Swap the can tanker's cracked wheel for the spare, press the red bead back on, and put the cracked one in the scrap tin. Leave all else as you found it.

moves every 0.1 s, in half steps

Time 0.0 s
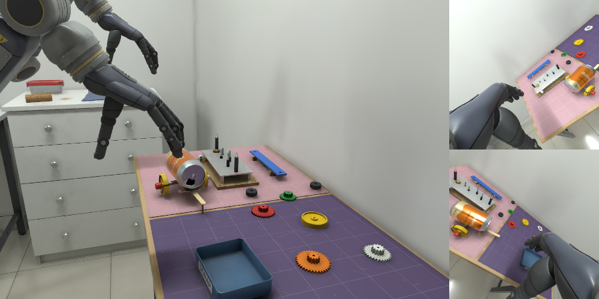C518 R465543375500600500597500526096t515488623i521606624m504606625r487607622l472604602e385544371 L439520465500600500403500474096t515512623i521394624m504394625r487393622l472396602e357516482

R499498498 L498498497
B502500505
B506499519
B511498536
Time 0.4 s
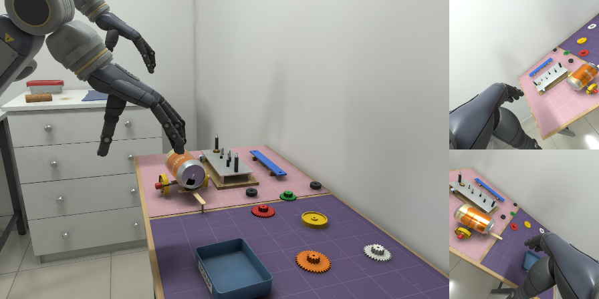C518 R465543380500600500596500530096t515488623i521606624m504606625r487607622l472604602e386544372 L436520468500600500404500471096t515512623i521394624m504394625r487393622l472396602e355516482

B515498550
B518498559
R499500498 B520497562
B519497560
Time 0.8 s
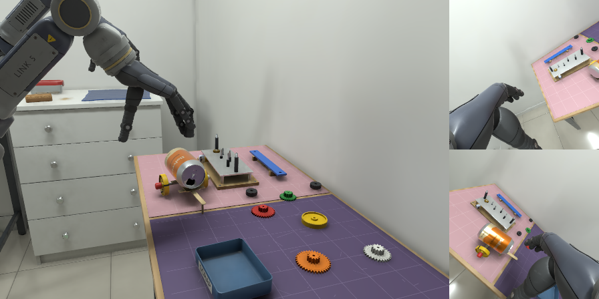C518 R467543403500600499589500546096t515488623i521606624m504606625r487607622l472604602e390544380 L422520485500600500411500454096t515512623i521394624m504394625r487393622l472396602e340516483

B516498551
B511499537
R496498495 B506499520
hold
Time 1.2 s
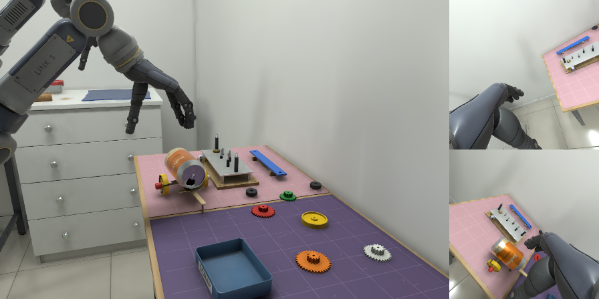C518 R465543415500600499584500555096t515488623i521606624m504606625r487607622l472604602e391544386 L413520493500600499416500445096t515512623i521394624m504394625r487393622l472396602e330516483

hold
hold
hold
hold
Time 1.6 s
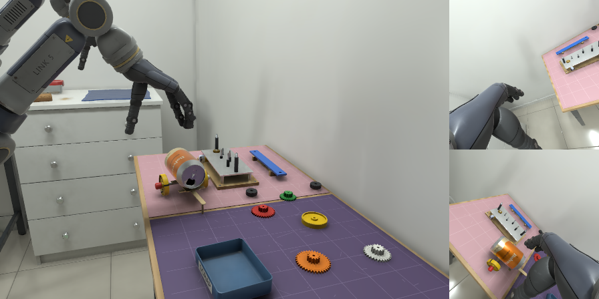C518 R465543415500600500584500555096t515488623i521606624m504606625r487607622l472604602e391544386 L413520492500600500416500446096t515512623i521394624m504394625r487393622l472396602e330516483

hold
Ri501500500r500492501l500499501
Ri502500500m501500500r500462496l502480507
Rm502500500r502437471l505448498
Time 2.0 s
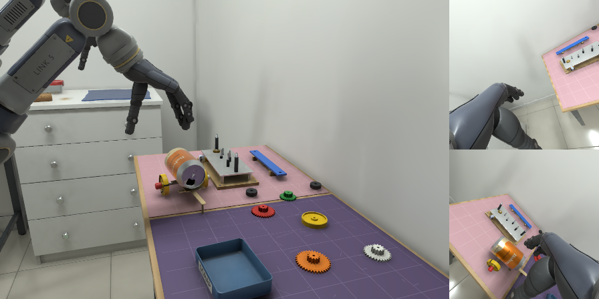C518 R465543415500600500584500554096t515488623i522605624m504606625r487582621l473593607e391544386 L413520492500600500416500446096t515512623i521394624m504394625r487393622l472396602e330516483

Ri502500500m502500500r502445450l507437471
Rr502472451l505457452
Rr501495472l502486460
Rl500500481
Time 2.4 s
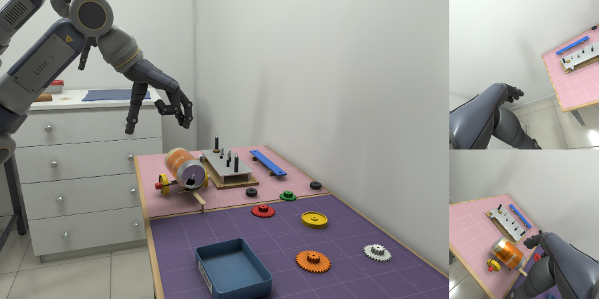C518 R465543415500600500584500554096t515488623i524605624m506606625r490540569l478539563e391544386 L413520492500600500416500446096t515512623i521394624m504394625r487393622l472396602e330516483

Rr500501497
R503498490t500508501i500489501m500492500r500500498l501500498 L506500491t500496501i500505501m500505500r500505500l500503502
R512498479t500512501i500485501m500488500 L515506480
R524500461t500512501i500487500m500488500 L529514465500502500500i500506501m500505500r500505500l500503502
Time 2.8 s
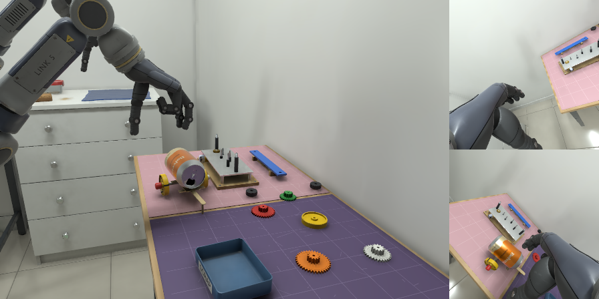C518 R467543412500600500584500555083t515497624i524593626m506597625r490540566l479539560e392544386 L416521490500600500416500446095t515509624i521399625m504398625r488398622l472398604e331516483

R535500443500498500500t500512500i500490500m500488500 L547522449500504500500t500497501i500501500m500501500r500504500l500503502
R545500429t500506500i500495500m500495500 L559528438500504500500t500487502i500506501m500502500
R549500421500498500500t500506500m500495500e549490509 L564532432500504500500t500497500i500501500m500503500e554500503
R550498419500496500500t500505500i500498500e556486509 L565532429500504500500t500488502i500506501m500504500e558498502
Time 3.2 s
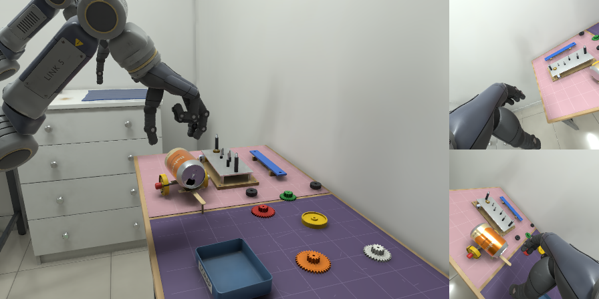C518 R478543396500600500583500556067t515506624i524586625m506589625r490540566l479539560e401544388 L429528476499600500414499448084t515501625i521403626m504401625r488401622l472401605e341517484

R550498419t501517499i499492500m500492499r500500498l500500498e563486506 L565532429502504499500t500505499i500498500m500501500e563500499
R551498417500498500500t500504500i500498500m500498500r500500499l500501500e560472508 L565532429
R551498417500498500500t500497500i500502500m500499500r501500500l500500501e558456512 L565532429500504500500i500497499
R551498417500498500500r500500501l500500501e559444514 L566532431
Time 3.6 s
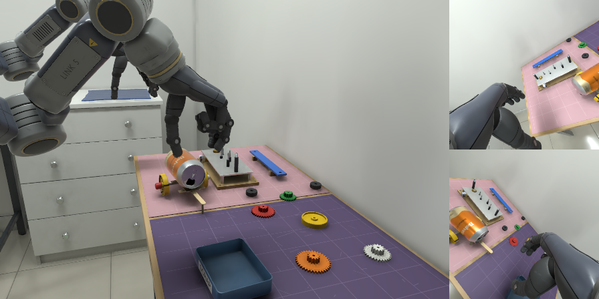C518 R489543378500600500582500558059t515511624i524584626m506586625r490540566l479539560e415537390 L444536461499600500413499451088t515504625i521402626m504401625r488401622l472401605e357517484

R552500418500498500500e570450504 L566532431500504500500
R552500421e570448499 L565532429499504498500
R547500425499498498500e567456491 L565532429499504498500
R536498437e557468486 L566532431502504499500
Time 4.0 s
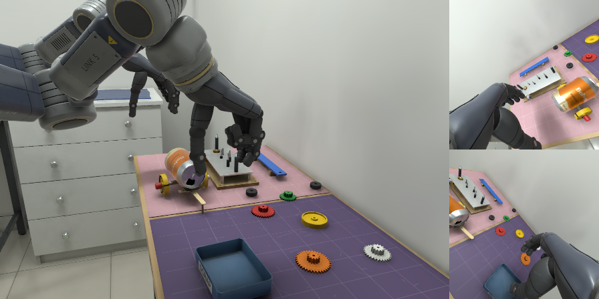C518 R500543362500600500581500559063t515508624i524586625m506586625r490540566l478539560e430526390 L459543446500600500412499453088t515505625i521402625m504401625r488401622l472401605e373518479

R525498455500498500500e539470492 L566532431502504499500
R514498475e520474498 L563532433499504498500
L558530436499504498500
L548524446
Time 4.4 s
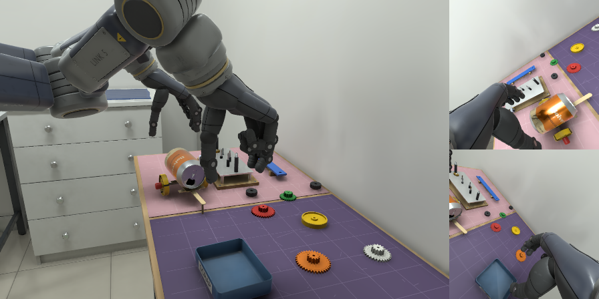C518 R503543357500600500580500560063t515508624i524586625m506586625r490540566l478539560e436520388 L473550431500600500410499456088t515505625i521402625m504401625r488401622l472401605e389519470

L533516464502502499500
L518510480
L506504491
hold
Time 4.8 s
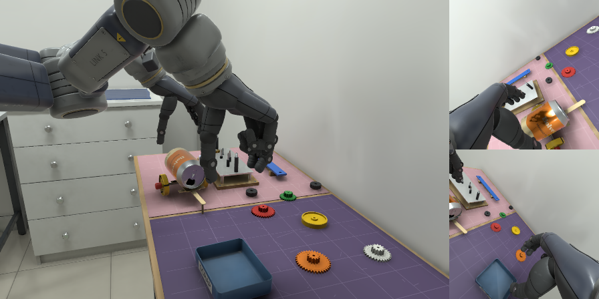C518 R503543357500600500580500559063t515508624i524586625m506586625r490540566l478539560e436521388 L477552427500600500410500457088t515505625i521402625m504401625r488401622l472401605e394520466

hold
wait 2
R498498497 L497496500
L496496498
hold
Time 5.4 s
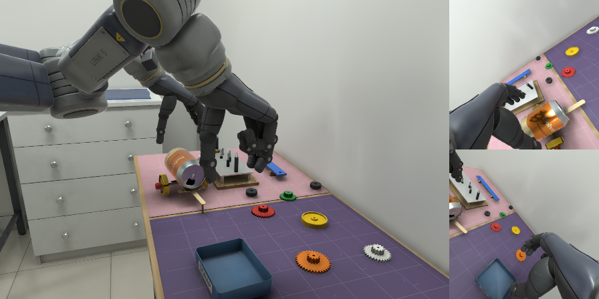C518 R503543357500600500580500559063t515508624i524586625m506586625r490540566l478539560e436521388 L476552427500600500410500457088t515505625i521402625m504401625r488401622l472401605e394520466

hold
hold
L498512501
L498526501500502500500
R497500500 L497540502e491520501
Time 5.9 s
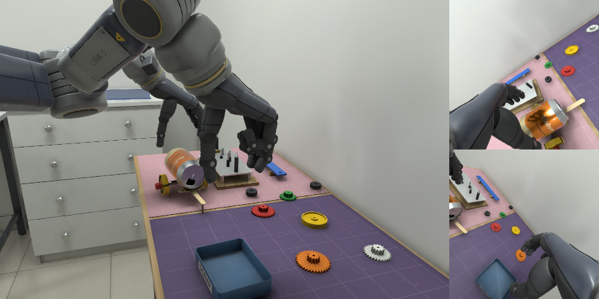C518 R503543357500600500580500559063t515508624i524586625m506586625r490540566l478539560e436521388 L476555427500600500410500457088t515505625i521402625m504401625r488401622l472401605e394521466

L497550502500502500500e490520503
L497554500
L498550501
L498540501
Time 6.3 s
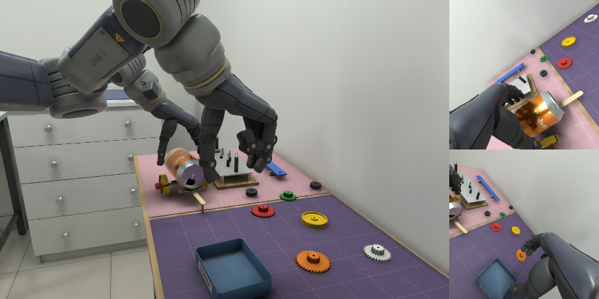C518 R503543357500600500580500559063t515508624i524586625m506586625r490540566l478539560e436521388 L476566428500600500409500458088t515505625i521402625m504401625r488401622l472401605e391527466

L497530500
L499516498
L499504498
hold
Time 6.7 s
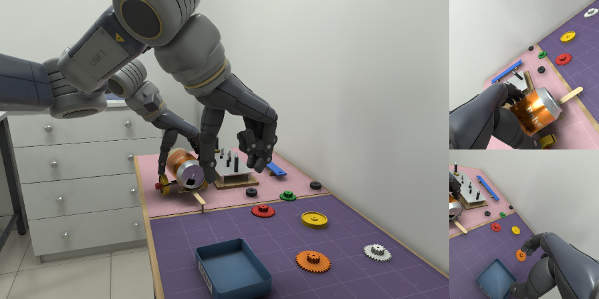C518 R503543357500600500580500559063t515508624i524586625m506586625r490540566l478539560e436521388 L476571428500600500409500458088t515505625i521402625m504401625r488401622l472401605e391529466

Lt500497500i500505500m500504500r500504500l500501501
Lt500496500m500505500r500505500l500502501
Li500505500m500505500r500505500l500503501
Lt500497500i500505500m500505500r500505500l500505502
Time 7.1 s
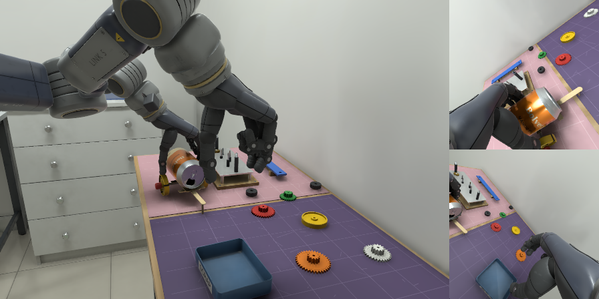C518 R503543357500600500580500559063t515508624i524586625m506586625r490540566l478539560e436521388 L476571428500600500409500458079t515501625i521407625m504406625r488406622l472405607e391529466

Lt500497500i500505500m500505500r500505500l500505502
Lt500497500i500505500m500505500r500505500l500506502
Lt500497500i500505500m500505500r500505500l500505501
Lt500497499i500505500m500505500r500505500l500503500
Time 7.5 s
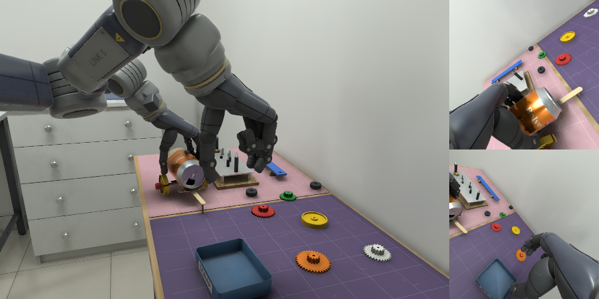C518 R503543357500600500580500559063t515508624i524586625m506586625r490540566l478539560e436521388 L476571428500600500409500458069t515497625i521414625m504413625r488412622l473416610e391529466

Li500505500m500505500r500505500l500500499
Lt500497500i500505500m500505500r500505500l499498498
Lt500494500i500505500m500505500r500505500l499497498
Li500501500m500505500r500505500
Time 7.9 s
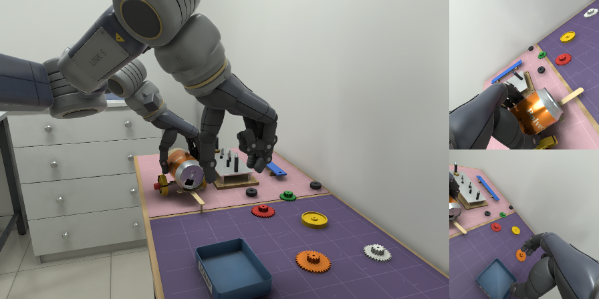C518 R503543357500600500580500559063t515508624i524586625m506586625r490540566l478539560e436521388 L476571428500600500409500458062t515495624i521418625m504418625r488418622l473415609e391529466

Lt500499500i500499500m500505500r500505500l500502499
Lt500481499i500509499m500504499r500502500l500507500
Lt502461493i500520497m500509498r500504499l500506500
Lt503446484i499527494m500513496r500506499
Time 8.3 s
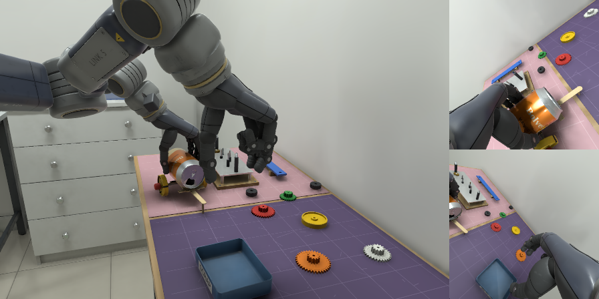C518 R503543357500600500580500559063t515508624i524586625m506586625r490540566l478539560e436521388 L476571428500600500409500458058t516492624i521419625m504419625r487419621l473421609e391529466

Lt503448485
Lt503448483i499530493m500517496r501507499l500504500
Li500530493m501517496r501508499
Lt502448483
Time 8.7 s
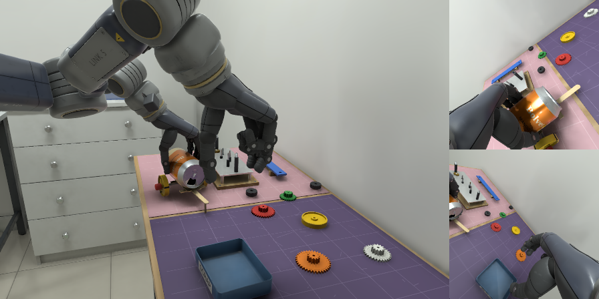C518 R503543357500600500580500559063t515508624i524586625m506586625r490540566l478539560e436521388 L476571428500600500409500458057t518491624i520419625m504419625r487420621l472422609e391529466

Ll501504500
hold
hold
R493496515 L497482500
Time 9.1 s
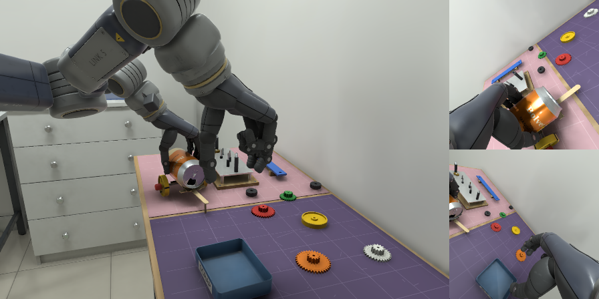C518 R503543357500600500581500559063t515508624i524586625m506586625r490540566l478539560e436521388 L476570428500600500409500458057t518491624i520419625m504420625r487420621l472423609e391529466

R487492534 L497464502497498500500t499448483
R480490554 L493456515486488501500e496486508
R473488571 L489456525474476501500e488488514
R471486580500498500500 L487460534464468501500
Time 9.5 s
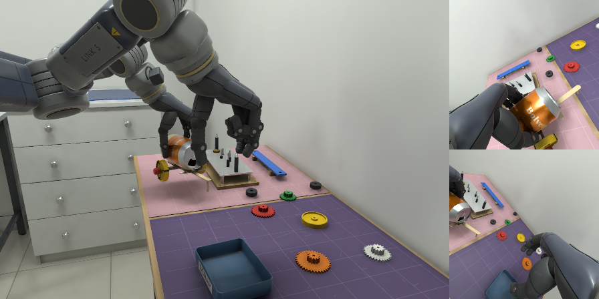C518 R498541371500600500580500560063t515508624i524586625m506586625r490540566l478539560e426522392 L475561431500599486415493447057t517492624i520419625m504420625r487420621l472423609e389526468

R471484583 L485464538458464503500
R472486581e441500513 L484466539458464503500
R472486581e445498510 L484466539458462503500
R472486581e450500506 L484468539458462503500
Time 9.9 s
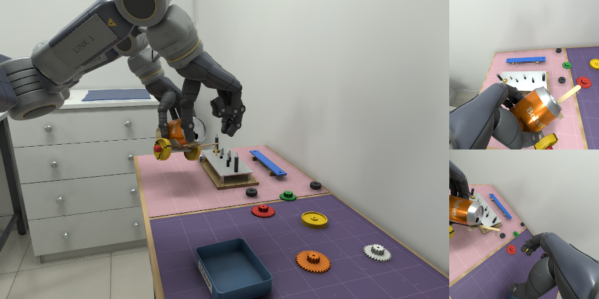C518 R492538390499600500580501560063t515508624i524586625m506586625r490540566l478539560e413522395 L472553439507589455434470431057t517492624i520419625m504420625r487420621l472423609e383529471

R471486580502498499500e454500504 L484472536457462502500t498448483l502503500
R471486580e460500502 L484480536457462502500
R473486579e468500501 L482486537460464502500
R474486580e471498501 L481494536458464503500
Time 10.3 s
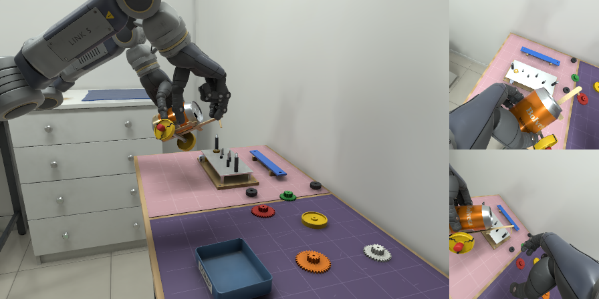C518 R486535408500600500579500561063t515508624i524586625m506586625r490540566l478539560e403522395 L469549447522570433455446429057t515492624i520419625m504419625r487419621l472422609e377534473

R474488580e476496500 L483498534458464503500
R473494579500498500500e480496500 L483506534458462503500
R473500579e480496500 L482512533458462503500
R474504573 L481520531460464502500
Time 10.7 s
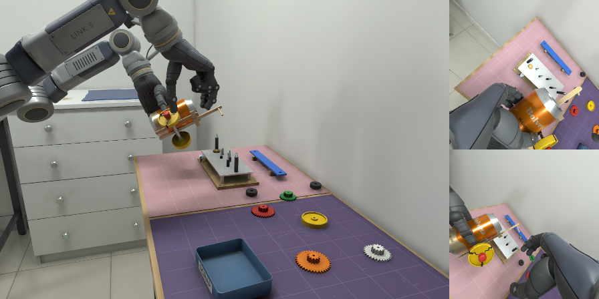C518 R480534427500600499579501561063t515508624i524586625m506586625r490540566l478539560e397522395 L466550455542547422476423441057t515492624i520419625m504419625r487419621l472422609e370542472

R475508567 L482526530460464502500
R478514562 L482530530458462503500
R480518561 L482536530458462503500
R479520560502498499500 L482540530458464503500
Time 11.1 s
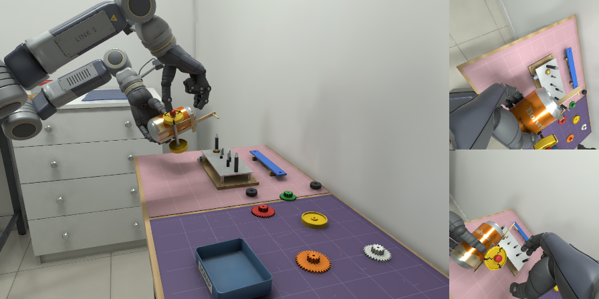C518 R476538441500600499579500562063t515508624i524586625m506586625r490540566l478539560e395523395 L463557462564522426492407464057t515492624i520419625m504419625r487419621l472422609e362553467

R480524558 L483540527460464502500
R479526557e500500500 L481538526460464502500e468540469
R481526556 L483536524461464504500e471534469
R479526557 L488534518470472502500e480528472
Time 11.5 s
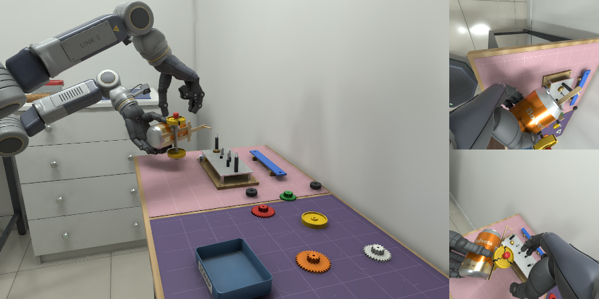C518 R471544455500600500578500562063t515508624i524586625m506586625r490540566l478539560e395524395 L460565469582503443499400493057t515492624i520419625m504419625r487419621l472422609e355562460

R481526556 L493532510481482501500
R485522545 L496532505490492500500
R489516533 L497530500497498500500
R493508517 L499518496
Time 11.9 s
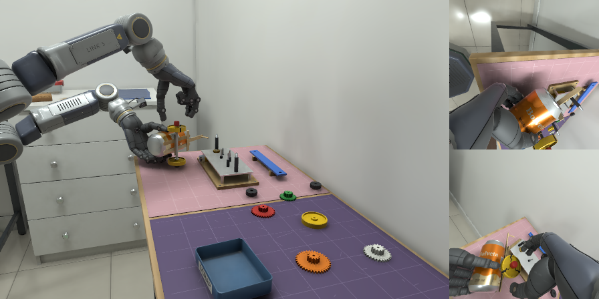C518 R468549465500600500578500562063t515508624i524586625m506586625r490540566l478539560e397524395 L459571471585499447499400500057t515492624i520420625m504420625r487419621l472422609e353566455

R497500502
L500504497
hold
hold
hold
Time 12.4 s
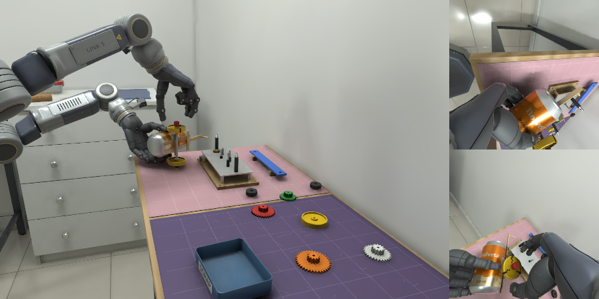C518 R468549465500600500578500562063t515508624i524586625m506586625r490540566l478539560e397524395 L459571471585500448500400500057t515492624i520420625m504420625r487419621l472422609e353566455

R500498497
R502498496
hold
hold
hold
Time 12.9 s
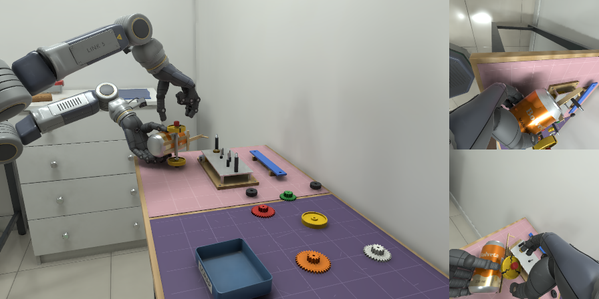C518 R468548465500600500578500562063t515508624i524586625m506586625r490540566l478539560e397524395 L459571471585500448500400500057t515493624i520420625m504420625r487419621l472422609e353566456

R498508501500498500500
R498518504
R496526505
R496530505
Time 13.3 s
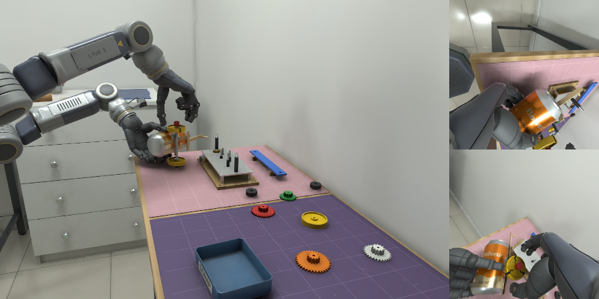C518 R468553466500600500578500563063t515508624i524586625m506586625r490540566l478539560e398526395 L459571471585500448500400500057t515493624i520420625m504420625r487419621l472422609e353566456

R497528502
R499522498
R500510497501500502500
hold
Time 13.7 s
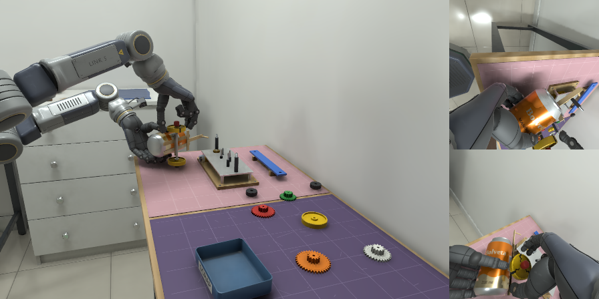C518 R468557466500600500578500563063t515508624i524586625m506586625r490540566l478539560e398528394 L459571471585500448500400500057t515493624i520420625m504420625r487419621l472422609e353566456

hold
Rt500505500i500496500m500496500
Rt500506500i500495500m500495500
Rt500506500
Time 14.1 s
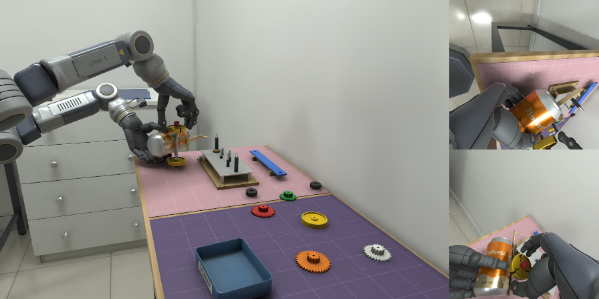C518 R468557466500600500578500563055t515512624i524582625m506582625r490540566l478539560e398528394 L459571471585500448500400500057t515493624i520420625m504420625r487419621l472422609e353566456

Rt500505500i500495500m500495500
Rt500504500i500495500m500495500
Rt500504500i500495500m500495500
Rt500504500i500495500m500495500
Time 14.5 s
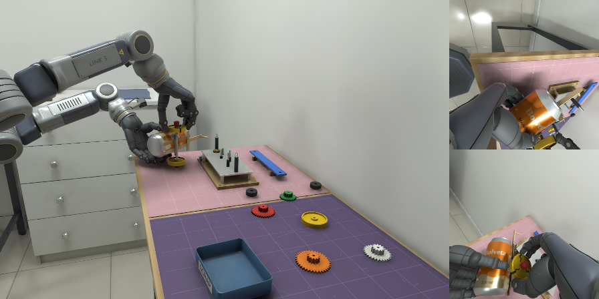C518 R468557466500600500578500563047t515515624i524577626m506577625r490540566l478539560e398528394 L459571471585500448500400500057t515493624i520420625m504420625r487419621l472422609e353566456

Rt500499500i500495500m501500500
Rt500508499i500496499m500496499
Rt502528493i499488497m500488496r500501498l501500498
Rt504545484i498480495m499479493r500500497
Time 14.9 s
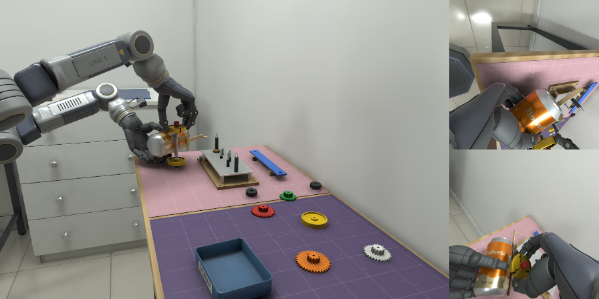C518 R468557466500600500578500563043t515517624i524575625m506576625r490540565l479539559e398528394 L459571471585500448500400500057t514493624i520420625m504420625r487419621l472422609e353566456

Rt505549480i497476493m499477491l501500497
Rt505548480i497474493m499475491r500500497
Rt505548480m500474491r500500497l501500497 Lt502447483i500528493m501515496l501503500
hold
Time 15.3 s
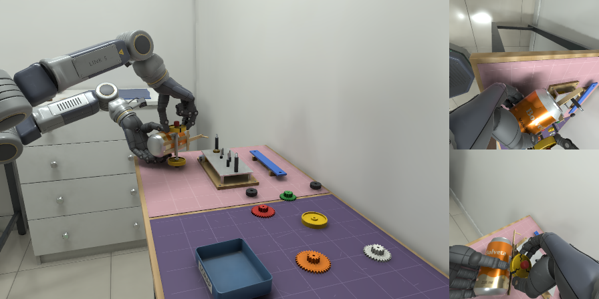C518 R467557466500600500578500563042t515518624i524574625m506575625r490540561l479539555e398528394 L459571471585500448500400500057t515493624i521420625m504420625r488419621l472422609e353566456

Rt505548479r500500497l500500498
Rl500500498
R499498498
R499494498m499475490r500501498l500501498
R499488498
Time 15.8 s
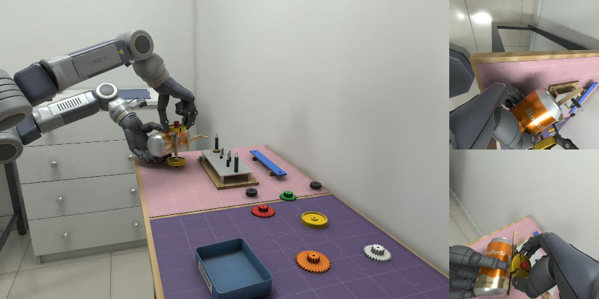C518 R467557466500600500578500563042t515518624i525574625m506575625r490540559l479539553e398528394 L459571471585500448500400500057t514493624i521420625m504420625r488419621l472422609e353566456

R500484497
R500482497r500501498l500501499
R500478497
R500474497 Lt503445483i499525494m500513496
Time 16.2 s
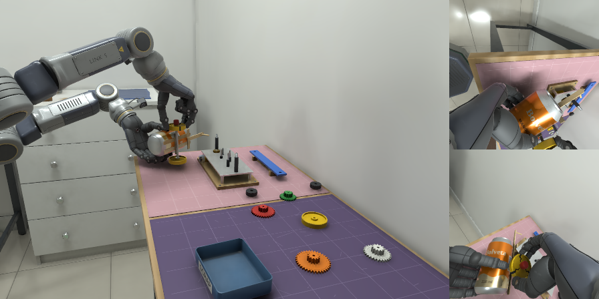C518 R467555466499600500578500563042t515518624i525574625m506575625r490541557l478541552e398527394 L460571471585499448499400500057t514494624i521421625m504421625r488420621l472423609e353567455

R500476497r499501499l500501499
R499488496e500486503
R499490498
R499486498
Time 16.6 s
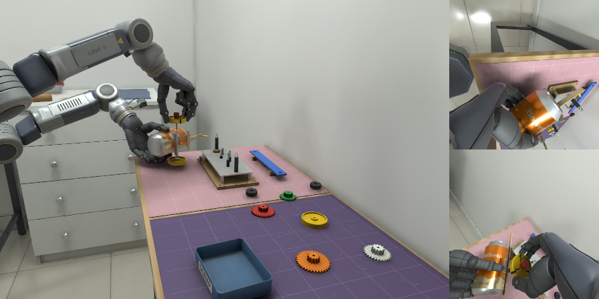C518 R468550466500600500578500563042t515518624i524574625m506575625r490542556l478542551e397524395 L459571471585499448499400500057t514494624i520421625m504421625r488420621l472423609e353566455

R499482496
R499480496
R499486498
hold
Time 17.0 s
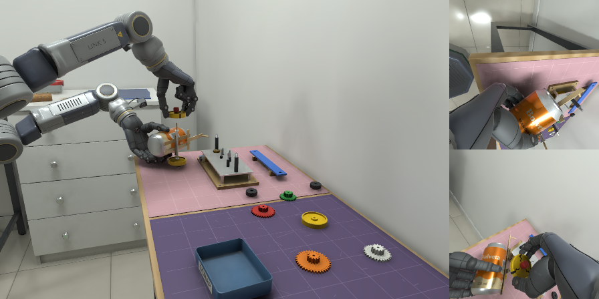C518 R467547466500600500578500563042t515518624i524574625m506575625r490542556l478542551e398522395 L459571471585500447499400500057t514494624i520421625m504421625r488420621l472423609e353566455

Lt504446483i500526494
hold
R501498494t505546481i497475493m500477491r500501500
R507496483t504539487i497479495m500480493
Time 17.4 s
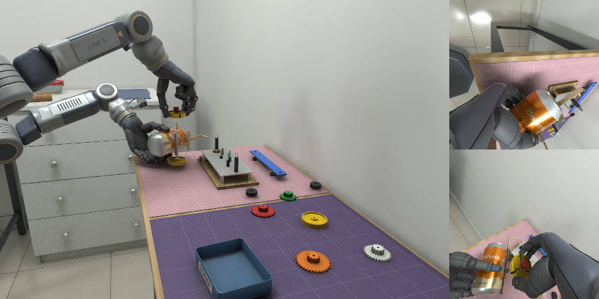C518 R468547466500600500578500563042t515518624i525574625m506575625r490542556l478542551e398522395 L459571471585500447499400500057t515493624i521421625m504421625r488420621l472423609e353566455

R514496468t503531491i497484496m500484495r500501499
R525492445t502524494i497487497m500487496
R535488426t502521496i498489498m500489497
R540486412t501519496i499490498m500490497e499506498
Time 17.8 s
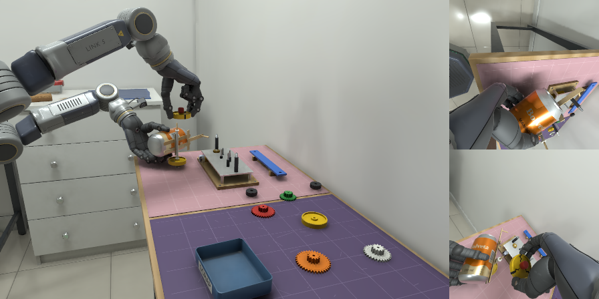C518 R473545455500600500578500563043t516517624i524575625m506575625r490543555l478542550e397525395 L459571471585500447499400500057t515493624i521421625m504421625r488420621l472423609e353566455

R544486407t501518497i499491499m500491498e504502499
R544486407t501517497i499492499m500492498e513502501
R546488406t500516498m500493498e520502500
R544494407500500500500t500515498i499493499e523500501
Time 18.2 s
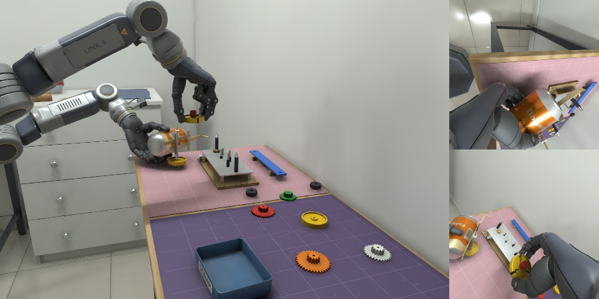C518 R483543435500600501578500563044t516516624i524575626m506575625r490543555l478542550e399525395 L459571471585500447499400500057t515493624i521421625m504421625r488420621l472423609e353566455

R545502409
R543516410t501514498m501494499
R543530412499500498500
R539546418e529524492
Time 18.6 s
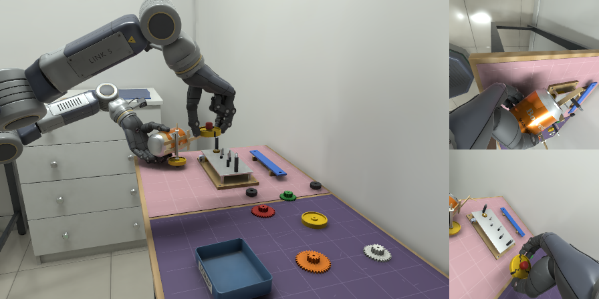C518 R493546415500600501578499563044t516516625i524575626m507575626r490543555l478542550e406528394 L459571471585500447499400500057t515493624i521421625m504421625r488420621l472423609e353566455

R536556423e527526490
R533564429502500499500i499494499e527534486
R531570433e527538483
R531572433e526538481
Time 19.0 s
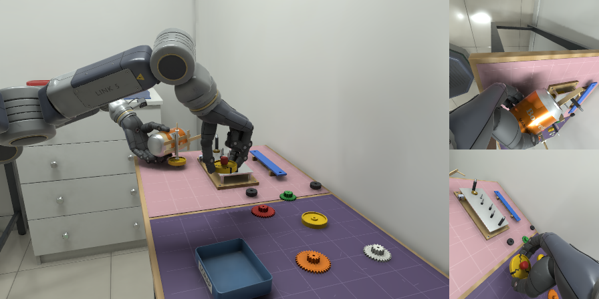C518 R501560399501600501578499563044t516516625i524575626m507575626r490543555l478542550e411535391 L459571471585500447499400500057t515493624i521421625m504421625r488420621l472423609e353566455

R531572436e529536479
R527566441e528532480
R523558449e523528481
R515548467e514522485
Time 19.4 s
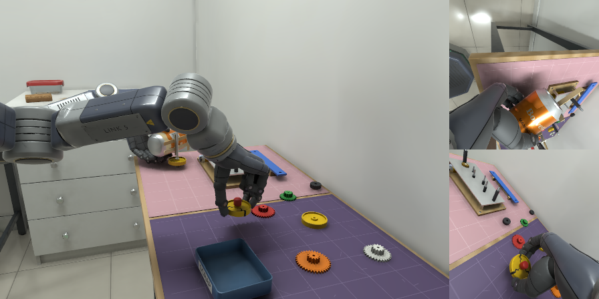C518 R507575386501600501578499563044t516516625i524575626m507576626r490543555l478542550e417542387 L459571471585500448500400500057t515493624i521421625m504421625r488420621l472423609e353566455

R507538483
R503530493
R500526497t500510499i499495499m500495499r500500501
R499516498t500503500i500498500m500498500r500500501 Lm500514496l502503500
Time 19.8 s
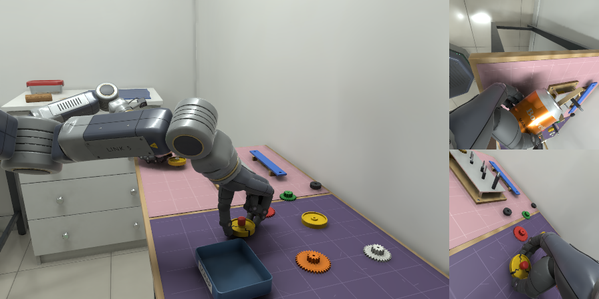C518 R508583384501600501578499563044t516516625i524575626m507576626r490543555l478542550e417546384 L459571471585500447500400500057t515493624i521421625m504421625r488420621l472423609e353566455

Rt500499500i500501500m500501500r500500499
Rt500498500i500502500m500502500r500500499
Rt500497500i500504500m500503500
R499500498t500495500i500504500m500504500
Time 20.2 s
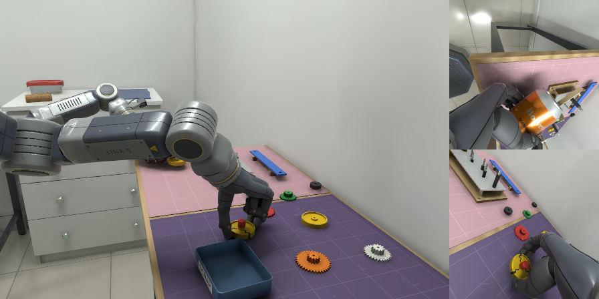C518 R508583384501600501578499563048t515515625i524578626m507578626r490543555l478542550e417546384 L459571471585500447499400500057t516493624i521421625m504421625r488420621l473423609e353566455

Rt500490500i500509500m500510500r500499502l500498504
Rt500489500r500498506l500499503
Rt500491499m500507499r500499505l501498506
Ri500501500r500499507l501499502
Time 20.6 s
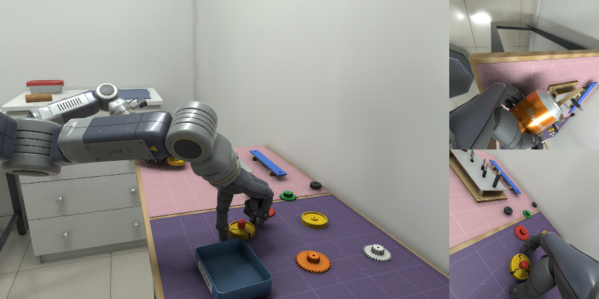C518 R508583384501600501578499563067t515505624i524586626m507587626r490541560l478540554e417546384 L459571471585500447499400500057t516493624i521421625m504421625r488420621l473423609e353566455

Rt500502500m499501499r500499506l501499506
Rt500506501i499499500m499497500l501500504
Rt500504501m500498501
Rt500505500m500498500
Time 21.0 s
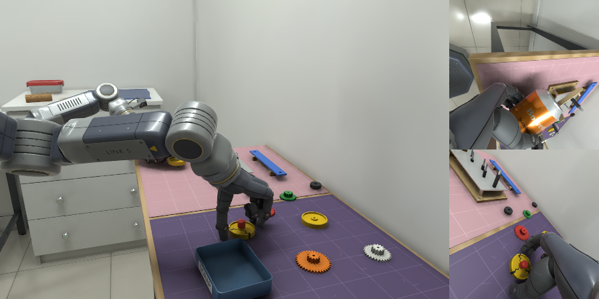C518 R508583384501600501578499563064t515507625i523586626m506586625r490540566l479539559e417546384 L459571471585500447500400500057t516493624i521421625m504421625r488420621l473423609e353566455

Rt500509500i500496500m500497500r500501498l500500498
Rt500512499i500495499m500495499r500500497
Rt500498500i500501500m500501500r500500501l500500501
R499500498502500499500r500500502l500500501
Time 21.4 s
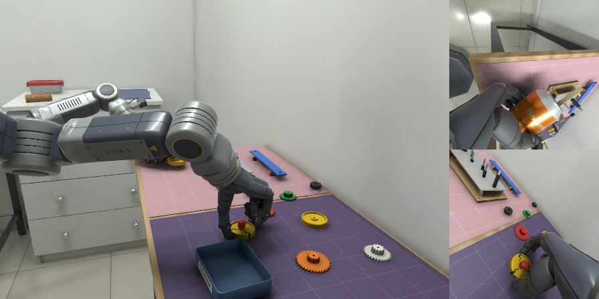C518 R508583384501600501578499563052t515515624i523582625m506583625r490540564l479539558e417546384 L459571471585500447499400500057t516493624i521421625m504421625r488420621l473423609e353566455

Rr500500502
R499502498t500495500m500501500
hold
Rt500497500l500500501
hold
R499494498 Lt501451487i499524495m500512497r500505500l501502500
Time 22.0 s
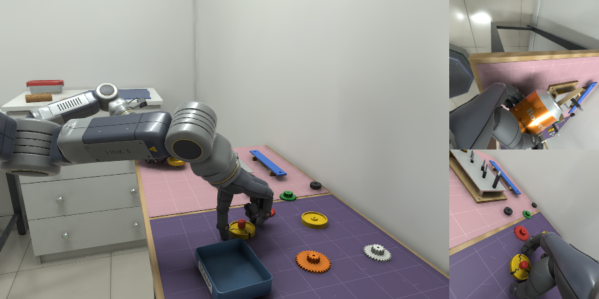C518 R508583384501600501578498563063t515507625i523585626m506586625r490540566l478539560e417546384 L459571471585500447499400500057t516493624i521421625m504421625r488420621l473423609e353566455

R499480498 Lt501454489i499522496m500511497
R504466499500504500500t500500499 Lt500457490i500520496
R513458501500506500500t500501500 Lt500459491i500520496m500510497
R528464505500514500500t500502500 Lt500460492i500519496r500504500
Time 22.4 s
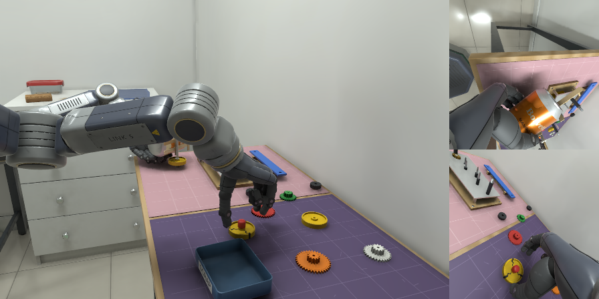C518 R510576385501600501580498560064t515507624i523586626m506586625r490540566l478539560e419544386 L459571471585500447499400500058t516493624i521421625m504421625r487420622l473423609e353566455

R546480506500524500500e526472509 Lt500461493i500518497
R559490507500530500500e529472506 Lt500462493m500509498l501501500
R562496507500534500500
R565498508500534500500
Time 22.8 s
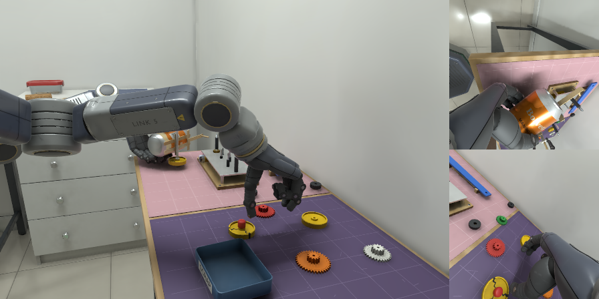C518 R523574387501600501592499539063t515508624i523586626m506586625r490540566l478539560e425538387 L459571471585500447500400500058t515494624i521421625m504421626r487420622l473423609e353566455

R565498508500534500500 Lt499463493i499517497
R565498508500534500500
R565496508500534500500
R562496507500532500500 Lt500464494
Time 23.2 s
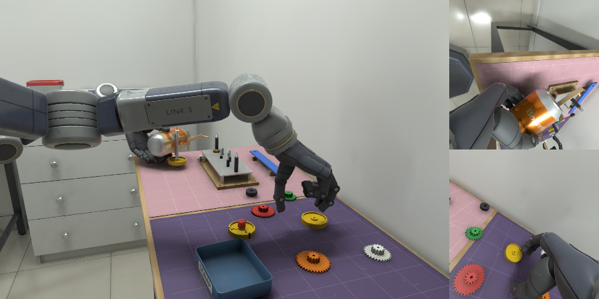C518 R538574389500600500599500514063t515508624i523586626m506586625r490540566l478539560e435534384 L459571471585500448500400500058t515494624i520421625m504421626r487420622l472423609e353566455

R556496506499530498500
R546498506499524498500
R532498504500518500500
R517498500502510499500
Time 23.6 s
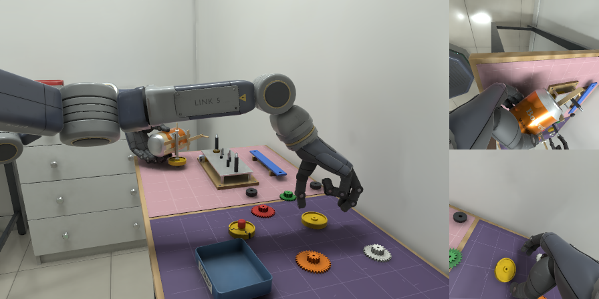C518 R547573390499600500600500498063t515508624i523586626m506586625r490540566l478539560e444531380 L459571471585500448500400500058t515494624i520421625m504421626r487420622l472423609e353566455

R506498498502504499500
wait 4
R497500500
hold
hold
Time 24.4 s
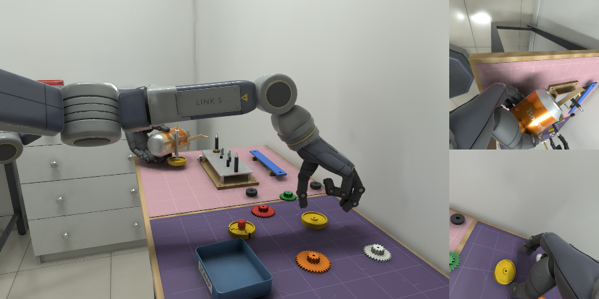C518 R547573390500600500600500497063t515508624i523586626m506586625r490540566l478539560e444530380 L459571471585500447500400500058t515494624i520421625m504421626r487420622l472423609e353566455

R497498500
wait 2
R499498498500494500500e501492502
R497498500500486500500
R497496502500478500500
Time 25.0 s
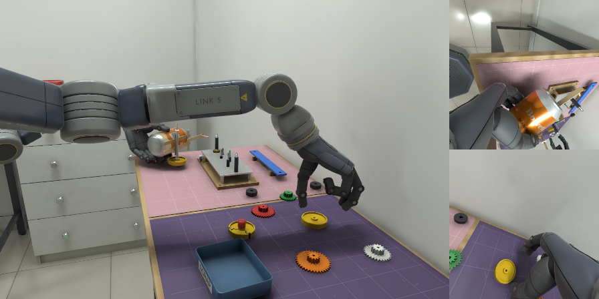C518 R547573391500600500600500502063t515508624i523586626m506586625r490540566l478539560e444529381 L459571471585500447500400500058t515494624i520421625m504421626r487420622l472423609e353566455

R495496504500470500500
R495496504500466500500
R495498504500464500500
R495498504500462500500
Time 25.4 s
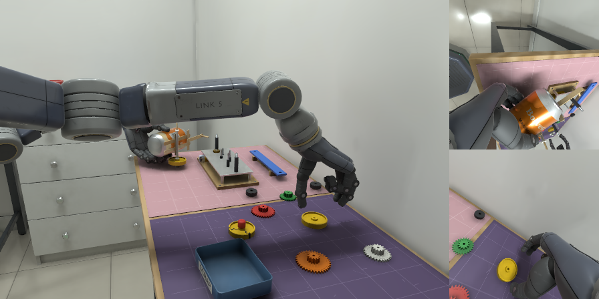C518 R546573392500600500596500527063t515508624i523586626m506586625r490540566l478539560e445528380 L459571471585500447500400500058t515494624i520421625m504421626r487420622l472423609e353566455

R495498504500462500500
R496500501500464500500
R496502501500464500500e521490488
R497504502500462500500
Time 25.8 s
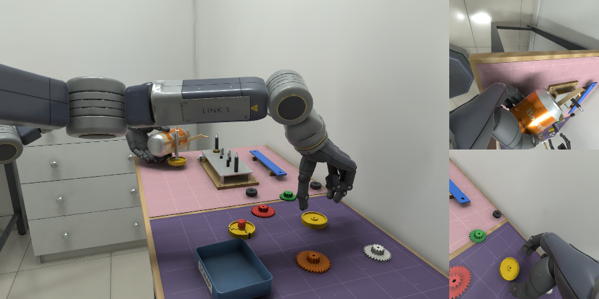C518 R546573393500600499585500553063t515508624i523586626m506586625r490540566l478539560e448527378 L459571471585500447500400500058t515494624i520421625m504421626r487420622l472423609e353566455

R495504504500462500500
R496506501502462499500
R497506502503462500500
R498508501500464500500
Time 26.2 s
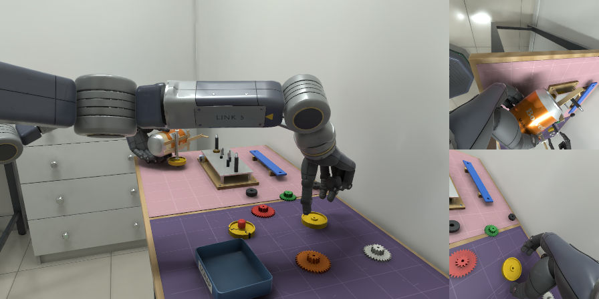C518 R545574394500600500565500576063t515508624i523586626m506586625r490540566l478539560e454526374 L459571471585500447500400500058t515494624i520421625m504421626r487420622l472423609e353566455

R497508500500464500500e531488471
R497508500500464500500e531486468
R497510500500466500500
R496516501500476500500
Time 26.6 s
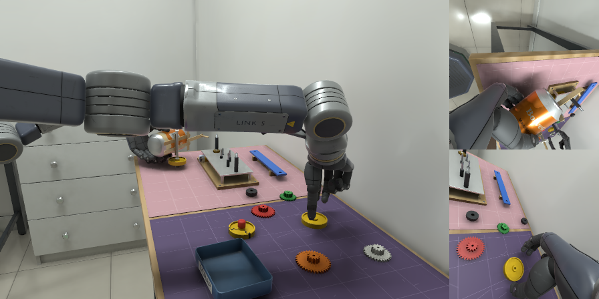C518 R545577394500600500542500591063t515508624i523586626m506586625r490540566l478539560e461523367 L459571471585500447500400500058t515494624i520421625m504421626r487420622l472423609e353566455

R496520501500486500500
R497526500
R499528498501498502500
R499520498 Lm500509497r501505499l500502500
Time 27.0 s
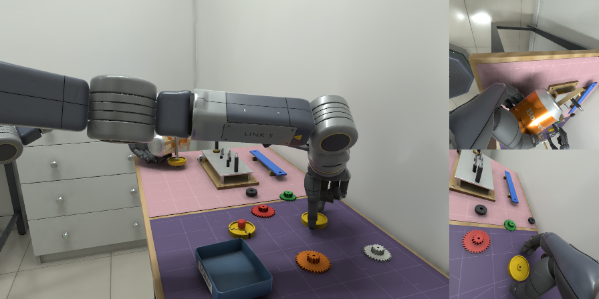C518 R545582394500600500536500593063t515508624i523586626m506586625r490540566l478539560e463525364 L459571471585500447500400500058t515494624i520421625m504421626r487420622l472423609e353566455

hold
hold
Rt500504500i500497500m500496500
Rt500505500i500496500m500495500
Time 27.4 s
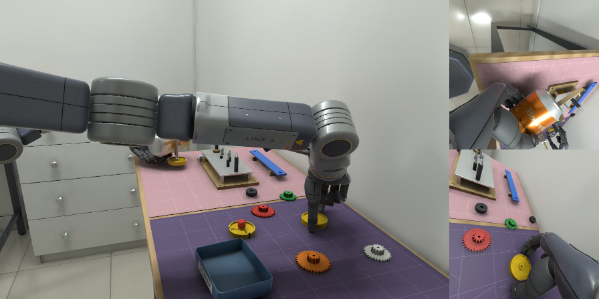C518 R545583394499600500536500593060t515509624i523584626m506584625r490540566l478539560e463525363 L459571471585500447500400500058t515494624i520421625m504421625r488421622l472423609e353566455

Rt500505500
Rt500504500i500496500m500495500
Rt500504500i500496500m500495500
Rt500504500i500496500m500495500
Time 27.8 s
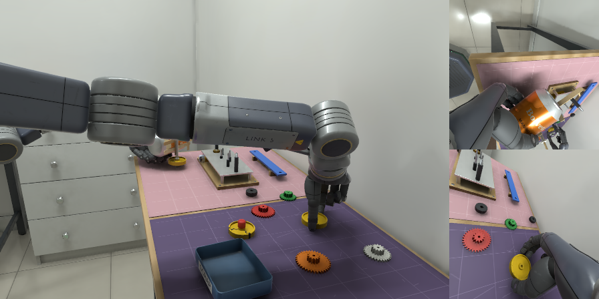C518 R545583394499600500536500593049t515515624i523580626m506578625r490540566l478539560e463525363 L459571471585500447500400500058t515494624i520421625m504421625r488421622l472423609e353566455

Rt500504500i500495500m500495500
Rt500499500i500495500m501500500
Ri500495500m500501500
Ri500494500 Lt499463494l502501500
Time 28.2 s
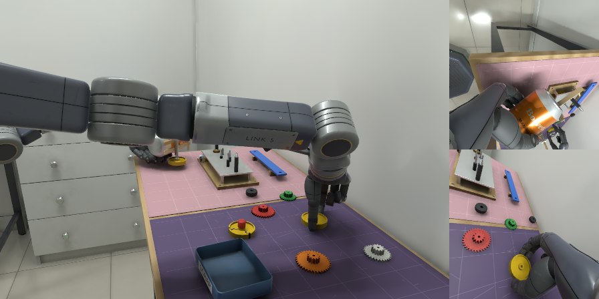C518 R545583394499600500536500593048t515514624i523576626m506577625r490540566l478539560e463525363 L459571471585500447500400500058t515494624i520421625m504421625r488421622l472423609e353566455

Rt500501500i500499500m500499500
Rt500507499i500498499m500497499r500500499l501500499
Rt500511499i500497499m500495499r500500497l501500497
Ri500496499
Ri500494499r500500497
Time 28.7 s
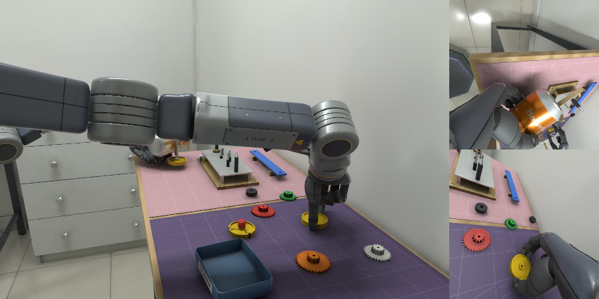C518 R545583394499600500536500593045t515516624i524575625m506576625r490540563l479539557e463525363 L459571471585500447500400500058t515494624i520421625m504421625r488421622l473423609e353566455

Rt501508499m500496499r500500497l501500498
Rl501500498
Rr500500497l500500498
Rr500500497l500500498
R497496500
R496482501t501509499r500501497l500501498
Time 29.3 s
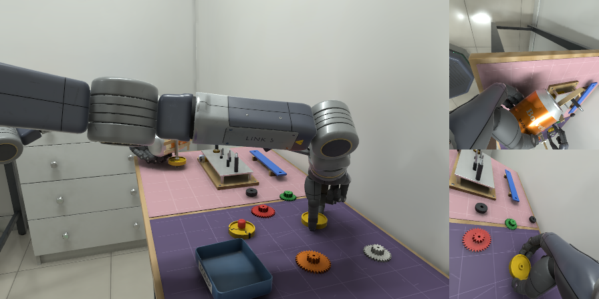C518 R545583394499600500536500593045t515515624i524575625m506576625r490540559l479540554e463525363 L459571471585500447500400500058t515494624i520421625m504421625r488421622l473423609e353566455

R491468504
R473462524499506498500
R451462545500510500500r499501499l500501498
R434466562500512500500e426502573
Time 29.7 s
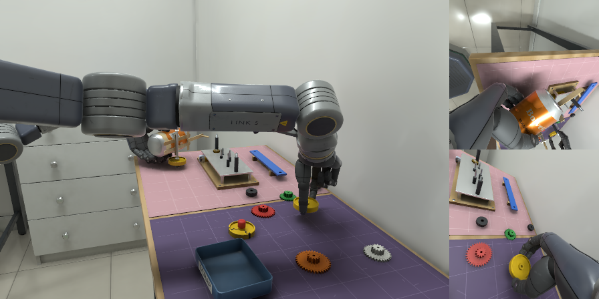C518 R539576400500600500540500592045t515516624i524575625m506576625r490541557l479541552e456525372 L459571471585500447500400499058t515494624i520421625m504421625r488421622l473423609e353566455

R427470567500516500500e421496572
R426470568500516500500r500502499
R429470569500514500500
R429470569500514500500
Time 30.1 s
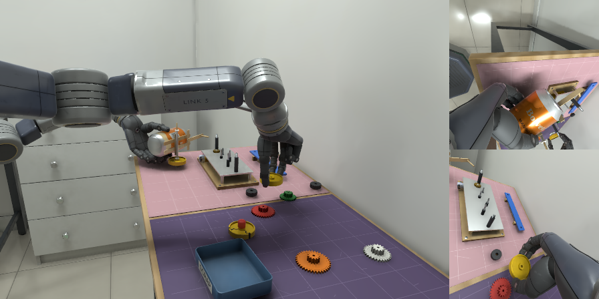C518 R523569415500600500550500587045t515516624i524575625m506576625r490543556l478541551e437525386 L459571471585500447500400500058t515494624i520421625m504421625r488421622l473423609e353566455

R429470569500514500500
R427470567500514500500e427494528
R429470566500516500500e430492523
R430470567500516500500e437490518 Lt501463494r500504499l500501500
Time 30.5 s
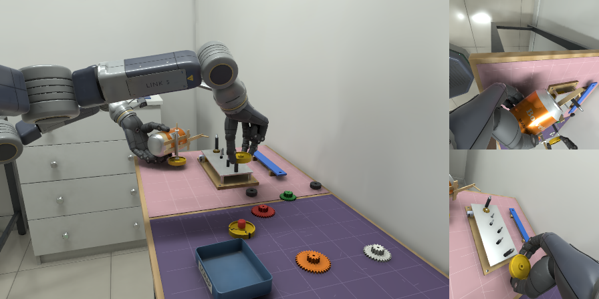C518 R507562431500600500560499580045t515516624i524575625m506576625r490543556l478541551e420524393 L459571471585500447499400500058t515494624i520421625m504421625r488421622l473423609e353566455

R429470569498514501500
R429470569500514500500
R427470567500514500500
R429470566500514500500
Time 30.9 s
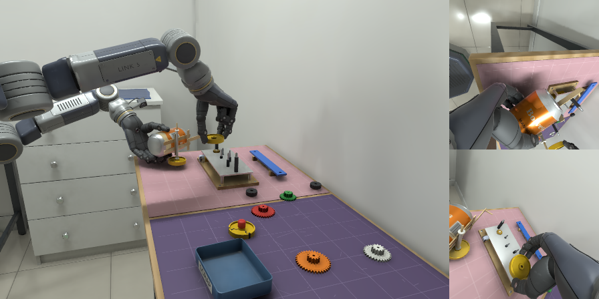C518 R491556446500600500568500573045t515516624i524575625m506576625r490543556l478541551e407523395 L459571471585500447499400500058t515494624i520421625m504421625r487420621l472423609e353566455

R430470567500516500500e464484504
R433472565500514500500e471480504
R439474559502512499500
R453480541500510500500
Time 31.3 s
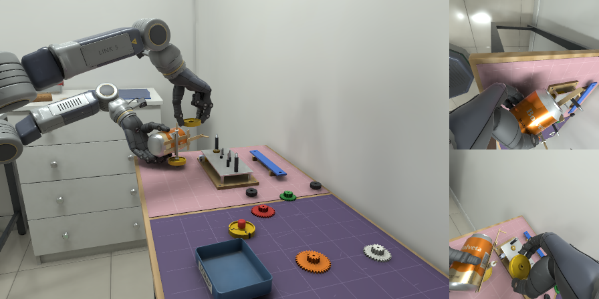C518 R477550461501600500576499565045t515516624i524575625m506576625r490543556l478541551e400520396 L459571471585500448499400500058t515494624i520421625m504421625r487420621l472423609e353566455

R468486528501508502500
R487492512
R496498501
hold
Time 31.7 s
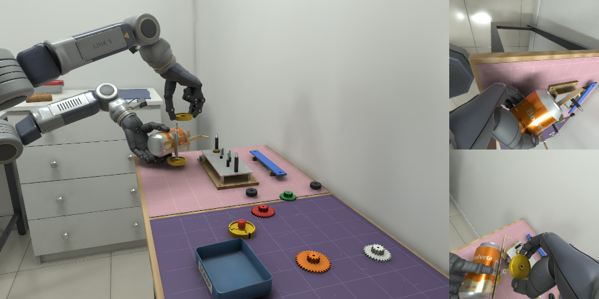C518 R472548465501600500578500562045t515516624i524575625m506576625r490543556l478541551e399519396 L459571471585500447499400500058t515494624i520421625m504421625r487420621l472423609e353566455

Rt502509499i498495499
hold
hold
R502498496
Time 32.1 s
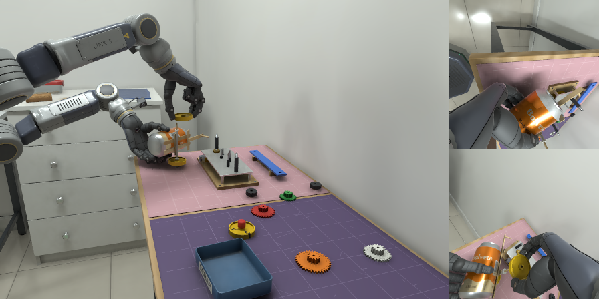C518 R472548465500600500578500563045t516515624i523575625m506575625r490543556l478541551e399519396 L459571471585500447499400500058t515494624i520421625m504421625r487420621l472423609e353566455

hold
hold
Lt500463494l501502500
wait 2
R490502500t499509499i500495500
R481506501
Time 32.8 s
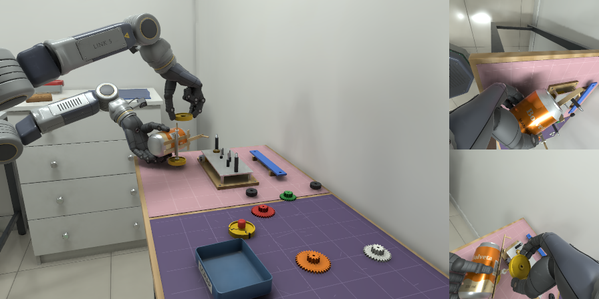C518 R472548465500600500578500562045t516515624i523575625m506575625r490543556l478541551e398519396 L459571471585500447500400500058t515494624i520421625m504421625r487420621l472423609e353566455

R476508505
R479508505
R488508501
R496508498
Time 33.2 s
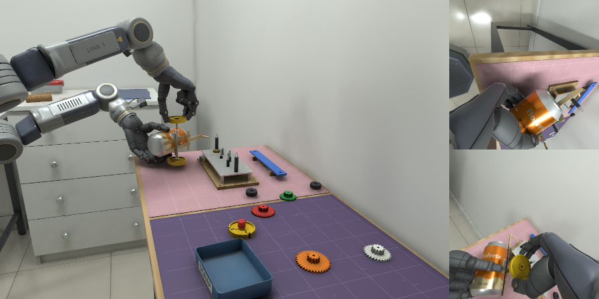C518 R468550466501600500578500562045t515516624i523575626m506575625r490543556l478541551e396521395 L459571471585500447499400500058t515494624i520421625m504421625r487420621l472423609e353566455

R499510498
R499508498
R500504497
hold
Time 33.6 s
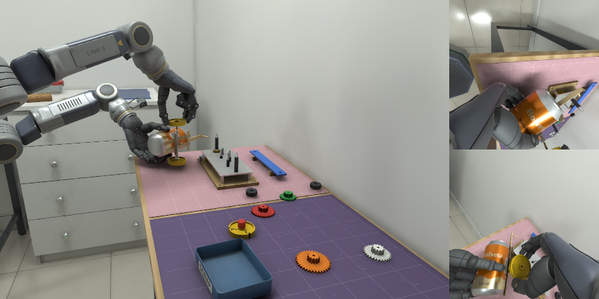C518 R468552466500600500578500563045t515516624i523575626m506575625r490543556l478541551e396522395 L459571471585500447500400500058t515494624i520421625m504421625r487420621l472423609e353566455

hold
hold
R499506498
R499514498
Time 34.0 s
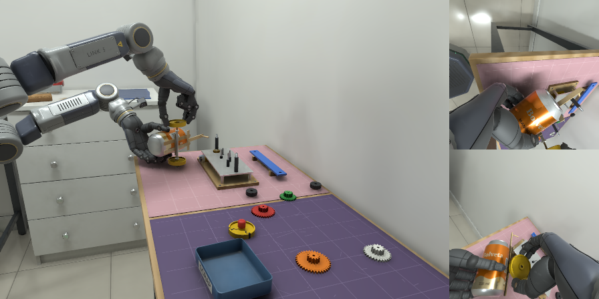C518 R468553466501600500578500562045t515516624i523575626m506575625r490543556l478541551e396523395 L459571471585500447500400500058t515494624i520421625m504421625r487420621l472423609e353566455

R499518496
R499516496t500507500i500496500m500497500
Rt500502500i500499500m500499500
R499502498t500499500i500501500m500501500
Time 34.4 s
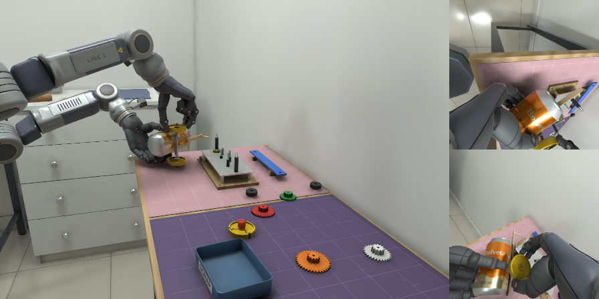C518 R468556466500600500578500562046t515515625i524575626m506576625r490543556l478541551e396524395 L459571471585500447500400500058t515494624i520421625m504421625r487420621l472423609e353566455

Rt500498500i500502500m500502500
Rt500497500i500503500m500503500
Rt500496500i500504500m500504500
Rt500494500i500509500m500508500r500498504l500500503
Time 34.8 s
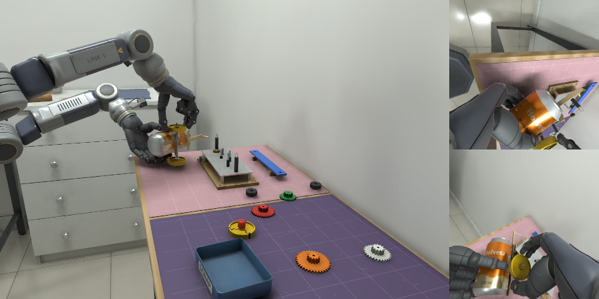C518 R468556466500600500578500562053t515511624i524579626m506580625r490543556l478541551e396525395 L459571471585500447500400500058t515494624i520421625m504421625r487420621l472423609e353566455

Rr500499503l500499503
Rr500498507l501498506
Rt500499500r500500504l500499504
R500496497t500496500i500504499m500505500r500500504l500500503
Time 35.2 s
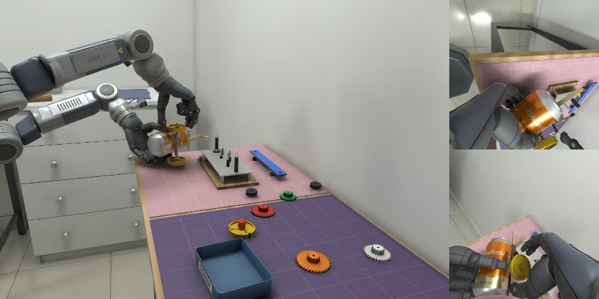C518 R468556466500600500578500563063t515508624i524586626m506585625r490541563l478540557e396525395 L459571471585500447500400500058t515494624i520421625m504421625r487420621l472423609e353566455

R500482497t500494500i500506499m500507500r500500502l500500502e500484503
R500466497r500500502
R499460498i500503500m500503500
R499464498r500500502l501500501
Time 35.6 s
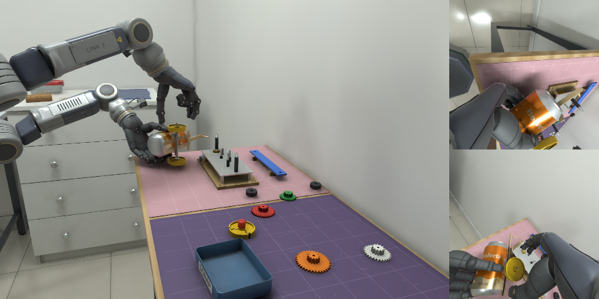C518 R468549466501600500578500563075t515502625i524592625m507592625r490541565l478540558e396521395 L459571471585500447499400500058t515494624i520421625m504421625r487420621l472423609e353566455

R499478496r500499501
Rr500499501
Rl500499501
R499500498
hold
Rt500499500i499502500m499494499
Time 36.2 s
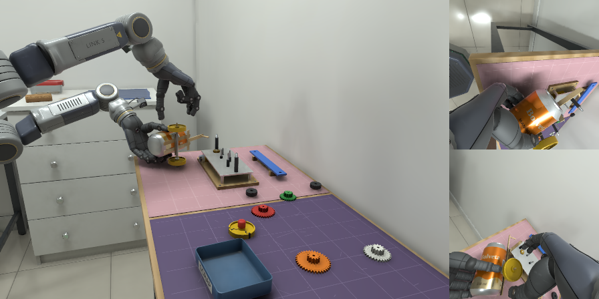C518 R468548466500600500578500563075t515502624i524592625m506592625r490540566l479539560e396519396 L459571471585500447499400500058t515494624i520421625m504421625r487420621l472423609e353566455

Rt500494500i496507500m498474491 Ll502502500
Rt500490499i493511499m499460473
Rt500488499i493511499m500461460
Ri497507499m499477462
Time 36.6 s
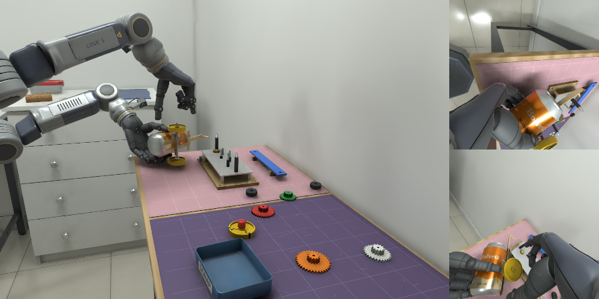C518 R468548466500600500578500563071t515491624i518604624m505548592r490540566l479539560e396519396 L459571471585500447499400500058t515494624i520421625m504421625r487420621l473423609e353566455

Rt500495499m500491476
Ri498500500m501498490
Rm501499495
R501498494t500509501i498496501
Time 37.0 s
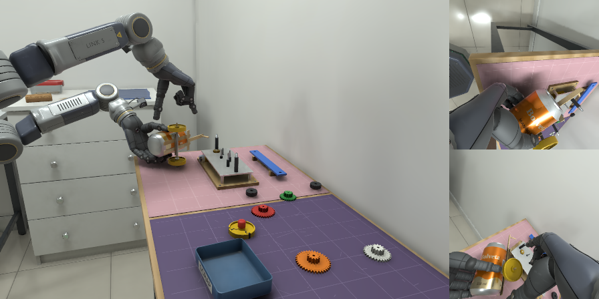C518 R468548466501600500578500563071t515488623i515605624m506544575r490540566l479539560e396519396 L459571471585500447499400500058t515494624i520421625m504421625r487420621l473423609e353566455

R506502484t500516501i499488501
R512508469t500516498
R523516449t500512493i500488496
R533522429t501512485i500488488e491522494
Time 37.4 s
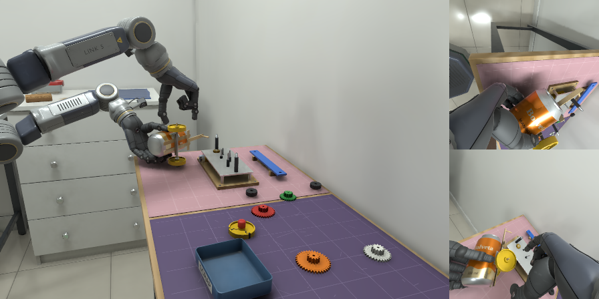C518 R472551458500600500578500563044t515507620i515589623m506543574r490540566l479539560e394522395 L459571471585500447499400500058t515494624i520421625m504421625r487420621l473423609e353566455

R539526418t501510485i501486483e493524493
R540528412t501512489i501489486e498524494
R542528411t501512495i502490493e504522495
R542526411i502490498e512520496
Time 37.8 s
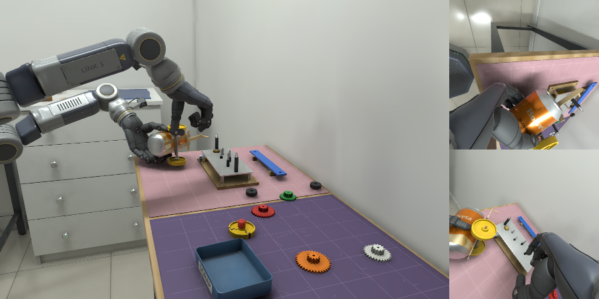C518 R481557439501600500578499563021t517522607i517574608m506543574r490540566l479539560e393527394 L459571471585500447499400500058t515494624i520421625m504421625r487420621l473423609e353566455

R542526411t500503499i500495500e516520496
R542528411i500496500e522518496
R542528411t500499500e526520496
R540528412e534518495 Lr500503500l501501500
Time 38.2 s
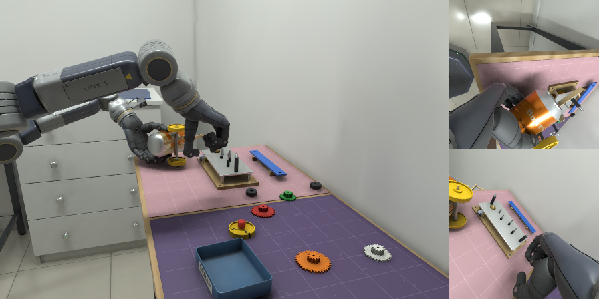C518 R491563419501600500578499563017t517523606i517568608m506543574r490540566l479539560e397532393 L459571471585500447500400500058t515494624i520421625m504421625r487420621l473423609e353566455

R543528412i500498500e539516496
R543526412t500506498i501493497m500500498r500500498l500501498e544514496
R540528412t500502499i500498499m500501500r499500500l500501500e547514493
R540528412t501508498i501494498m500500498r500500498l500501498e550514491
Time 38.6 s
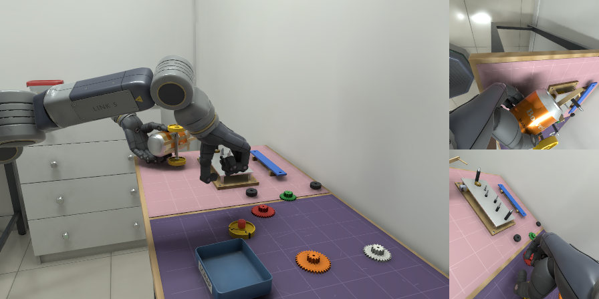C518 R500570400500600500578500562012t517527605i518564606m506543573r490540565l478539559e406535391 L459571471585500447500400500058t515494624i520421625m504421625r487420621l473423609e353566455

R538526416t500500501i499504502m500500501r500500501l501500501e553514489
R536524423m500500501e552512487
R527518441
R518510463t500498501
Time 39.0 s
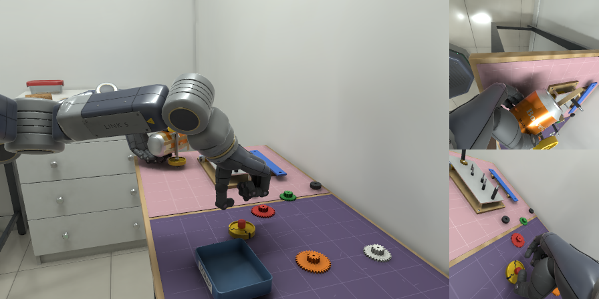C518 R507574385500600500578500562013t517527606i517568608m506543574r490540566l479539560e417538389 L459571471585500448500400500058t515494624i520421625m504421625r487420621l473423609e353566455

R509504481
hold
R499500498
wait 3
R497498500
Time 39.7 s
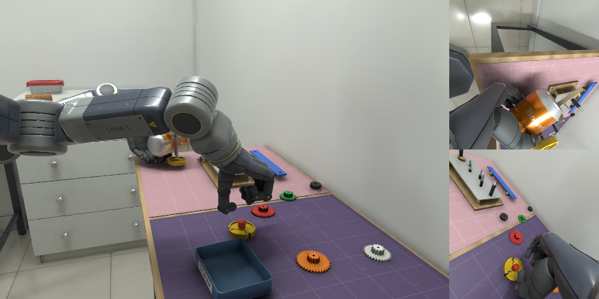C518 R508575384500600500578500562014t517526607i517568608m506543574r490540566l479539560e418539388 L459571471585500447500400500058t515494624i520421625m504421625r487420621l473423609e353566455

Lr501504500l500501500
hold
hold
R502510499
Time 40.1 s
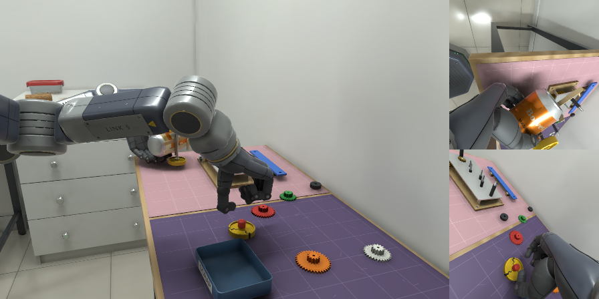C518 R508575384501600500578500562014t517526607i517568608m506543574r490540566l479539560e418539388 L459571471585500447500400500058t515494624i520421625m504421625r488420622l472423609e353566455

R505524496
R505534496
R505536496
R502532499
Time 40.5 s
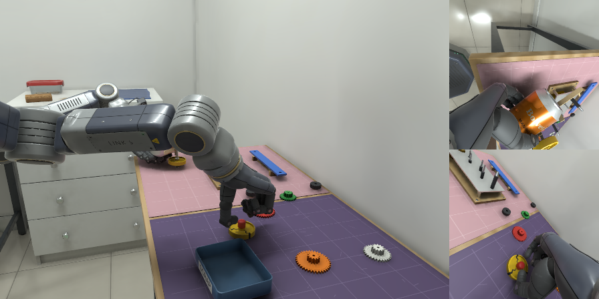C518 R509582384500600500578500562014t517526607i517568608m506543574r490540566l479539560e418542387 L459571471585500447500400500058t515494624i520421625m504421625r488420622l472423609e353566455

R500526497500500500500e500504497
Re501498502
R500502500
hold
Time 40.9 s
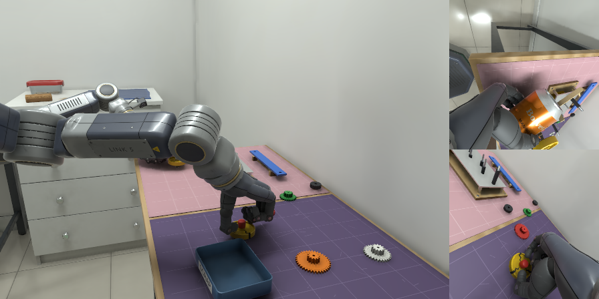C518 R509585384500600500578500562014t517526607i517568608m506543574r490540566l479539560e418543386 L459571471585500448500400500058t515494624i520421625m504421625r488420622l472423609e353566455

Rt501504500i501496500
Rt501505500i501495500
Ri501495500
Ri500495500
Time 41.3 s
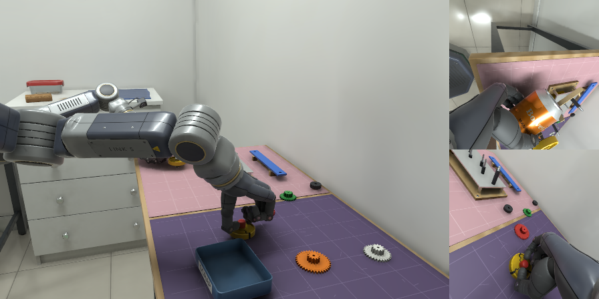C518 R509585384500600500578500562007t518531607i518563608m506543574r490540566l479539560e418543386 L459571471585500447500400500058t515494624i520421625m504421625r488420622l472423609e353566455

Ri500495500
Rt500501500i501495500
Rt500502500i501495500
Rt500500499i500499499
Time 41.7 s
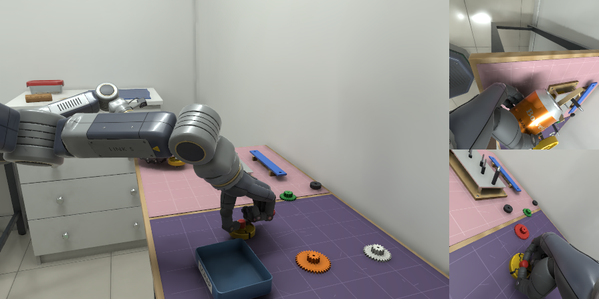C518 R509585384500600500578500562004t518532607i519558609m506543574r490540566l479539560e418543386 L459571471585500447500400500058t515494624i520421625m504421625r488420622l472423609e353566455

R499500498t500502498i500498498m500500499r500500499l500500499
Rt500504497i500496497m500500497r500500497l500500497 Ll502502500
Rt500504498
Rt500504499i501495498m500500497r500500497
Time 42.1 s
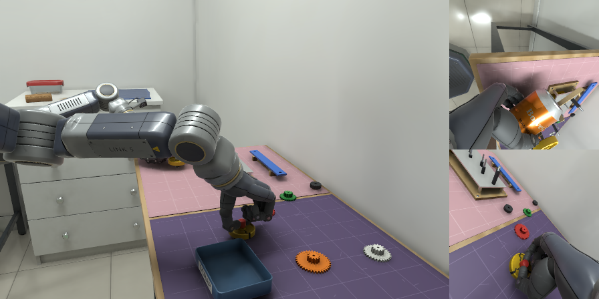C518 R509585384500600500578500562003t518533605i518558607m506543571r490540563l479539557e418543386 L459571471585500447500400500058t515494624i520421625m504421625r488420622l473423609e353566455

Rm500500497r500500497l501501498
Rm500500497l501501498
Rm500500497r500500497l501501498
R499496498m500500497r500500497l500500498
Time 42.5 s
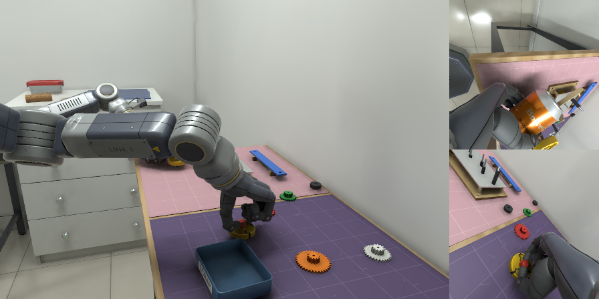C518 R509585384500600500578500562003t518533606i518558608m506544568r490540560l479540555e418543386 L459571471585500447500400500058t515494624i520421625m504421625r488420622l473423609e353566455

R497482500
R495466506m500500497r500501497l500500498
R483460534
R468462562
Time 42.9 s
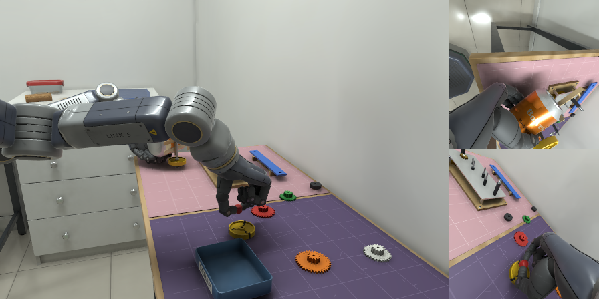C518 R506578390500600500578500563003t518533606i518558608m506544564r490541557l479540552e416540388 L459571471585500447500400500058t515494624i520421625m504421625r488420622l473423609e353566456

R458464579m500501498r499501499l500501499e451476518
R454464587
R454466590
R454468590r500502499l500501499
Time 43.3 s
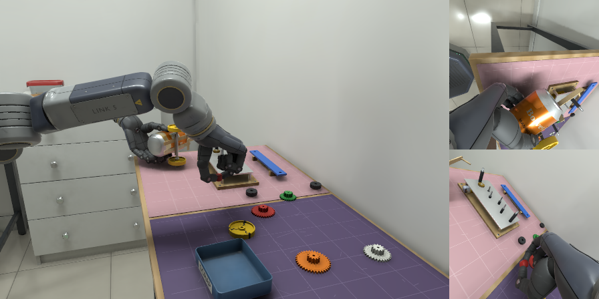C518 R496570409500600500578500562003t518533606i518558608m506545563r490542557l478541552e404536391 L459571471585500447499400500058t515494624i520421625m504421625r488420622l473423609e353566455

R454466590e460476509 Li500516498r500504499l500501500
R455466589e467472509
R454466590e473474507
R455466589
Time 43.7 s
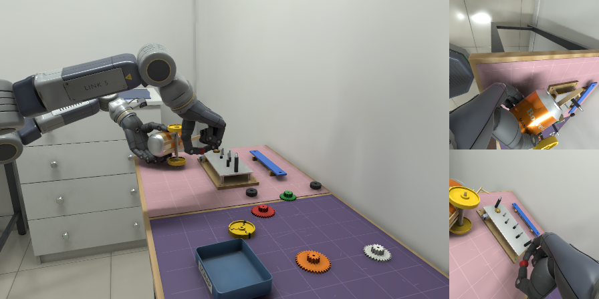C518 R486563430500600500578500562003t518533606i518558608m506545563r490543556l478542551e396531393 L459571471585500447500400500058t515494624i521421626m504421625r488420621l472423609e353566455

R455466589
R455466589
R455466589e495474506
R454466587503500500500e499468508
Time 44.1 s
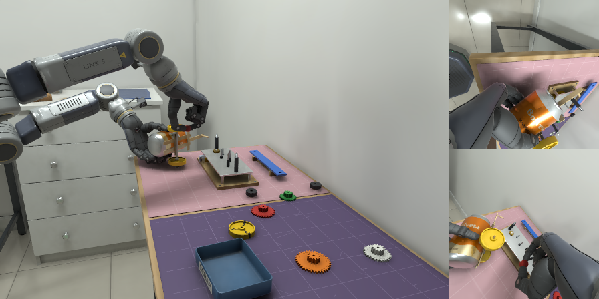C518 R476555450500600500578500563003t518533606i518558608m506545563r490543556l478542551e393526394 L459571471585500448500400500058t515494624i521421626m504421625r488420621l472423609e353566455

R456468586e506468508
R460472578
R473490551
R486508525
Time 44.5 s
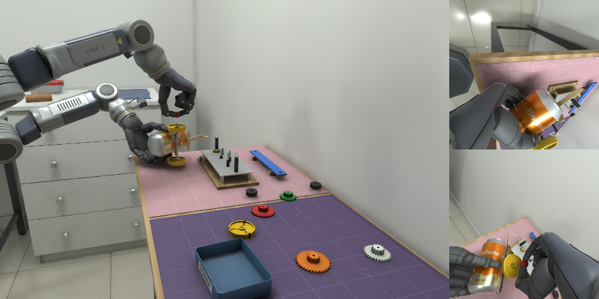C518 R469552465500600500578500562003t518533606i518558608m506545563r490543556l478542551e395521395 L459571471585500448499400500058t515494624i521421626m504421625r488420621l472423609e353566455

R494512509
hold
hold
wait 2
R500504497
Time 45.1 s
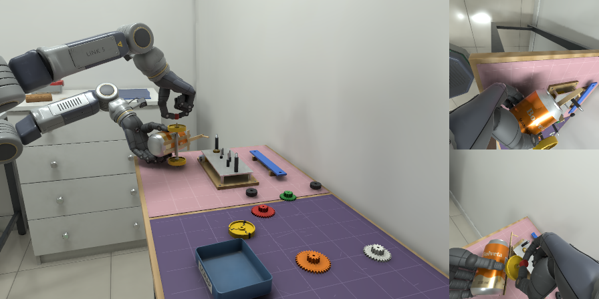C518 R468553466500600501578500563003t518533606i518558608m506545563r490543556l478542551e395521395 L459571471585500447500400500058t515494624i521421626m504421625r488420621l472423609e353566455

R499510496 Li500517497l502502500
R499510496
R499508498
R500508497
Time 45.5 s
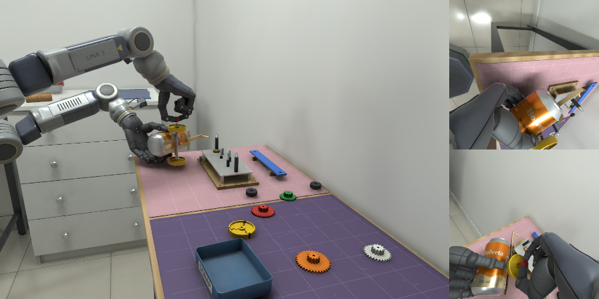C518 R468555466500600501578499563003t518533606i518558608m506545563r490543556l478542551e395523395 L459571471585500447500400500058t515494624i521421625m504421625r488420621l473423609e353566455

R500508497
hold
hold
hold
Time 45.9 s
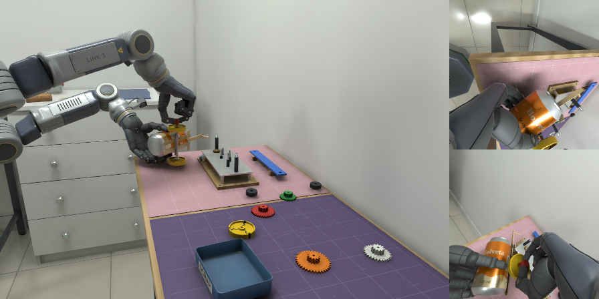C518 R468556466500600501578499563003t518533606i518558608m506545563r490543556l478542551e395523395 L459571471585500447500400500058t515494624i521421625m504421625r488420621l473423609e353566455

R499504498t501506497i501493496
R500508497i501493497 Lr500503500l500501500
R500506497t500502499i500498499
Rt500499500i500501500
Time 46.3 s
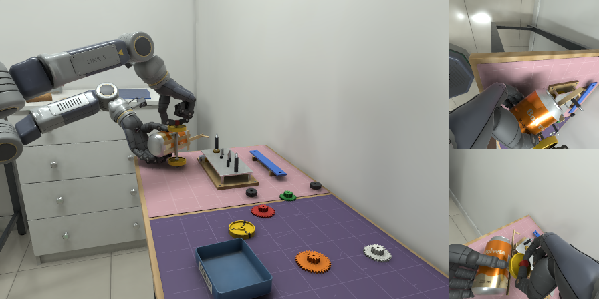C518 R468557466500600501578500563003t518534606i518558608m506545563r490543556l478542551e395524395 L459571471585500448500400500058t515494624i521421625m504421625r487420621l472423609e353566455

Rt500497501i500502500
Rt500495502i500503500
Rt500495501i500504500
Rt499494501i499507500m500499505r500498504l501498503
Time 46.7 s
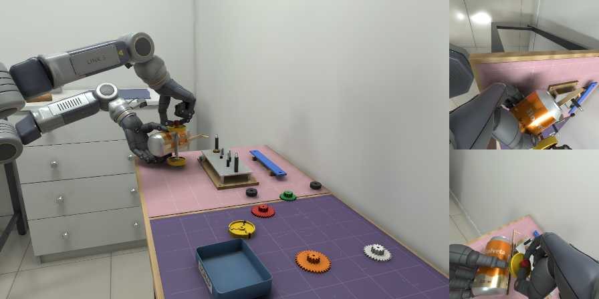C518 R468558466500600501578500563009t518529607i518562608m506545563r490543556l478542551e395524395 L459571471585500447500400500058t515494624i521421625m504421625r487420622l472423609e353566455

Rt499497499m500498507r500499503l500499503
Rm500499509r500498507l500499504
Rm500500506r500500504l500499502
R498496497m500501504r500500504l501497504
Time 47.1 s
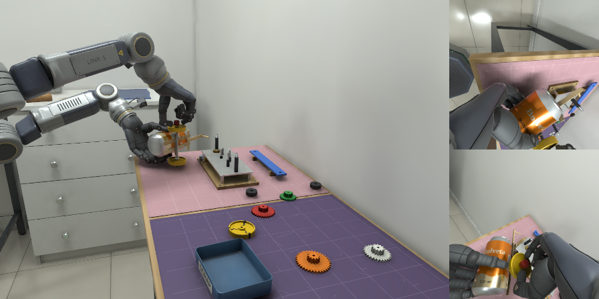C518 R468558466500600501578500563014t517526607i517567608m506543572r490541562l478541555e395524395 L459571471585500447500400500058t515494624i521421625m504421625r487420622l472423609e353566455

R498490497r500500502l501498503
R499482498r500500502l501499503
R500480497m500500501r500500502
R500482497497500500500r500500502
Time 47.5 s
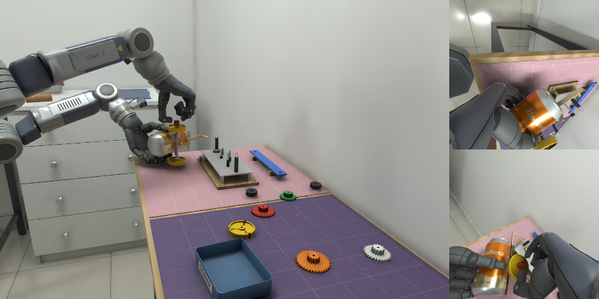C518 R468555466500600501578500563015t517526606i517568608m506544574r490541565l479538558e395523395 L459571471585500447500400500058t515494624i521421625m504421625r487420622l472423609e353566455

R500488497r500499501l500501501
Rr500499501
hold
Rt500504500i500496500
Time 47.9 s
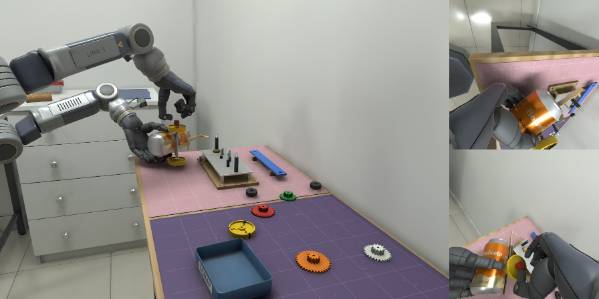C518 R468553466500600499578500563014t517526606i517568608m506544574r490540566l479539559e395522395 L459571471585500448500400500058t515494624i521421625m504421625r487420622l472423609e353566455

Rt500505500i500495500
Ri501495500
Ri501495500
Ri501495500
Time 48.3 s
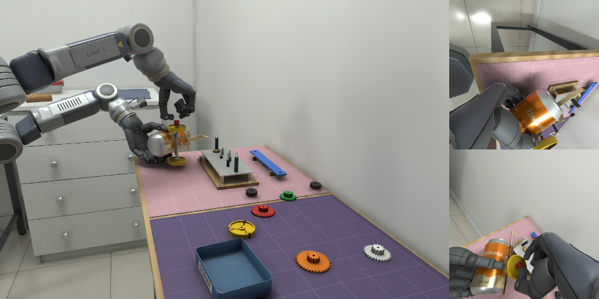C518 R468553466500600499578500563006t517531607i518561608m506544574r490540566l479539559e395522395 L459571471585500447500400500058t515494624i521421625m504421625r487420622l472423609e353566455

Rt500502500i500495500
Rt500503500i500495500
Rt500504500i500495500
Ri501495500
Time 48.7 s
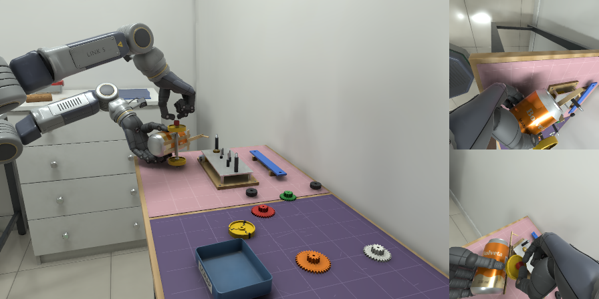C518 R468553466500600499578500563000t517534607i519555608m506544574r490540566l479539559e395522395 L459571471585500447500400500058t515494624i521421625m504421625r487420622l472423609e353566455

Rt501503500i501495500
Rt500503500
Rt500503500i500498499
R499500498t500503499i500499499 Lt501463494l502502500
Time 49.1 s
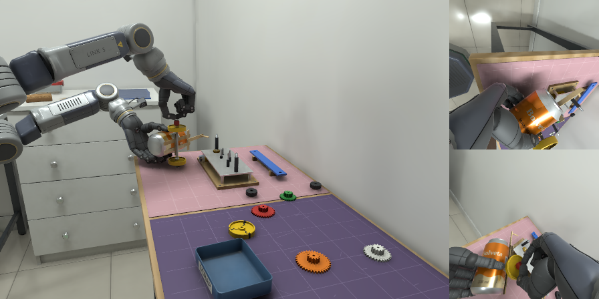C518 R468553466500600499578500563000t517537607i519552608m506544574r490540566l479539559e395522395 L459571471585500448500400500058t515494624i521421625m504421625r487420622l472423609e353566455

R499508498t500504500
R499516498t500505500
R500520497
R499528496500500500500t501502499i501497499r500500499
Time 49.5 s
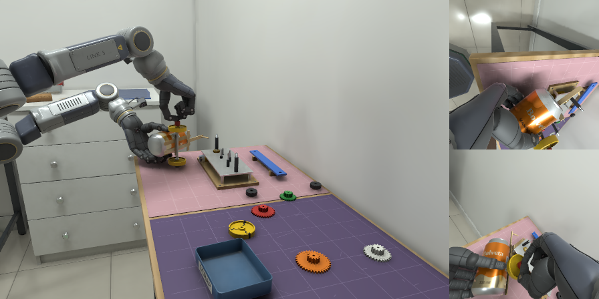C518 R468555466501600501578499562000t517541606i519552607m506544574r490540566l479539559e395523395 L459571471585500448500400499058t516494624i521420625m504421625r487420622l473423609e353566455

R499536496t501504497i501493497m500500497r500500497l500500498e495512496
R499542496t501507496i501491496
R498540497m500500497r500500497l501500497
R498536497m500500497r500500497
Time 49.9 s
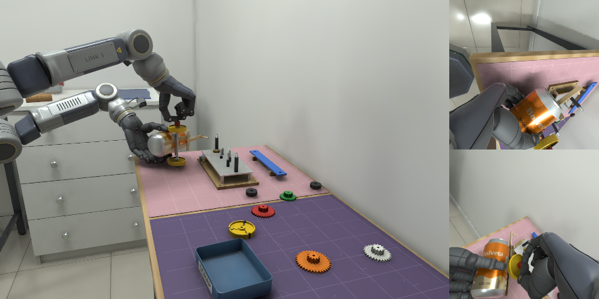C518 R469556466502600502578497562000t518540603i521550605m506544571r490540563l479539557e395523395 L459571471585500448500400499058t517493624i521420625m504421625r487420622l473423609e353566455

R496526495m500500497l501501498 Lt498464494m500510497r500504500l500501500
R496516495t501508498m500500497r500500497l500500498
R496504495
R498494497m500500497l500500498
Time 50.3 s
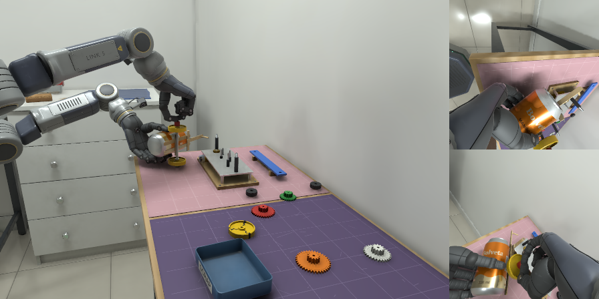C518 R468555466501600500578499562000t518540605i521550606m506544568r490540560l479540554e395523395 L459571471585500448500400500058t515494624i521420625m504421625r487420622l472423609e353566456

R496490498t501503499i499498499m500499500r500501500l501500500
R498488497t500494501i498508500m500500504r500500502l500500503
Rt500487500i497516501m500500506r499501505
Rt500488501i498516501m500501506
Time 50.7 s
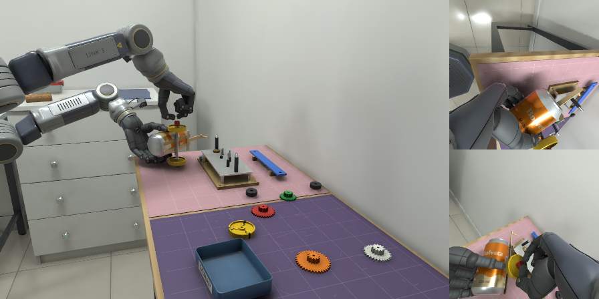C518 R468554466500600500578500563004t518533606i519560607m506543571r490541563l479540557e395522395 L459571471585500447500400500058t515494624i521420625m504421625r487420622l472423609e353566456

Rt500491501i498511501r500501503l500500502
Rr500500502l500500502
Ll502502500
Rr500499501
R500500497
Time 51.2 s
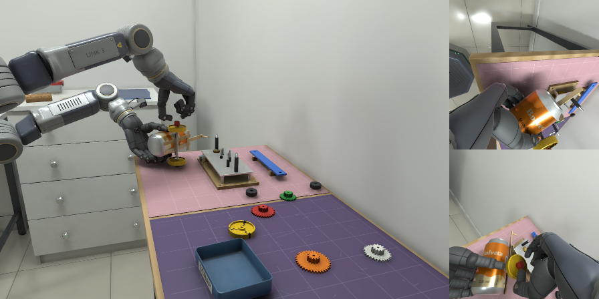C518 R468554466500600500578500563014t518527607i517568608m506544574r490541566l478540559e395522395 L459571471585500447500400500058t515494624i521420625m504421625r487420622l473423609e353566455

R502506499
R504514499
R502518499
R500518497
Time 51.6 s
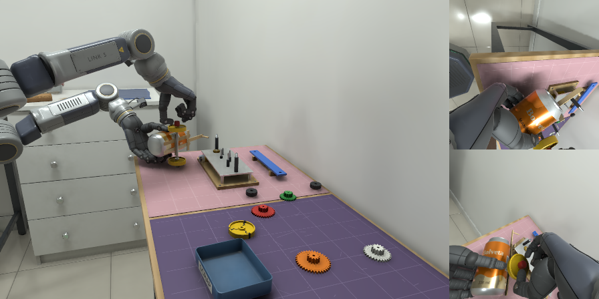C518 R469557466500600500578500563014t518527607i517568608m506544574r490540566l478540559e395523395 L459571471585500448500400500058t515494624i521420625m504421625r487420622l473423609e353566455

hold
hold
R499500498
Rt500505500i500495500
hold
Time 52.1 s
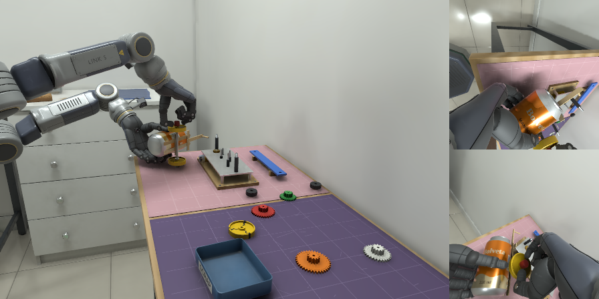C518 R469558466500600500578500563011t518529607i517565608m506544574r490540566l478540559e395524395 L459571471585500447500400500058t515494624i521420625m504421625r487420622l473423609e353566455

R500498497
Ri501495500
Rt500501500i501495500
Rt500502500i501495500 Ll500502500
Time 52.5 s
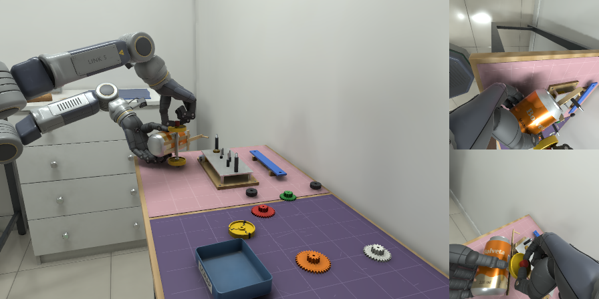C518 R469558466500600500578500563005t518532607i518560608m506544574r490540566l478540559e395524395 L459571471585500448500400500058t515494624i521420625m504421625r487420622l473423609e353566455

Ri501495500
Rt500500499i500499499
Rt500502498i500497498m500500498r500500498l501500499
Rt500503498m500500497r500500497l501500497
R499496498t500505498i500496498m500500497
R499492498m500500497r500500497
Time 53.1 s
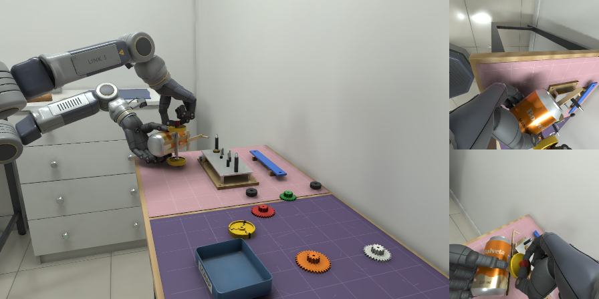C518 R469558466500600500578500563003t518533606i518558608m507544571r490540563l479540557e395524395 L459571471585500447500400500058t515494624i521421625m504421625r487420622l472423609e353566455

R500490497m500500497r500500497l500500498
Rm500500497l500500498
R500494497m500500497r500500497l500501498
hold
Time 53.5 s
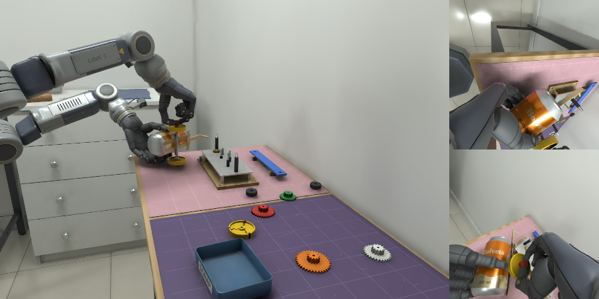C518 R469557466500600500578500563003t518533607i518558608m507544568r490540560l479540554e395524395 L459571471585499448499400500058t515494624i521421625m504421625r487420622l472423609e353566455

Rm500500497r500501498l500501498
Rt500502499i500498499m500500499r500501500l500500499
Rt500500499i500499500m500500501r500500501l500499501
Rt500498500i500502500
Rt500497500i500503499
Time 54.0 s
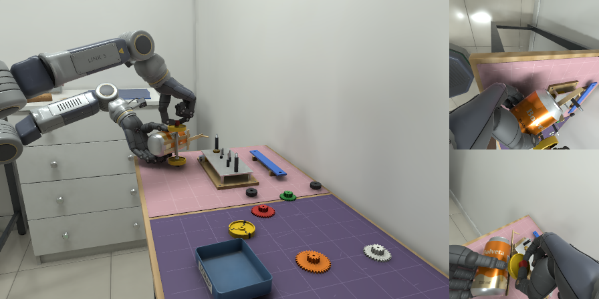C518 R469557466501600500578500563005t518532607i518559609m507544567r490540560l478540554e395524395 L459571471585499448499400500058t515494624i521421625m504421625r487420622l472423609e353566455

Rt500496501i500504499
Rt500493501i499508500m500500502r500500502l500500501
Rt500496499i499506500m500499504r500500503l501499502
Rm500499505r500500504l501499503
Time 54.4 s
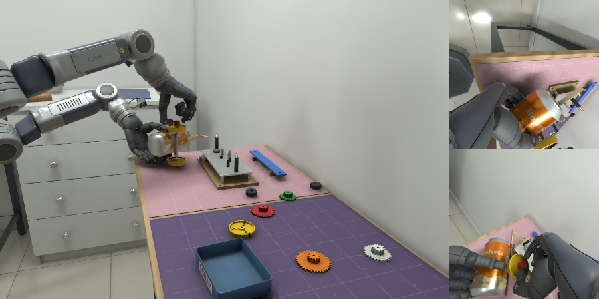C518 R469556466501600500578500562015t518525608i517566608m507544569r490540562l478539555e395523395 L459571471585500448500400500058t515494624i521421625m504421625r487420622l472423609e353566455

Rt500501499m500500505
Rr500500502l500500502
R499490498t499498500i499503500r500500502l500500502
R500474497
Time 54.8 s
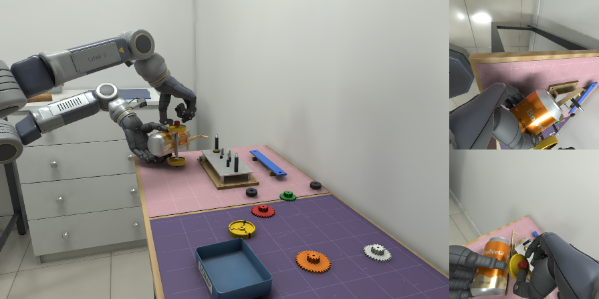C518 R469556466500600500578500563015t517526607i517568608m507544574r490540565l479539558e396523395 L459571471585500447500400500058t515494624i521421625m504421625r487420622l472423609e353566455

R507466483i500503500
R518472460500502500500i500501500e490488500
R528488436500504500500t499493501i499508500
R537510417500506500500t498486508i498515511
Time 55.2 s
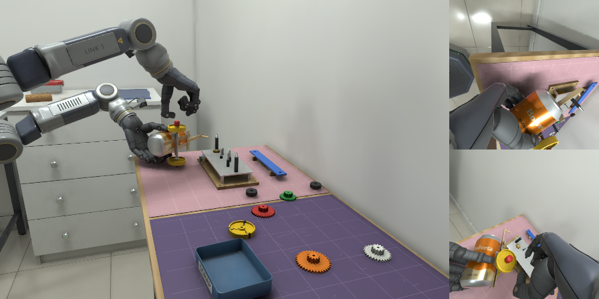C518 R472551458501600500579500561020t517523607i517572608m507544574r490540566l479539559e394521395 L459571471585500447500400500058t515494624i521421625m504421625r487420622l472423609e353566455

R544524407500506500500t498486511
R546528406500506500500e501524494
R546528406500506500500e505516496 Lr501504499l502502500
R544528407500504500500t500499501
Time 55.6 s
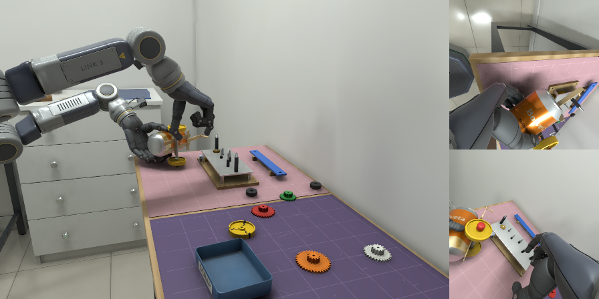C518 R482557438501600500582499557041t515509617i515586619m507544574r490540566l479539559e393527394 L459571471585500447500400500058t515494624i521421625m504421625r487420622l472423609e353566455

R543526405500506500500
R543526405500506500500
R546528406498506501500t500499500e530514498
R546528406498506501500e536510499
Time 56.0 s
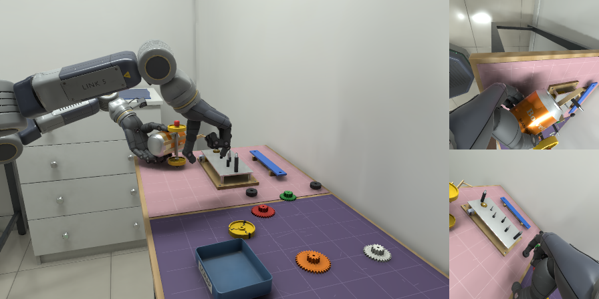C518 R492563417500600500584500554041t515508618i515586619m507544574r490540566l479539559e398531393 L459571471585500447500400500058t515494624i521421625m504421625r488420621l473423609e353566455

R544526407500506500500e539514496
R544526407500506500500e545516495
R542526408500506500500e547514493
R542526411500506500500e550514491
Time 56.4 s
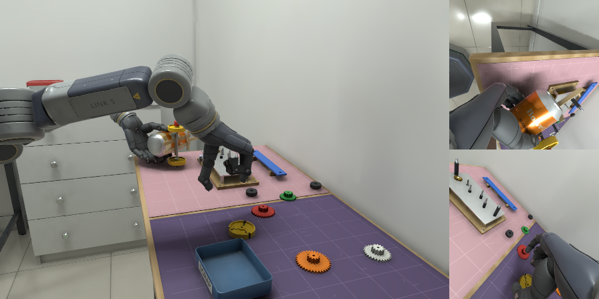C518 R502569397500600500587500550042t515508618i515586619m507544574r490540566l479539559e407535392 L459571471585500448500400500058t515494624i521421625m504421625r488421621l473423609e353566455

R534522427e547510491
R524516448500502500500
R514508468500502500500
hold
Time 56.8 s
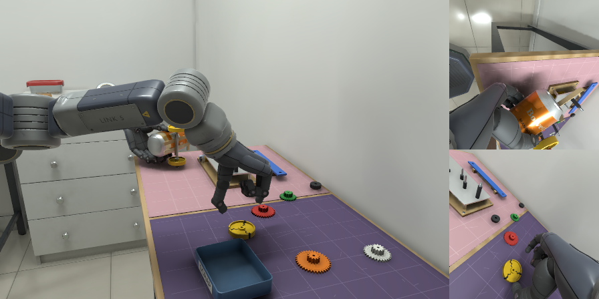C518 R508573384500600500588500548042t515508618i515586619m507544574r490540566l479539559e415537390 L459571471585500448500400500058t515494624i521421625m504421625r488421621l473423609e353566455

hold
hold
R500500500
Li499516497m501509497l500501500
Rt501498501i501503502m499500504
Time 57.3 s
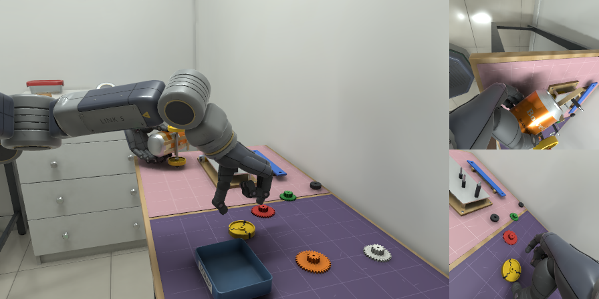C518 R508573384500600500588500548042t515508618i515586619m507544574r490540566l479539559e415537390 L459571471585500447500400500058t515494624i521421625m504421625r488421621l473423609e353566455

Rt501492505i503510506m499503522
Rt500486506i505515506m498525543
Rt499484504i507512504m500549544
Rt500488501i506509500m499558528
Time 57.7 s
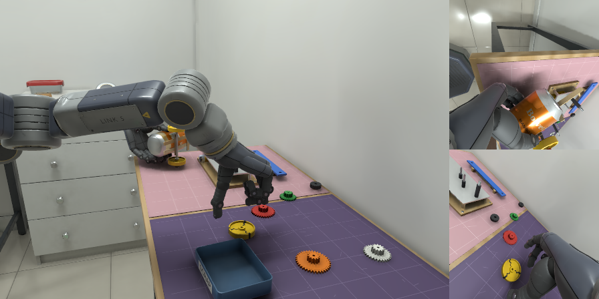C518 R508573384500600500588500548074t515494624i520601625m504564616r490540566l479539559e415537390 L459571471585500448500400500058t515494624i520421625m504421625r488420621l472423609e353566455

Ri504505499m502537509
Rm501520501
Rt500499500
Rt499503501i500493501m501495500
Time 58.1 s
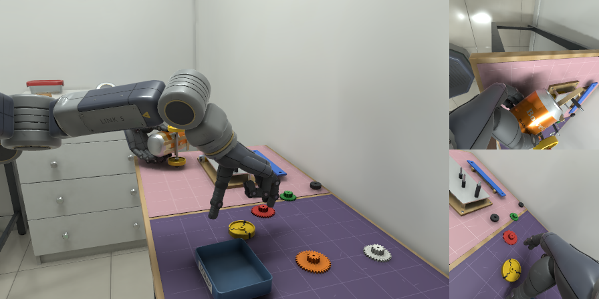C518 R508573384500600500588500548096t516488623i524606624m506605625r490540566l479539559e415537390 L459571471585500448500400500058t515494624i520421625m504421625r488420621l472423609e353566455

Rt499511501i500484501m500488500
Rt500513501i500485501m500488500
Rt500512500i500488500m500488500
Rt500510500i500495500m500495500
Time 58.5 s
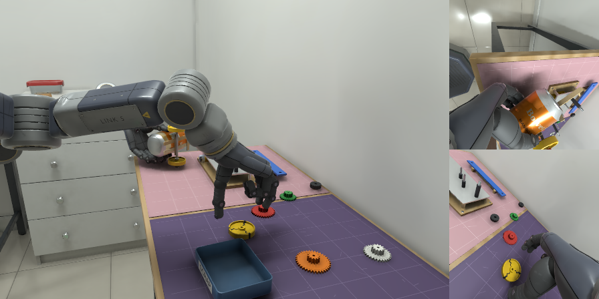C518 R508573384500600500588500548075t515501624i524589625m506592625r490540566l479539559e415537390 L459571471585500448500400500058t515494624i520421625m504421625r488420621l472423609e353566455

Rt500506500i500497500m500495500
Rt500504500m500499500
Rt500507500i500496500m500496500r500500498l500501499
R499502498t500501500i500499500m500499500r499500500l500500501
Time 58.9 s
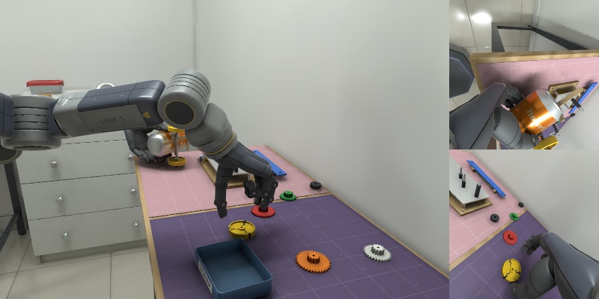C518 R508573384500600500588500548064t515508624i524586625m506587625r490540565l479539559e415537390 L459571471585500448500400500058t515494624i520421625m504421625r488420621l472423609e353566455

R499512498t500506500i500497500m500497500r500500499l500500499 Lr500504500l502502500
R499522498t500498500i500501500m500499500r500500501l500500501
R500532500
R502538499i500502500
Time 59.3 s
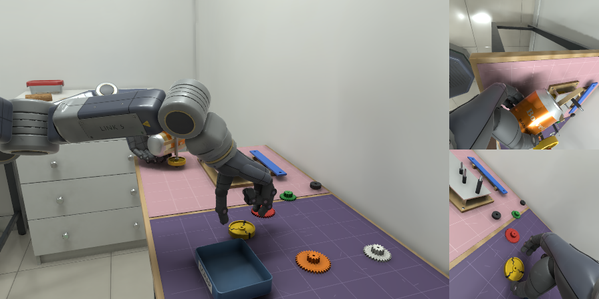C518 R508577384500600500588500548061t515509624i524585625m506585625r490540565l478539559e414539389 L459571471585500448500400500058t515494624i520421625m504421625r488420622l473423609e353566455

R500534497m500501500
R499526498
hold
R499504498e500496503
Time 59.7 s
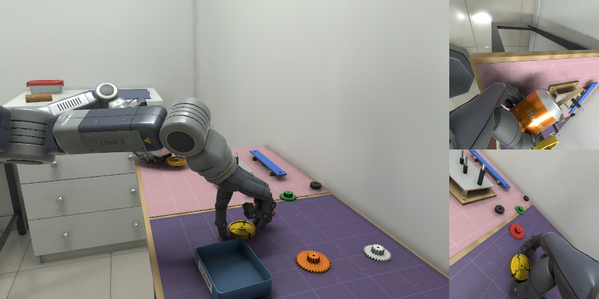C518 R508583384500600500588500548063t515508624i524586625m506586625r490540566l478539559e413542387 L459571471585500448500400500058t515494624i520421625m504421625r488420622l473423609e353566455

hold
Rt500505500i500495500m500495500 Lt500463494m500509497l500501500
hold
Rm500495500
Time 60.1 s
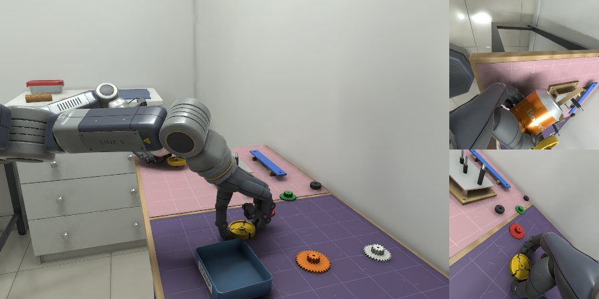C518 R508583384500600500588500548056t515511624i524582625m506583625r490540566l478539559e413541388 L459571471585500448500400500058t515494624i520421625m504421625r488420622l472423609e353566456

Rt500504500i500495500m500495500
Rt500504500i500495500m500495500
Rt500504500i500495500m500495500
Rt500504500i500495500m500495500
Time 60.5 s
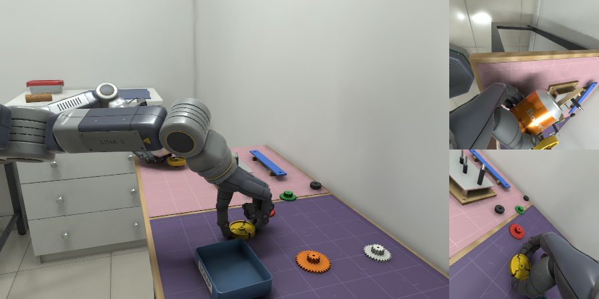C518 R508583384500600500588500548047t515515625i524577626m506577626r490540566l478539559e413541388 L459571471585500448500400500058t515494624i520421625m504421625r488421622l472423609e353566456

Rt500499500i500498500m500495500
Rt500504499m500499499
Rt501509499i500497499m500498499r500500498l501500498
Rt501511499r500500497
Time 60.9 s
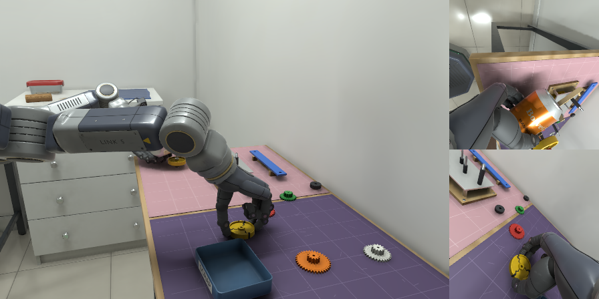C518 R508583384500600500588500548045t515516624i524576625m506576625r490540565l479539559e413541388 L459571471585500448500400500058t515494624i520421625m504421625r488421622l472423609e353566455

Ri500495499m500496499l501501497
Rm500495499r500500497
Rt500508499r500500497l501500498
Rl500500498
R499490498t500513498i499493499m500493498r500500497l500500498 L499494496t499468495i500514498m500508497l501502500
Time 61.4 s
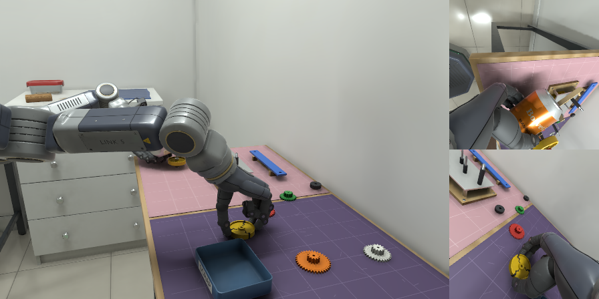C518 R508583384500600500588500548045t515516624i524576625m506576625r490540561l479540555e413542388 L459571471585500448500400500058t515494624i520421625m504421625r488420622l472423609e353566455

R500474497t501514498i499492499l500500498 L499478496t499472497i500512499m500507498r500503499
R499468491500508500500t501515498m500492498r500501497l500501498 L503464490509508499500t499474497i500511499m500507498
R495474479500520500500l500501498 L507464483523520498500t499476498i500510499m501507498r500503499l501501500
R495480472500528500500l500501498 L511470475533530498500t498478498m501506498r500502500
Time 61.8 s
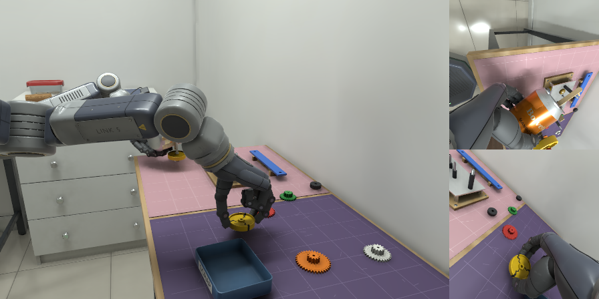C518 R508577382500600500592500539044t515516624i524575625m506575625r490541558l479541553e413539389 L460565468579506439499401488059t515494624i520420625m504420625r487420621l472423609e355564459

R494486467500534500500r499501499 L515472472539536499500t498479498i500510499
R494490465500536500500e483490507 L517474468543538498500i500509499m500506499
R493492463500536500500e485488506 L518476467543538498500t498480499r500502500e529454533
R493492463500536500500r500501499l500501499e486490505 L517474466543538498500
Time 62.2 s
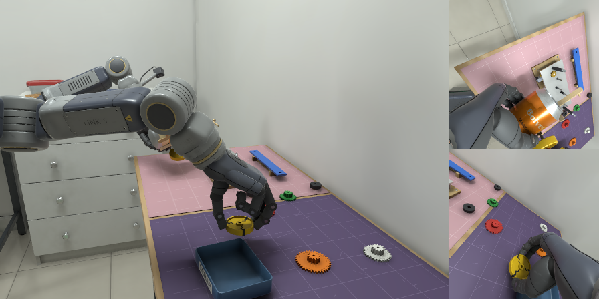C518 R507575374500600500599500512044t515516624i524575625m506575625r490541557l478541552e409537390 L464561461559528424490409459059t515494624i521420625m504420625r487419622l472422609e361555466

R492492461500538500500 L517476466543538498500t499481499i500509499
R493492463500538500500 L517480466543538498500
R493490463500536500500 L519482464542538500500i500508499
R493490463500536500500 L518484463542538500500
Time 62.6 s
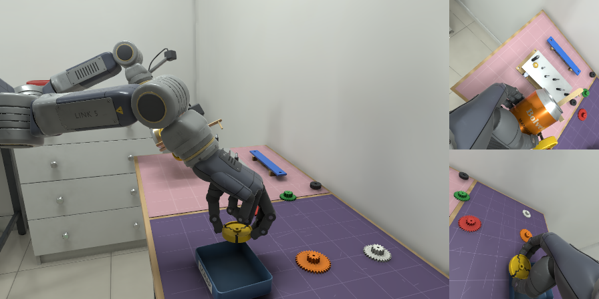C518 R505573366500600500599500484044t515516624i524575625m506575625r490542556l478542551e406536391 L467558454536553424474427437059t514494624i521420625m504420625r487419622l472422609e369546470

R494490465500536500500 L518488463543538498500
R494490465500536500500 L516492461543538498500
R493492463500538500500 L516496461543538498500
R493492463500536500500e508492504 L516498461543538498500e533464501
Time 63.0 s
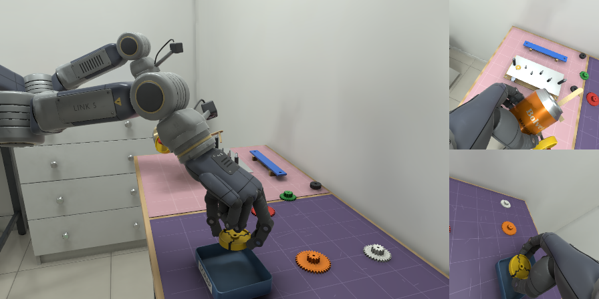C518 R504571359501600500590500456044t515516624i524575625m506575625r490542556l478542551e407536391 L470557446516577438452451427059t514494624i521420625m504420625r487419622l472422609e377538471

R493492466500534500500e511490505 L515502460540538498500e532464499
R495494472498528501500 L515506460540536498500
R496494481498520501500 L515510460543536498500
R498496487500512500500 L515512460543538498500
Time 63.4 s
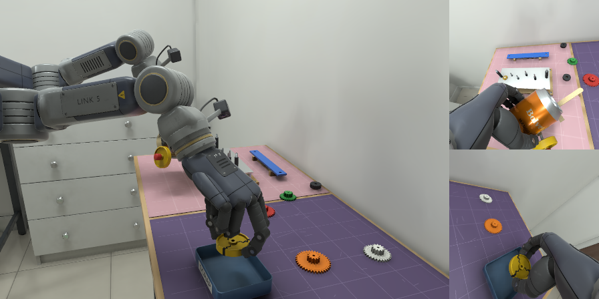C518 R503570353500600500580500440044t515516624i524575625m506575625r490542556l478542551e408534392 L473560439502593464431475432059t514494624i521420625m504420625r487419622l472422609e384531470

L512514459543538498500
L512514459542538500500
L511516460540538498500t501481499m500505499
L509518469536532499500e523480488
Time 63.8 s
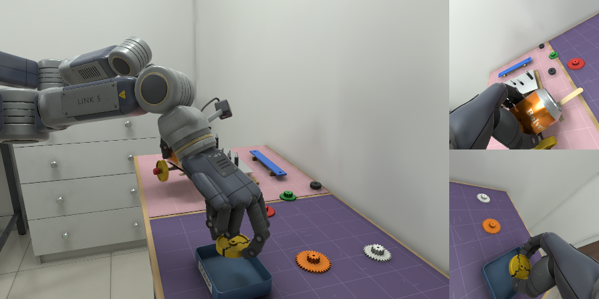C518 R503570353500600500580500439044t515516624i524575625m506575625r490542556l478542551e408534392 L476564431497600495413495450059t515494624i521420625m504420625r487419622l472423609e391527467

L507522475526524499500
L503526483516514498500
Rt502516498m500493499r500501499 L500530490
L499524496
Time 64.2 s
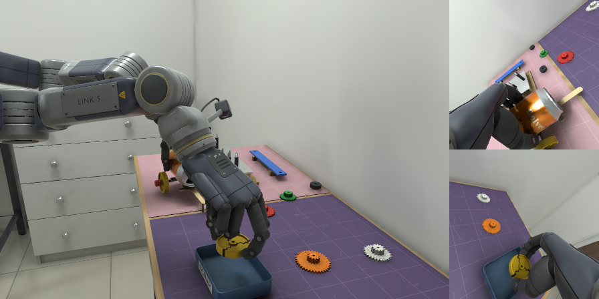C518 R503570353500600500580500440044t515516624i524575625m506575625r490543556l478542551e408534392 L477570429497600506409500458059t515494624i521420625m504420625r487420622l472423609e393527465

L499512498500500500500
hold
hold
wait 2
L498500494t500490500i500504500m500503500r500501500l501501500
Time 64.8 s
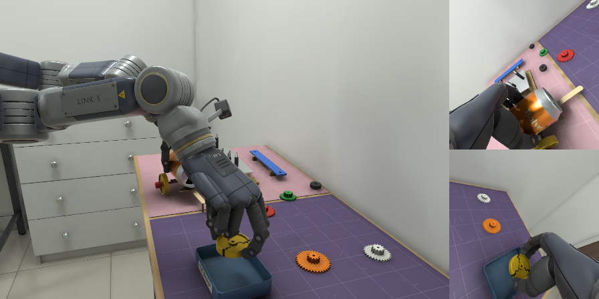C518 R503570353500600500580500440044t516517625i524575625m506575626r490543555l478542551e408534392 L477571430497600507409500458059t515494624i521420625m504420625r487419622l472422609e393527465

Lt499500500i500501500m500501500r500501500l499500500
L498498494t500502500i500498500m500498500r500498500l500498500
L497496492t500502500i500497500m500497500r500497500l500497500
Lt501503500i500496500m500496500r500495500l501495500
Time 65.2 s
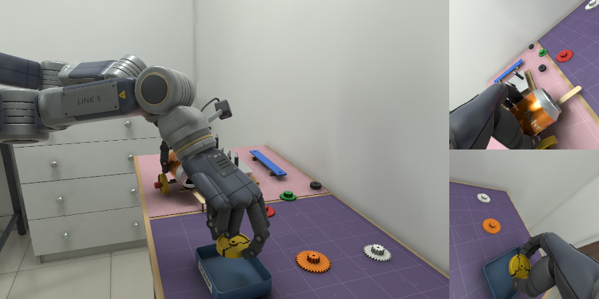C518 R503570353500600500580500440044t516517625i524575625m506575626r490543555l478542551e408534392 L477571429497600506409500458063t514497624i521418625m504418625r487418622l471421609e393527465

L496494498t501504500i500492500m500492500r500491500l501490500
L497486500t501503500i500493500l501490500
L498478501t500501500i500494500m500493500r500494500
L499466498t500499500i500496500r500496500l501496499
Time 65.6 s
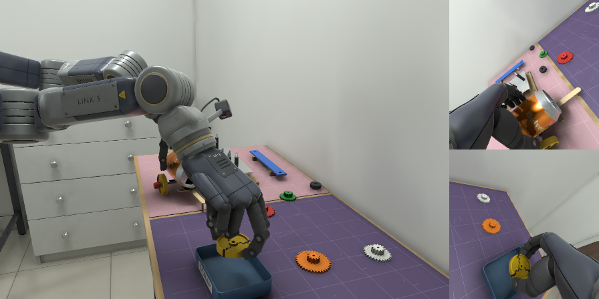C518 R503570353500600500580500440044t516517625i524575625m506575626r490543555l478542551e408534392 L476568428497600506409500458075t515500624i521410625m504410625r487409622l472409609e393526465

L499456498l500496499
L499444498e508470501
L497438500e510466500
L499448498e509474499
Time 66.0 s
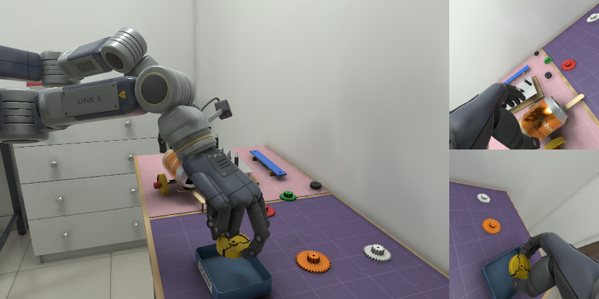C518 R503570353500600500580500440044t516517625i524575625m506575626r490543555l478542551e408534392 L476556429497600506409500458076t515499624i521408625m504408625r487407622l473407608e395520465

L499466498e506482498
L499484498e503488500
hold
hold
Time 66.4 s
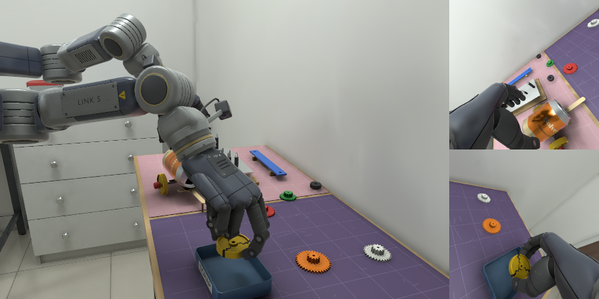C518 R503570353500600500580500440044t516517625i524575625m506575626r490543555l478542551e408534392 L476552428497600506409500458076t515499624i521408625m504408625r487407622l473407608e396518465

L497498500
hold
L488492504
L477486509
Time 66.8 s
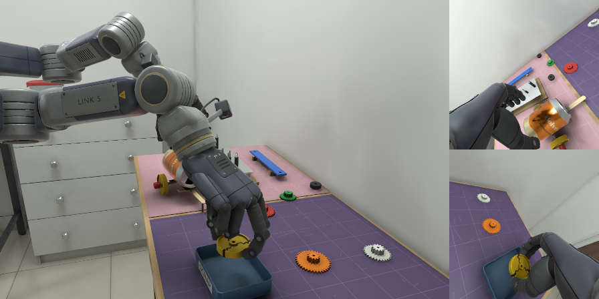C518 R503570353500600500580500440044t516517625i524575625m506575626r490543555l478542551e408534392 L475551429497600506409500458076t515499624i521408625m504408625r487407622l473407608e395517466

L461478518
R497500500 L447468526
R496514501 L438462530
R494528502501502502500t500515497i498492499 L432460532e452490532
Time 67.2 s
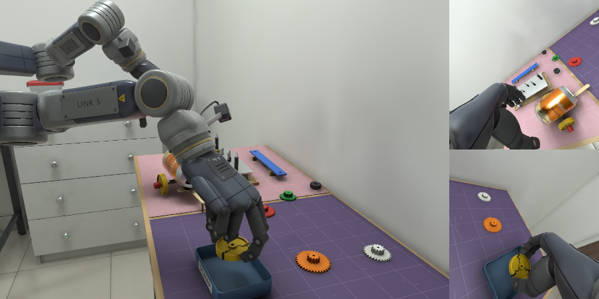C518 R503572353500600500579500439044t516517625i524575625m506575626r490543555l478542551e408535391 L463544435497600506409500458076t515499624i521408625m504408625r487407622l473407608e387517472

R496536501 L436460531e451488531
R497540500 L444466528e456488524
R500538500 L457476519e467492519
R499530498t501511498i500494499m500494498 L474484511
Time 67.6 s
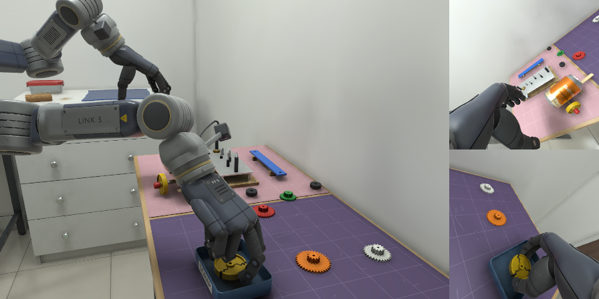C518 R502581354499600500579501439044t515517624i523575625m506575626r490543555l478542551e407539390 L452538441497600506409500458076t515499624i521408625m504408625r487407622l473407608e377514478

R499516498t500504500i500498500m500498500 L488490504
Rt500499500i500501500m500501500
Rt500498500i500503500m500503500 L499500498
Rt500497500i500504500m500504500 L499500498
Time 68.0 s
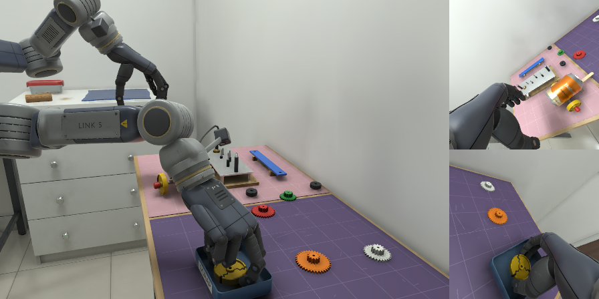C518 R502582354499600500579501439048t515514624i524577626m506578626r490543555l478542551e406540389 L451537441497600506409500458076t515499624i521408625m504408625r487407622l473407608e376514478

Rt500496500i500504500m500504500
Rt500498500m500504500r500499502l500499501
Ri500502500m500502500r500498504l500498504
Rr500498507l501497504
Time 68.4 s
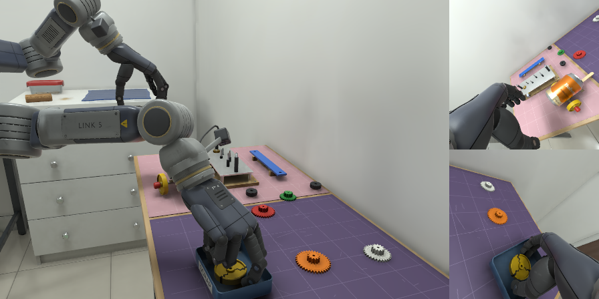C518 R502582354499600500579501439054t515512624i524581626m506581626r490541558l478540553e406540389 L451537441497600506409500458076t515499624i521408625m504408625r487407622l473407608e376514478

Rl501499505
Rr500500504l501499504
Rr500500502l500500503
Rr500500502
Rr500500502l500500502
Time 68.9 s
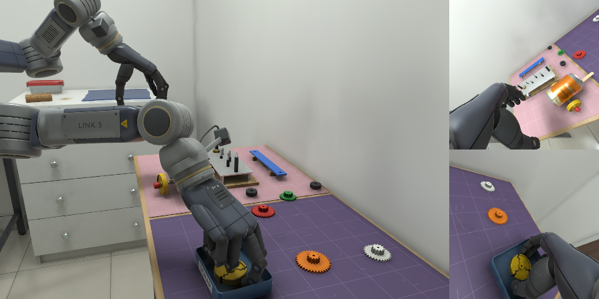C518 R502582354499600500579501439054t515512624i524581626m506581626r490541564l478539558e406540389 L451537441497600506409500458076t515499624i521408625m504408625r487407622l473407608e376514478

Rr500500502
hold
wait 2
R499482498
R499462498
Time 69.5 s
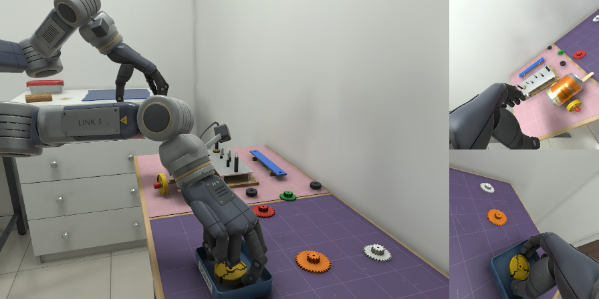C518 R502579354499600500579501439054t515512624i524581626m506581626r490541566l478539559e406540390 L451537441497600506409500458076t515499624i521408625m504408625r487407622l473407608e376514478

R495442496e507466513
R485426493e501460514
R467418489e489462515
R450416482e476466515
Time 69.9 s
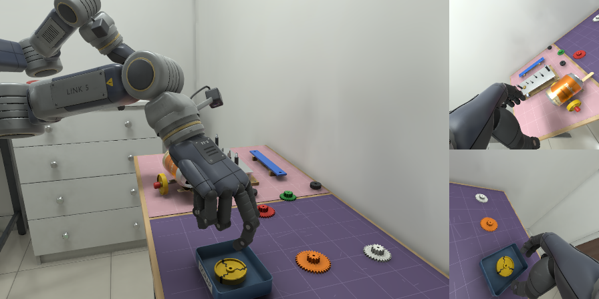C518 R497563352500600500579500439054t515512624i524581626m506581626r490541566l478539559e406532393 L451537441497600506409500458076t515499624i521408625m504408625r487407622l473407608e376514478

R443418479e477464512
R444426481e475464510 L500498497
R457444484
R472462488
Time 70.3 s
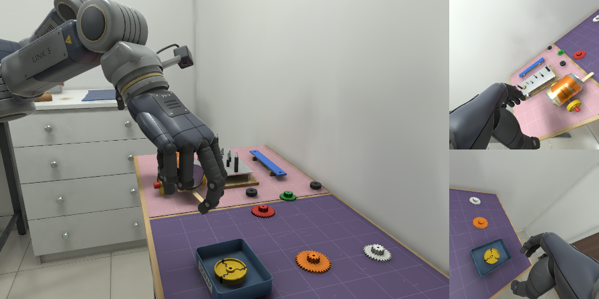C518 R487548349500600500579500439054t515512624i524581626m506581626r490541566l478539559e400525395 L451537441497600506409500458076t515499624i521408625m504408625r487407622l473407608e376514478

R485482493
hold
hold
L498498497
hold
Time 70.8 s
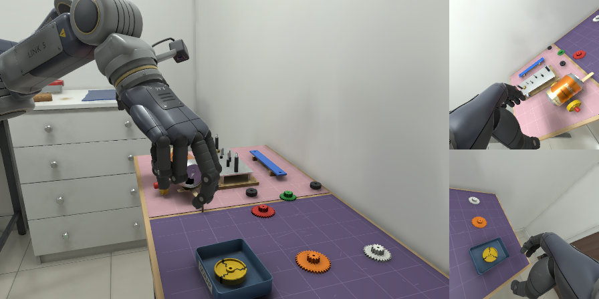C518 R486547348499600500579500439054t515512624i524581626m506581626r490541566l478539559e400524395 L451537441497600506409500458076t515499624i521408625m504408625r487407622l473407608e376514478

hold
hold
hold
hold
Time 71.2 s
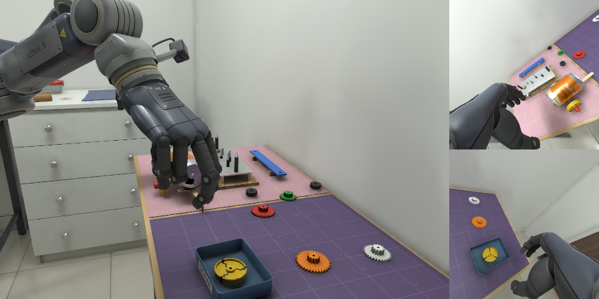C518 R486547348499600500579500439054t515512624i524581626m506581626r490541566l478539559e400524395 L451537441497600506409500458076t515499624i521408625m504408625r487407622l473407608e376514478

hold
hold
hold
hold
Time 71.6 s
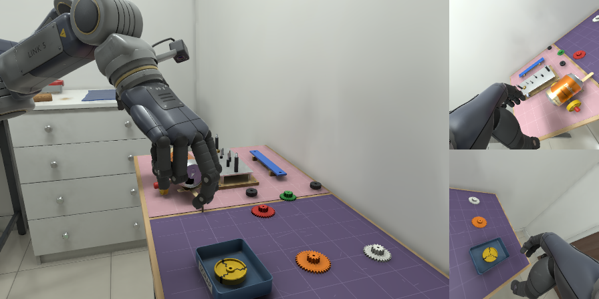C518 R486547348499600500579500439054t515512624i524581626m506581626r490541566l478539559e400524395 L451537441497600506409500458076t515499624i521408625m504408625r487407622l473407608e376514478

done
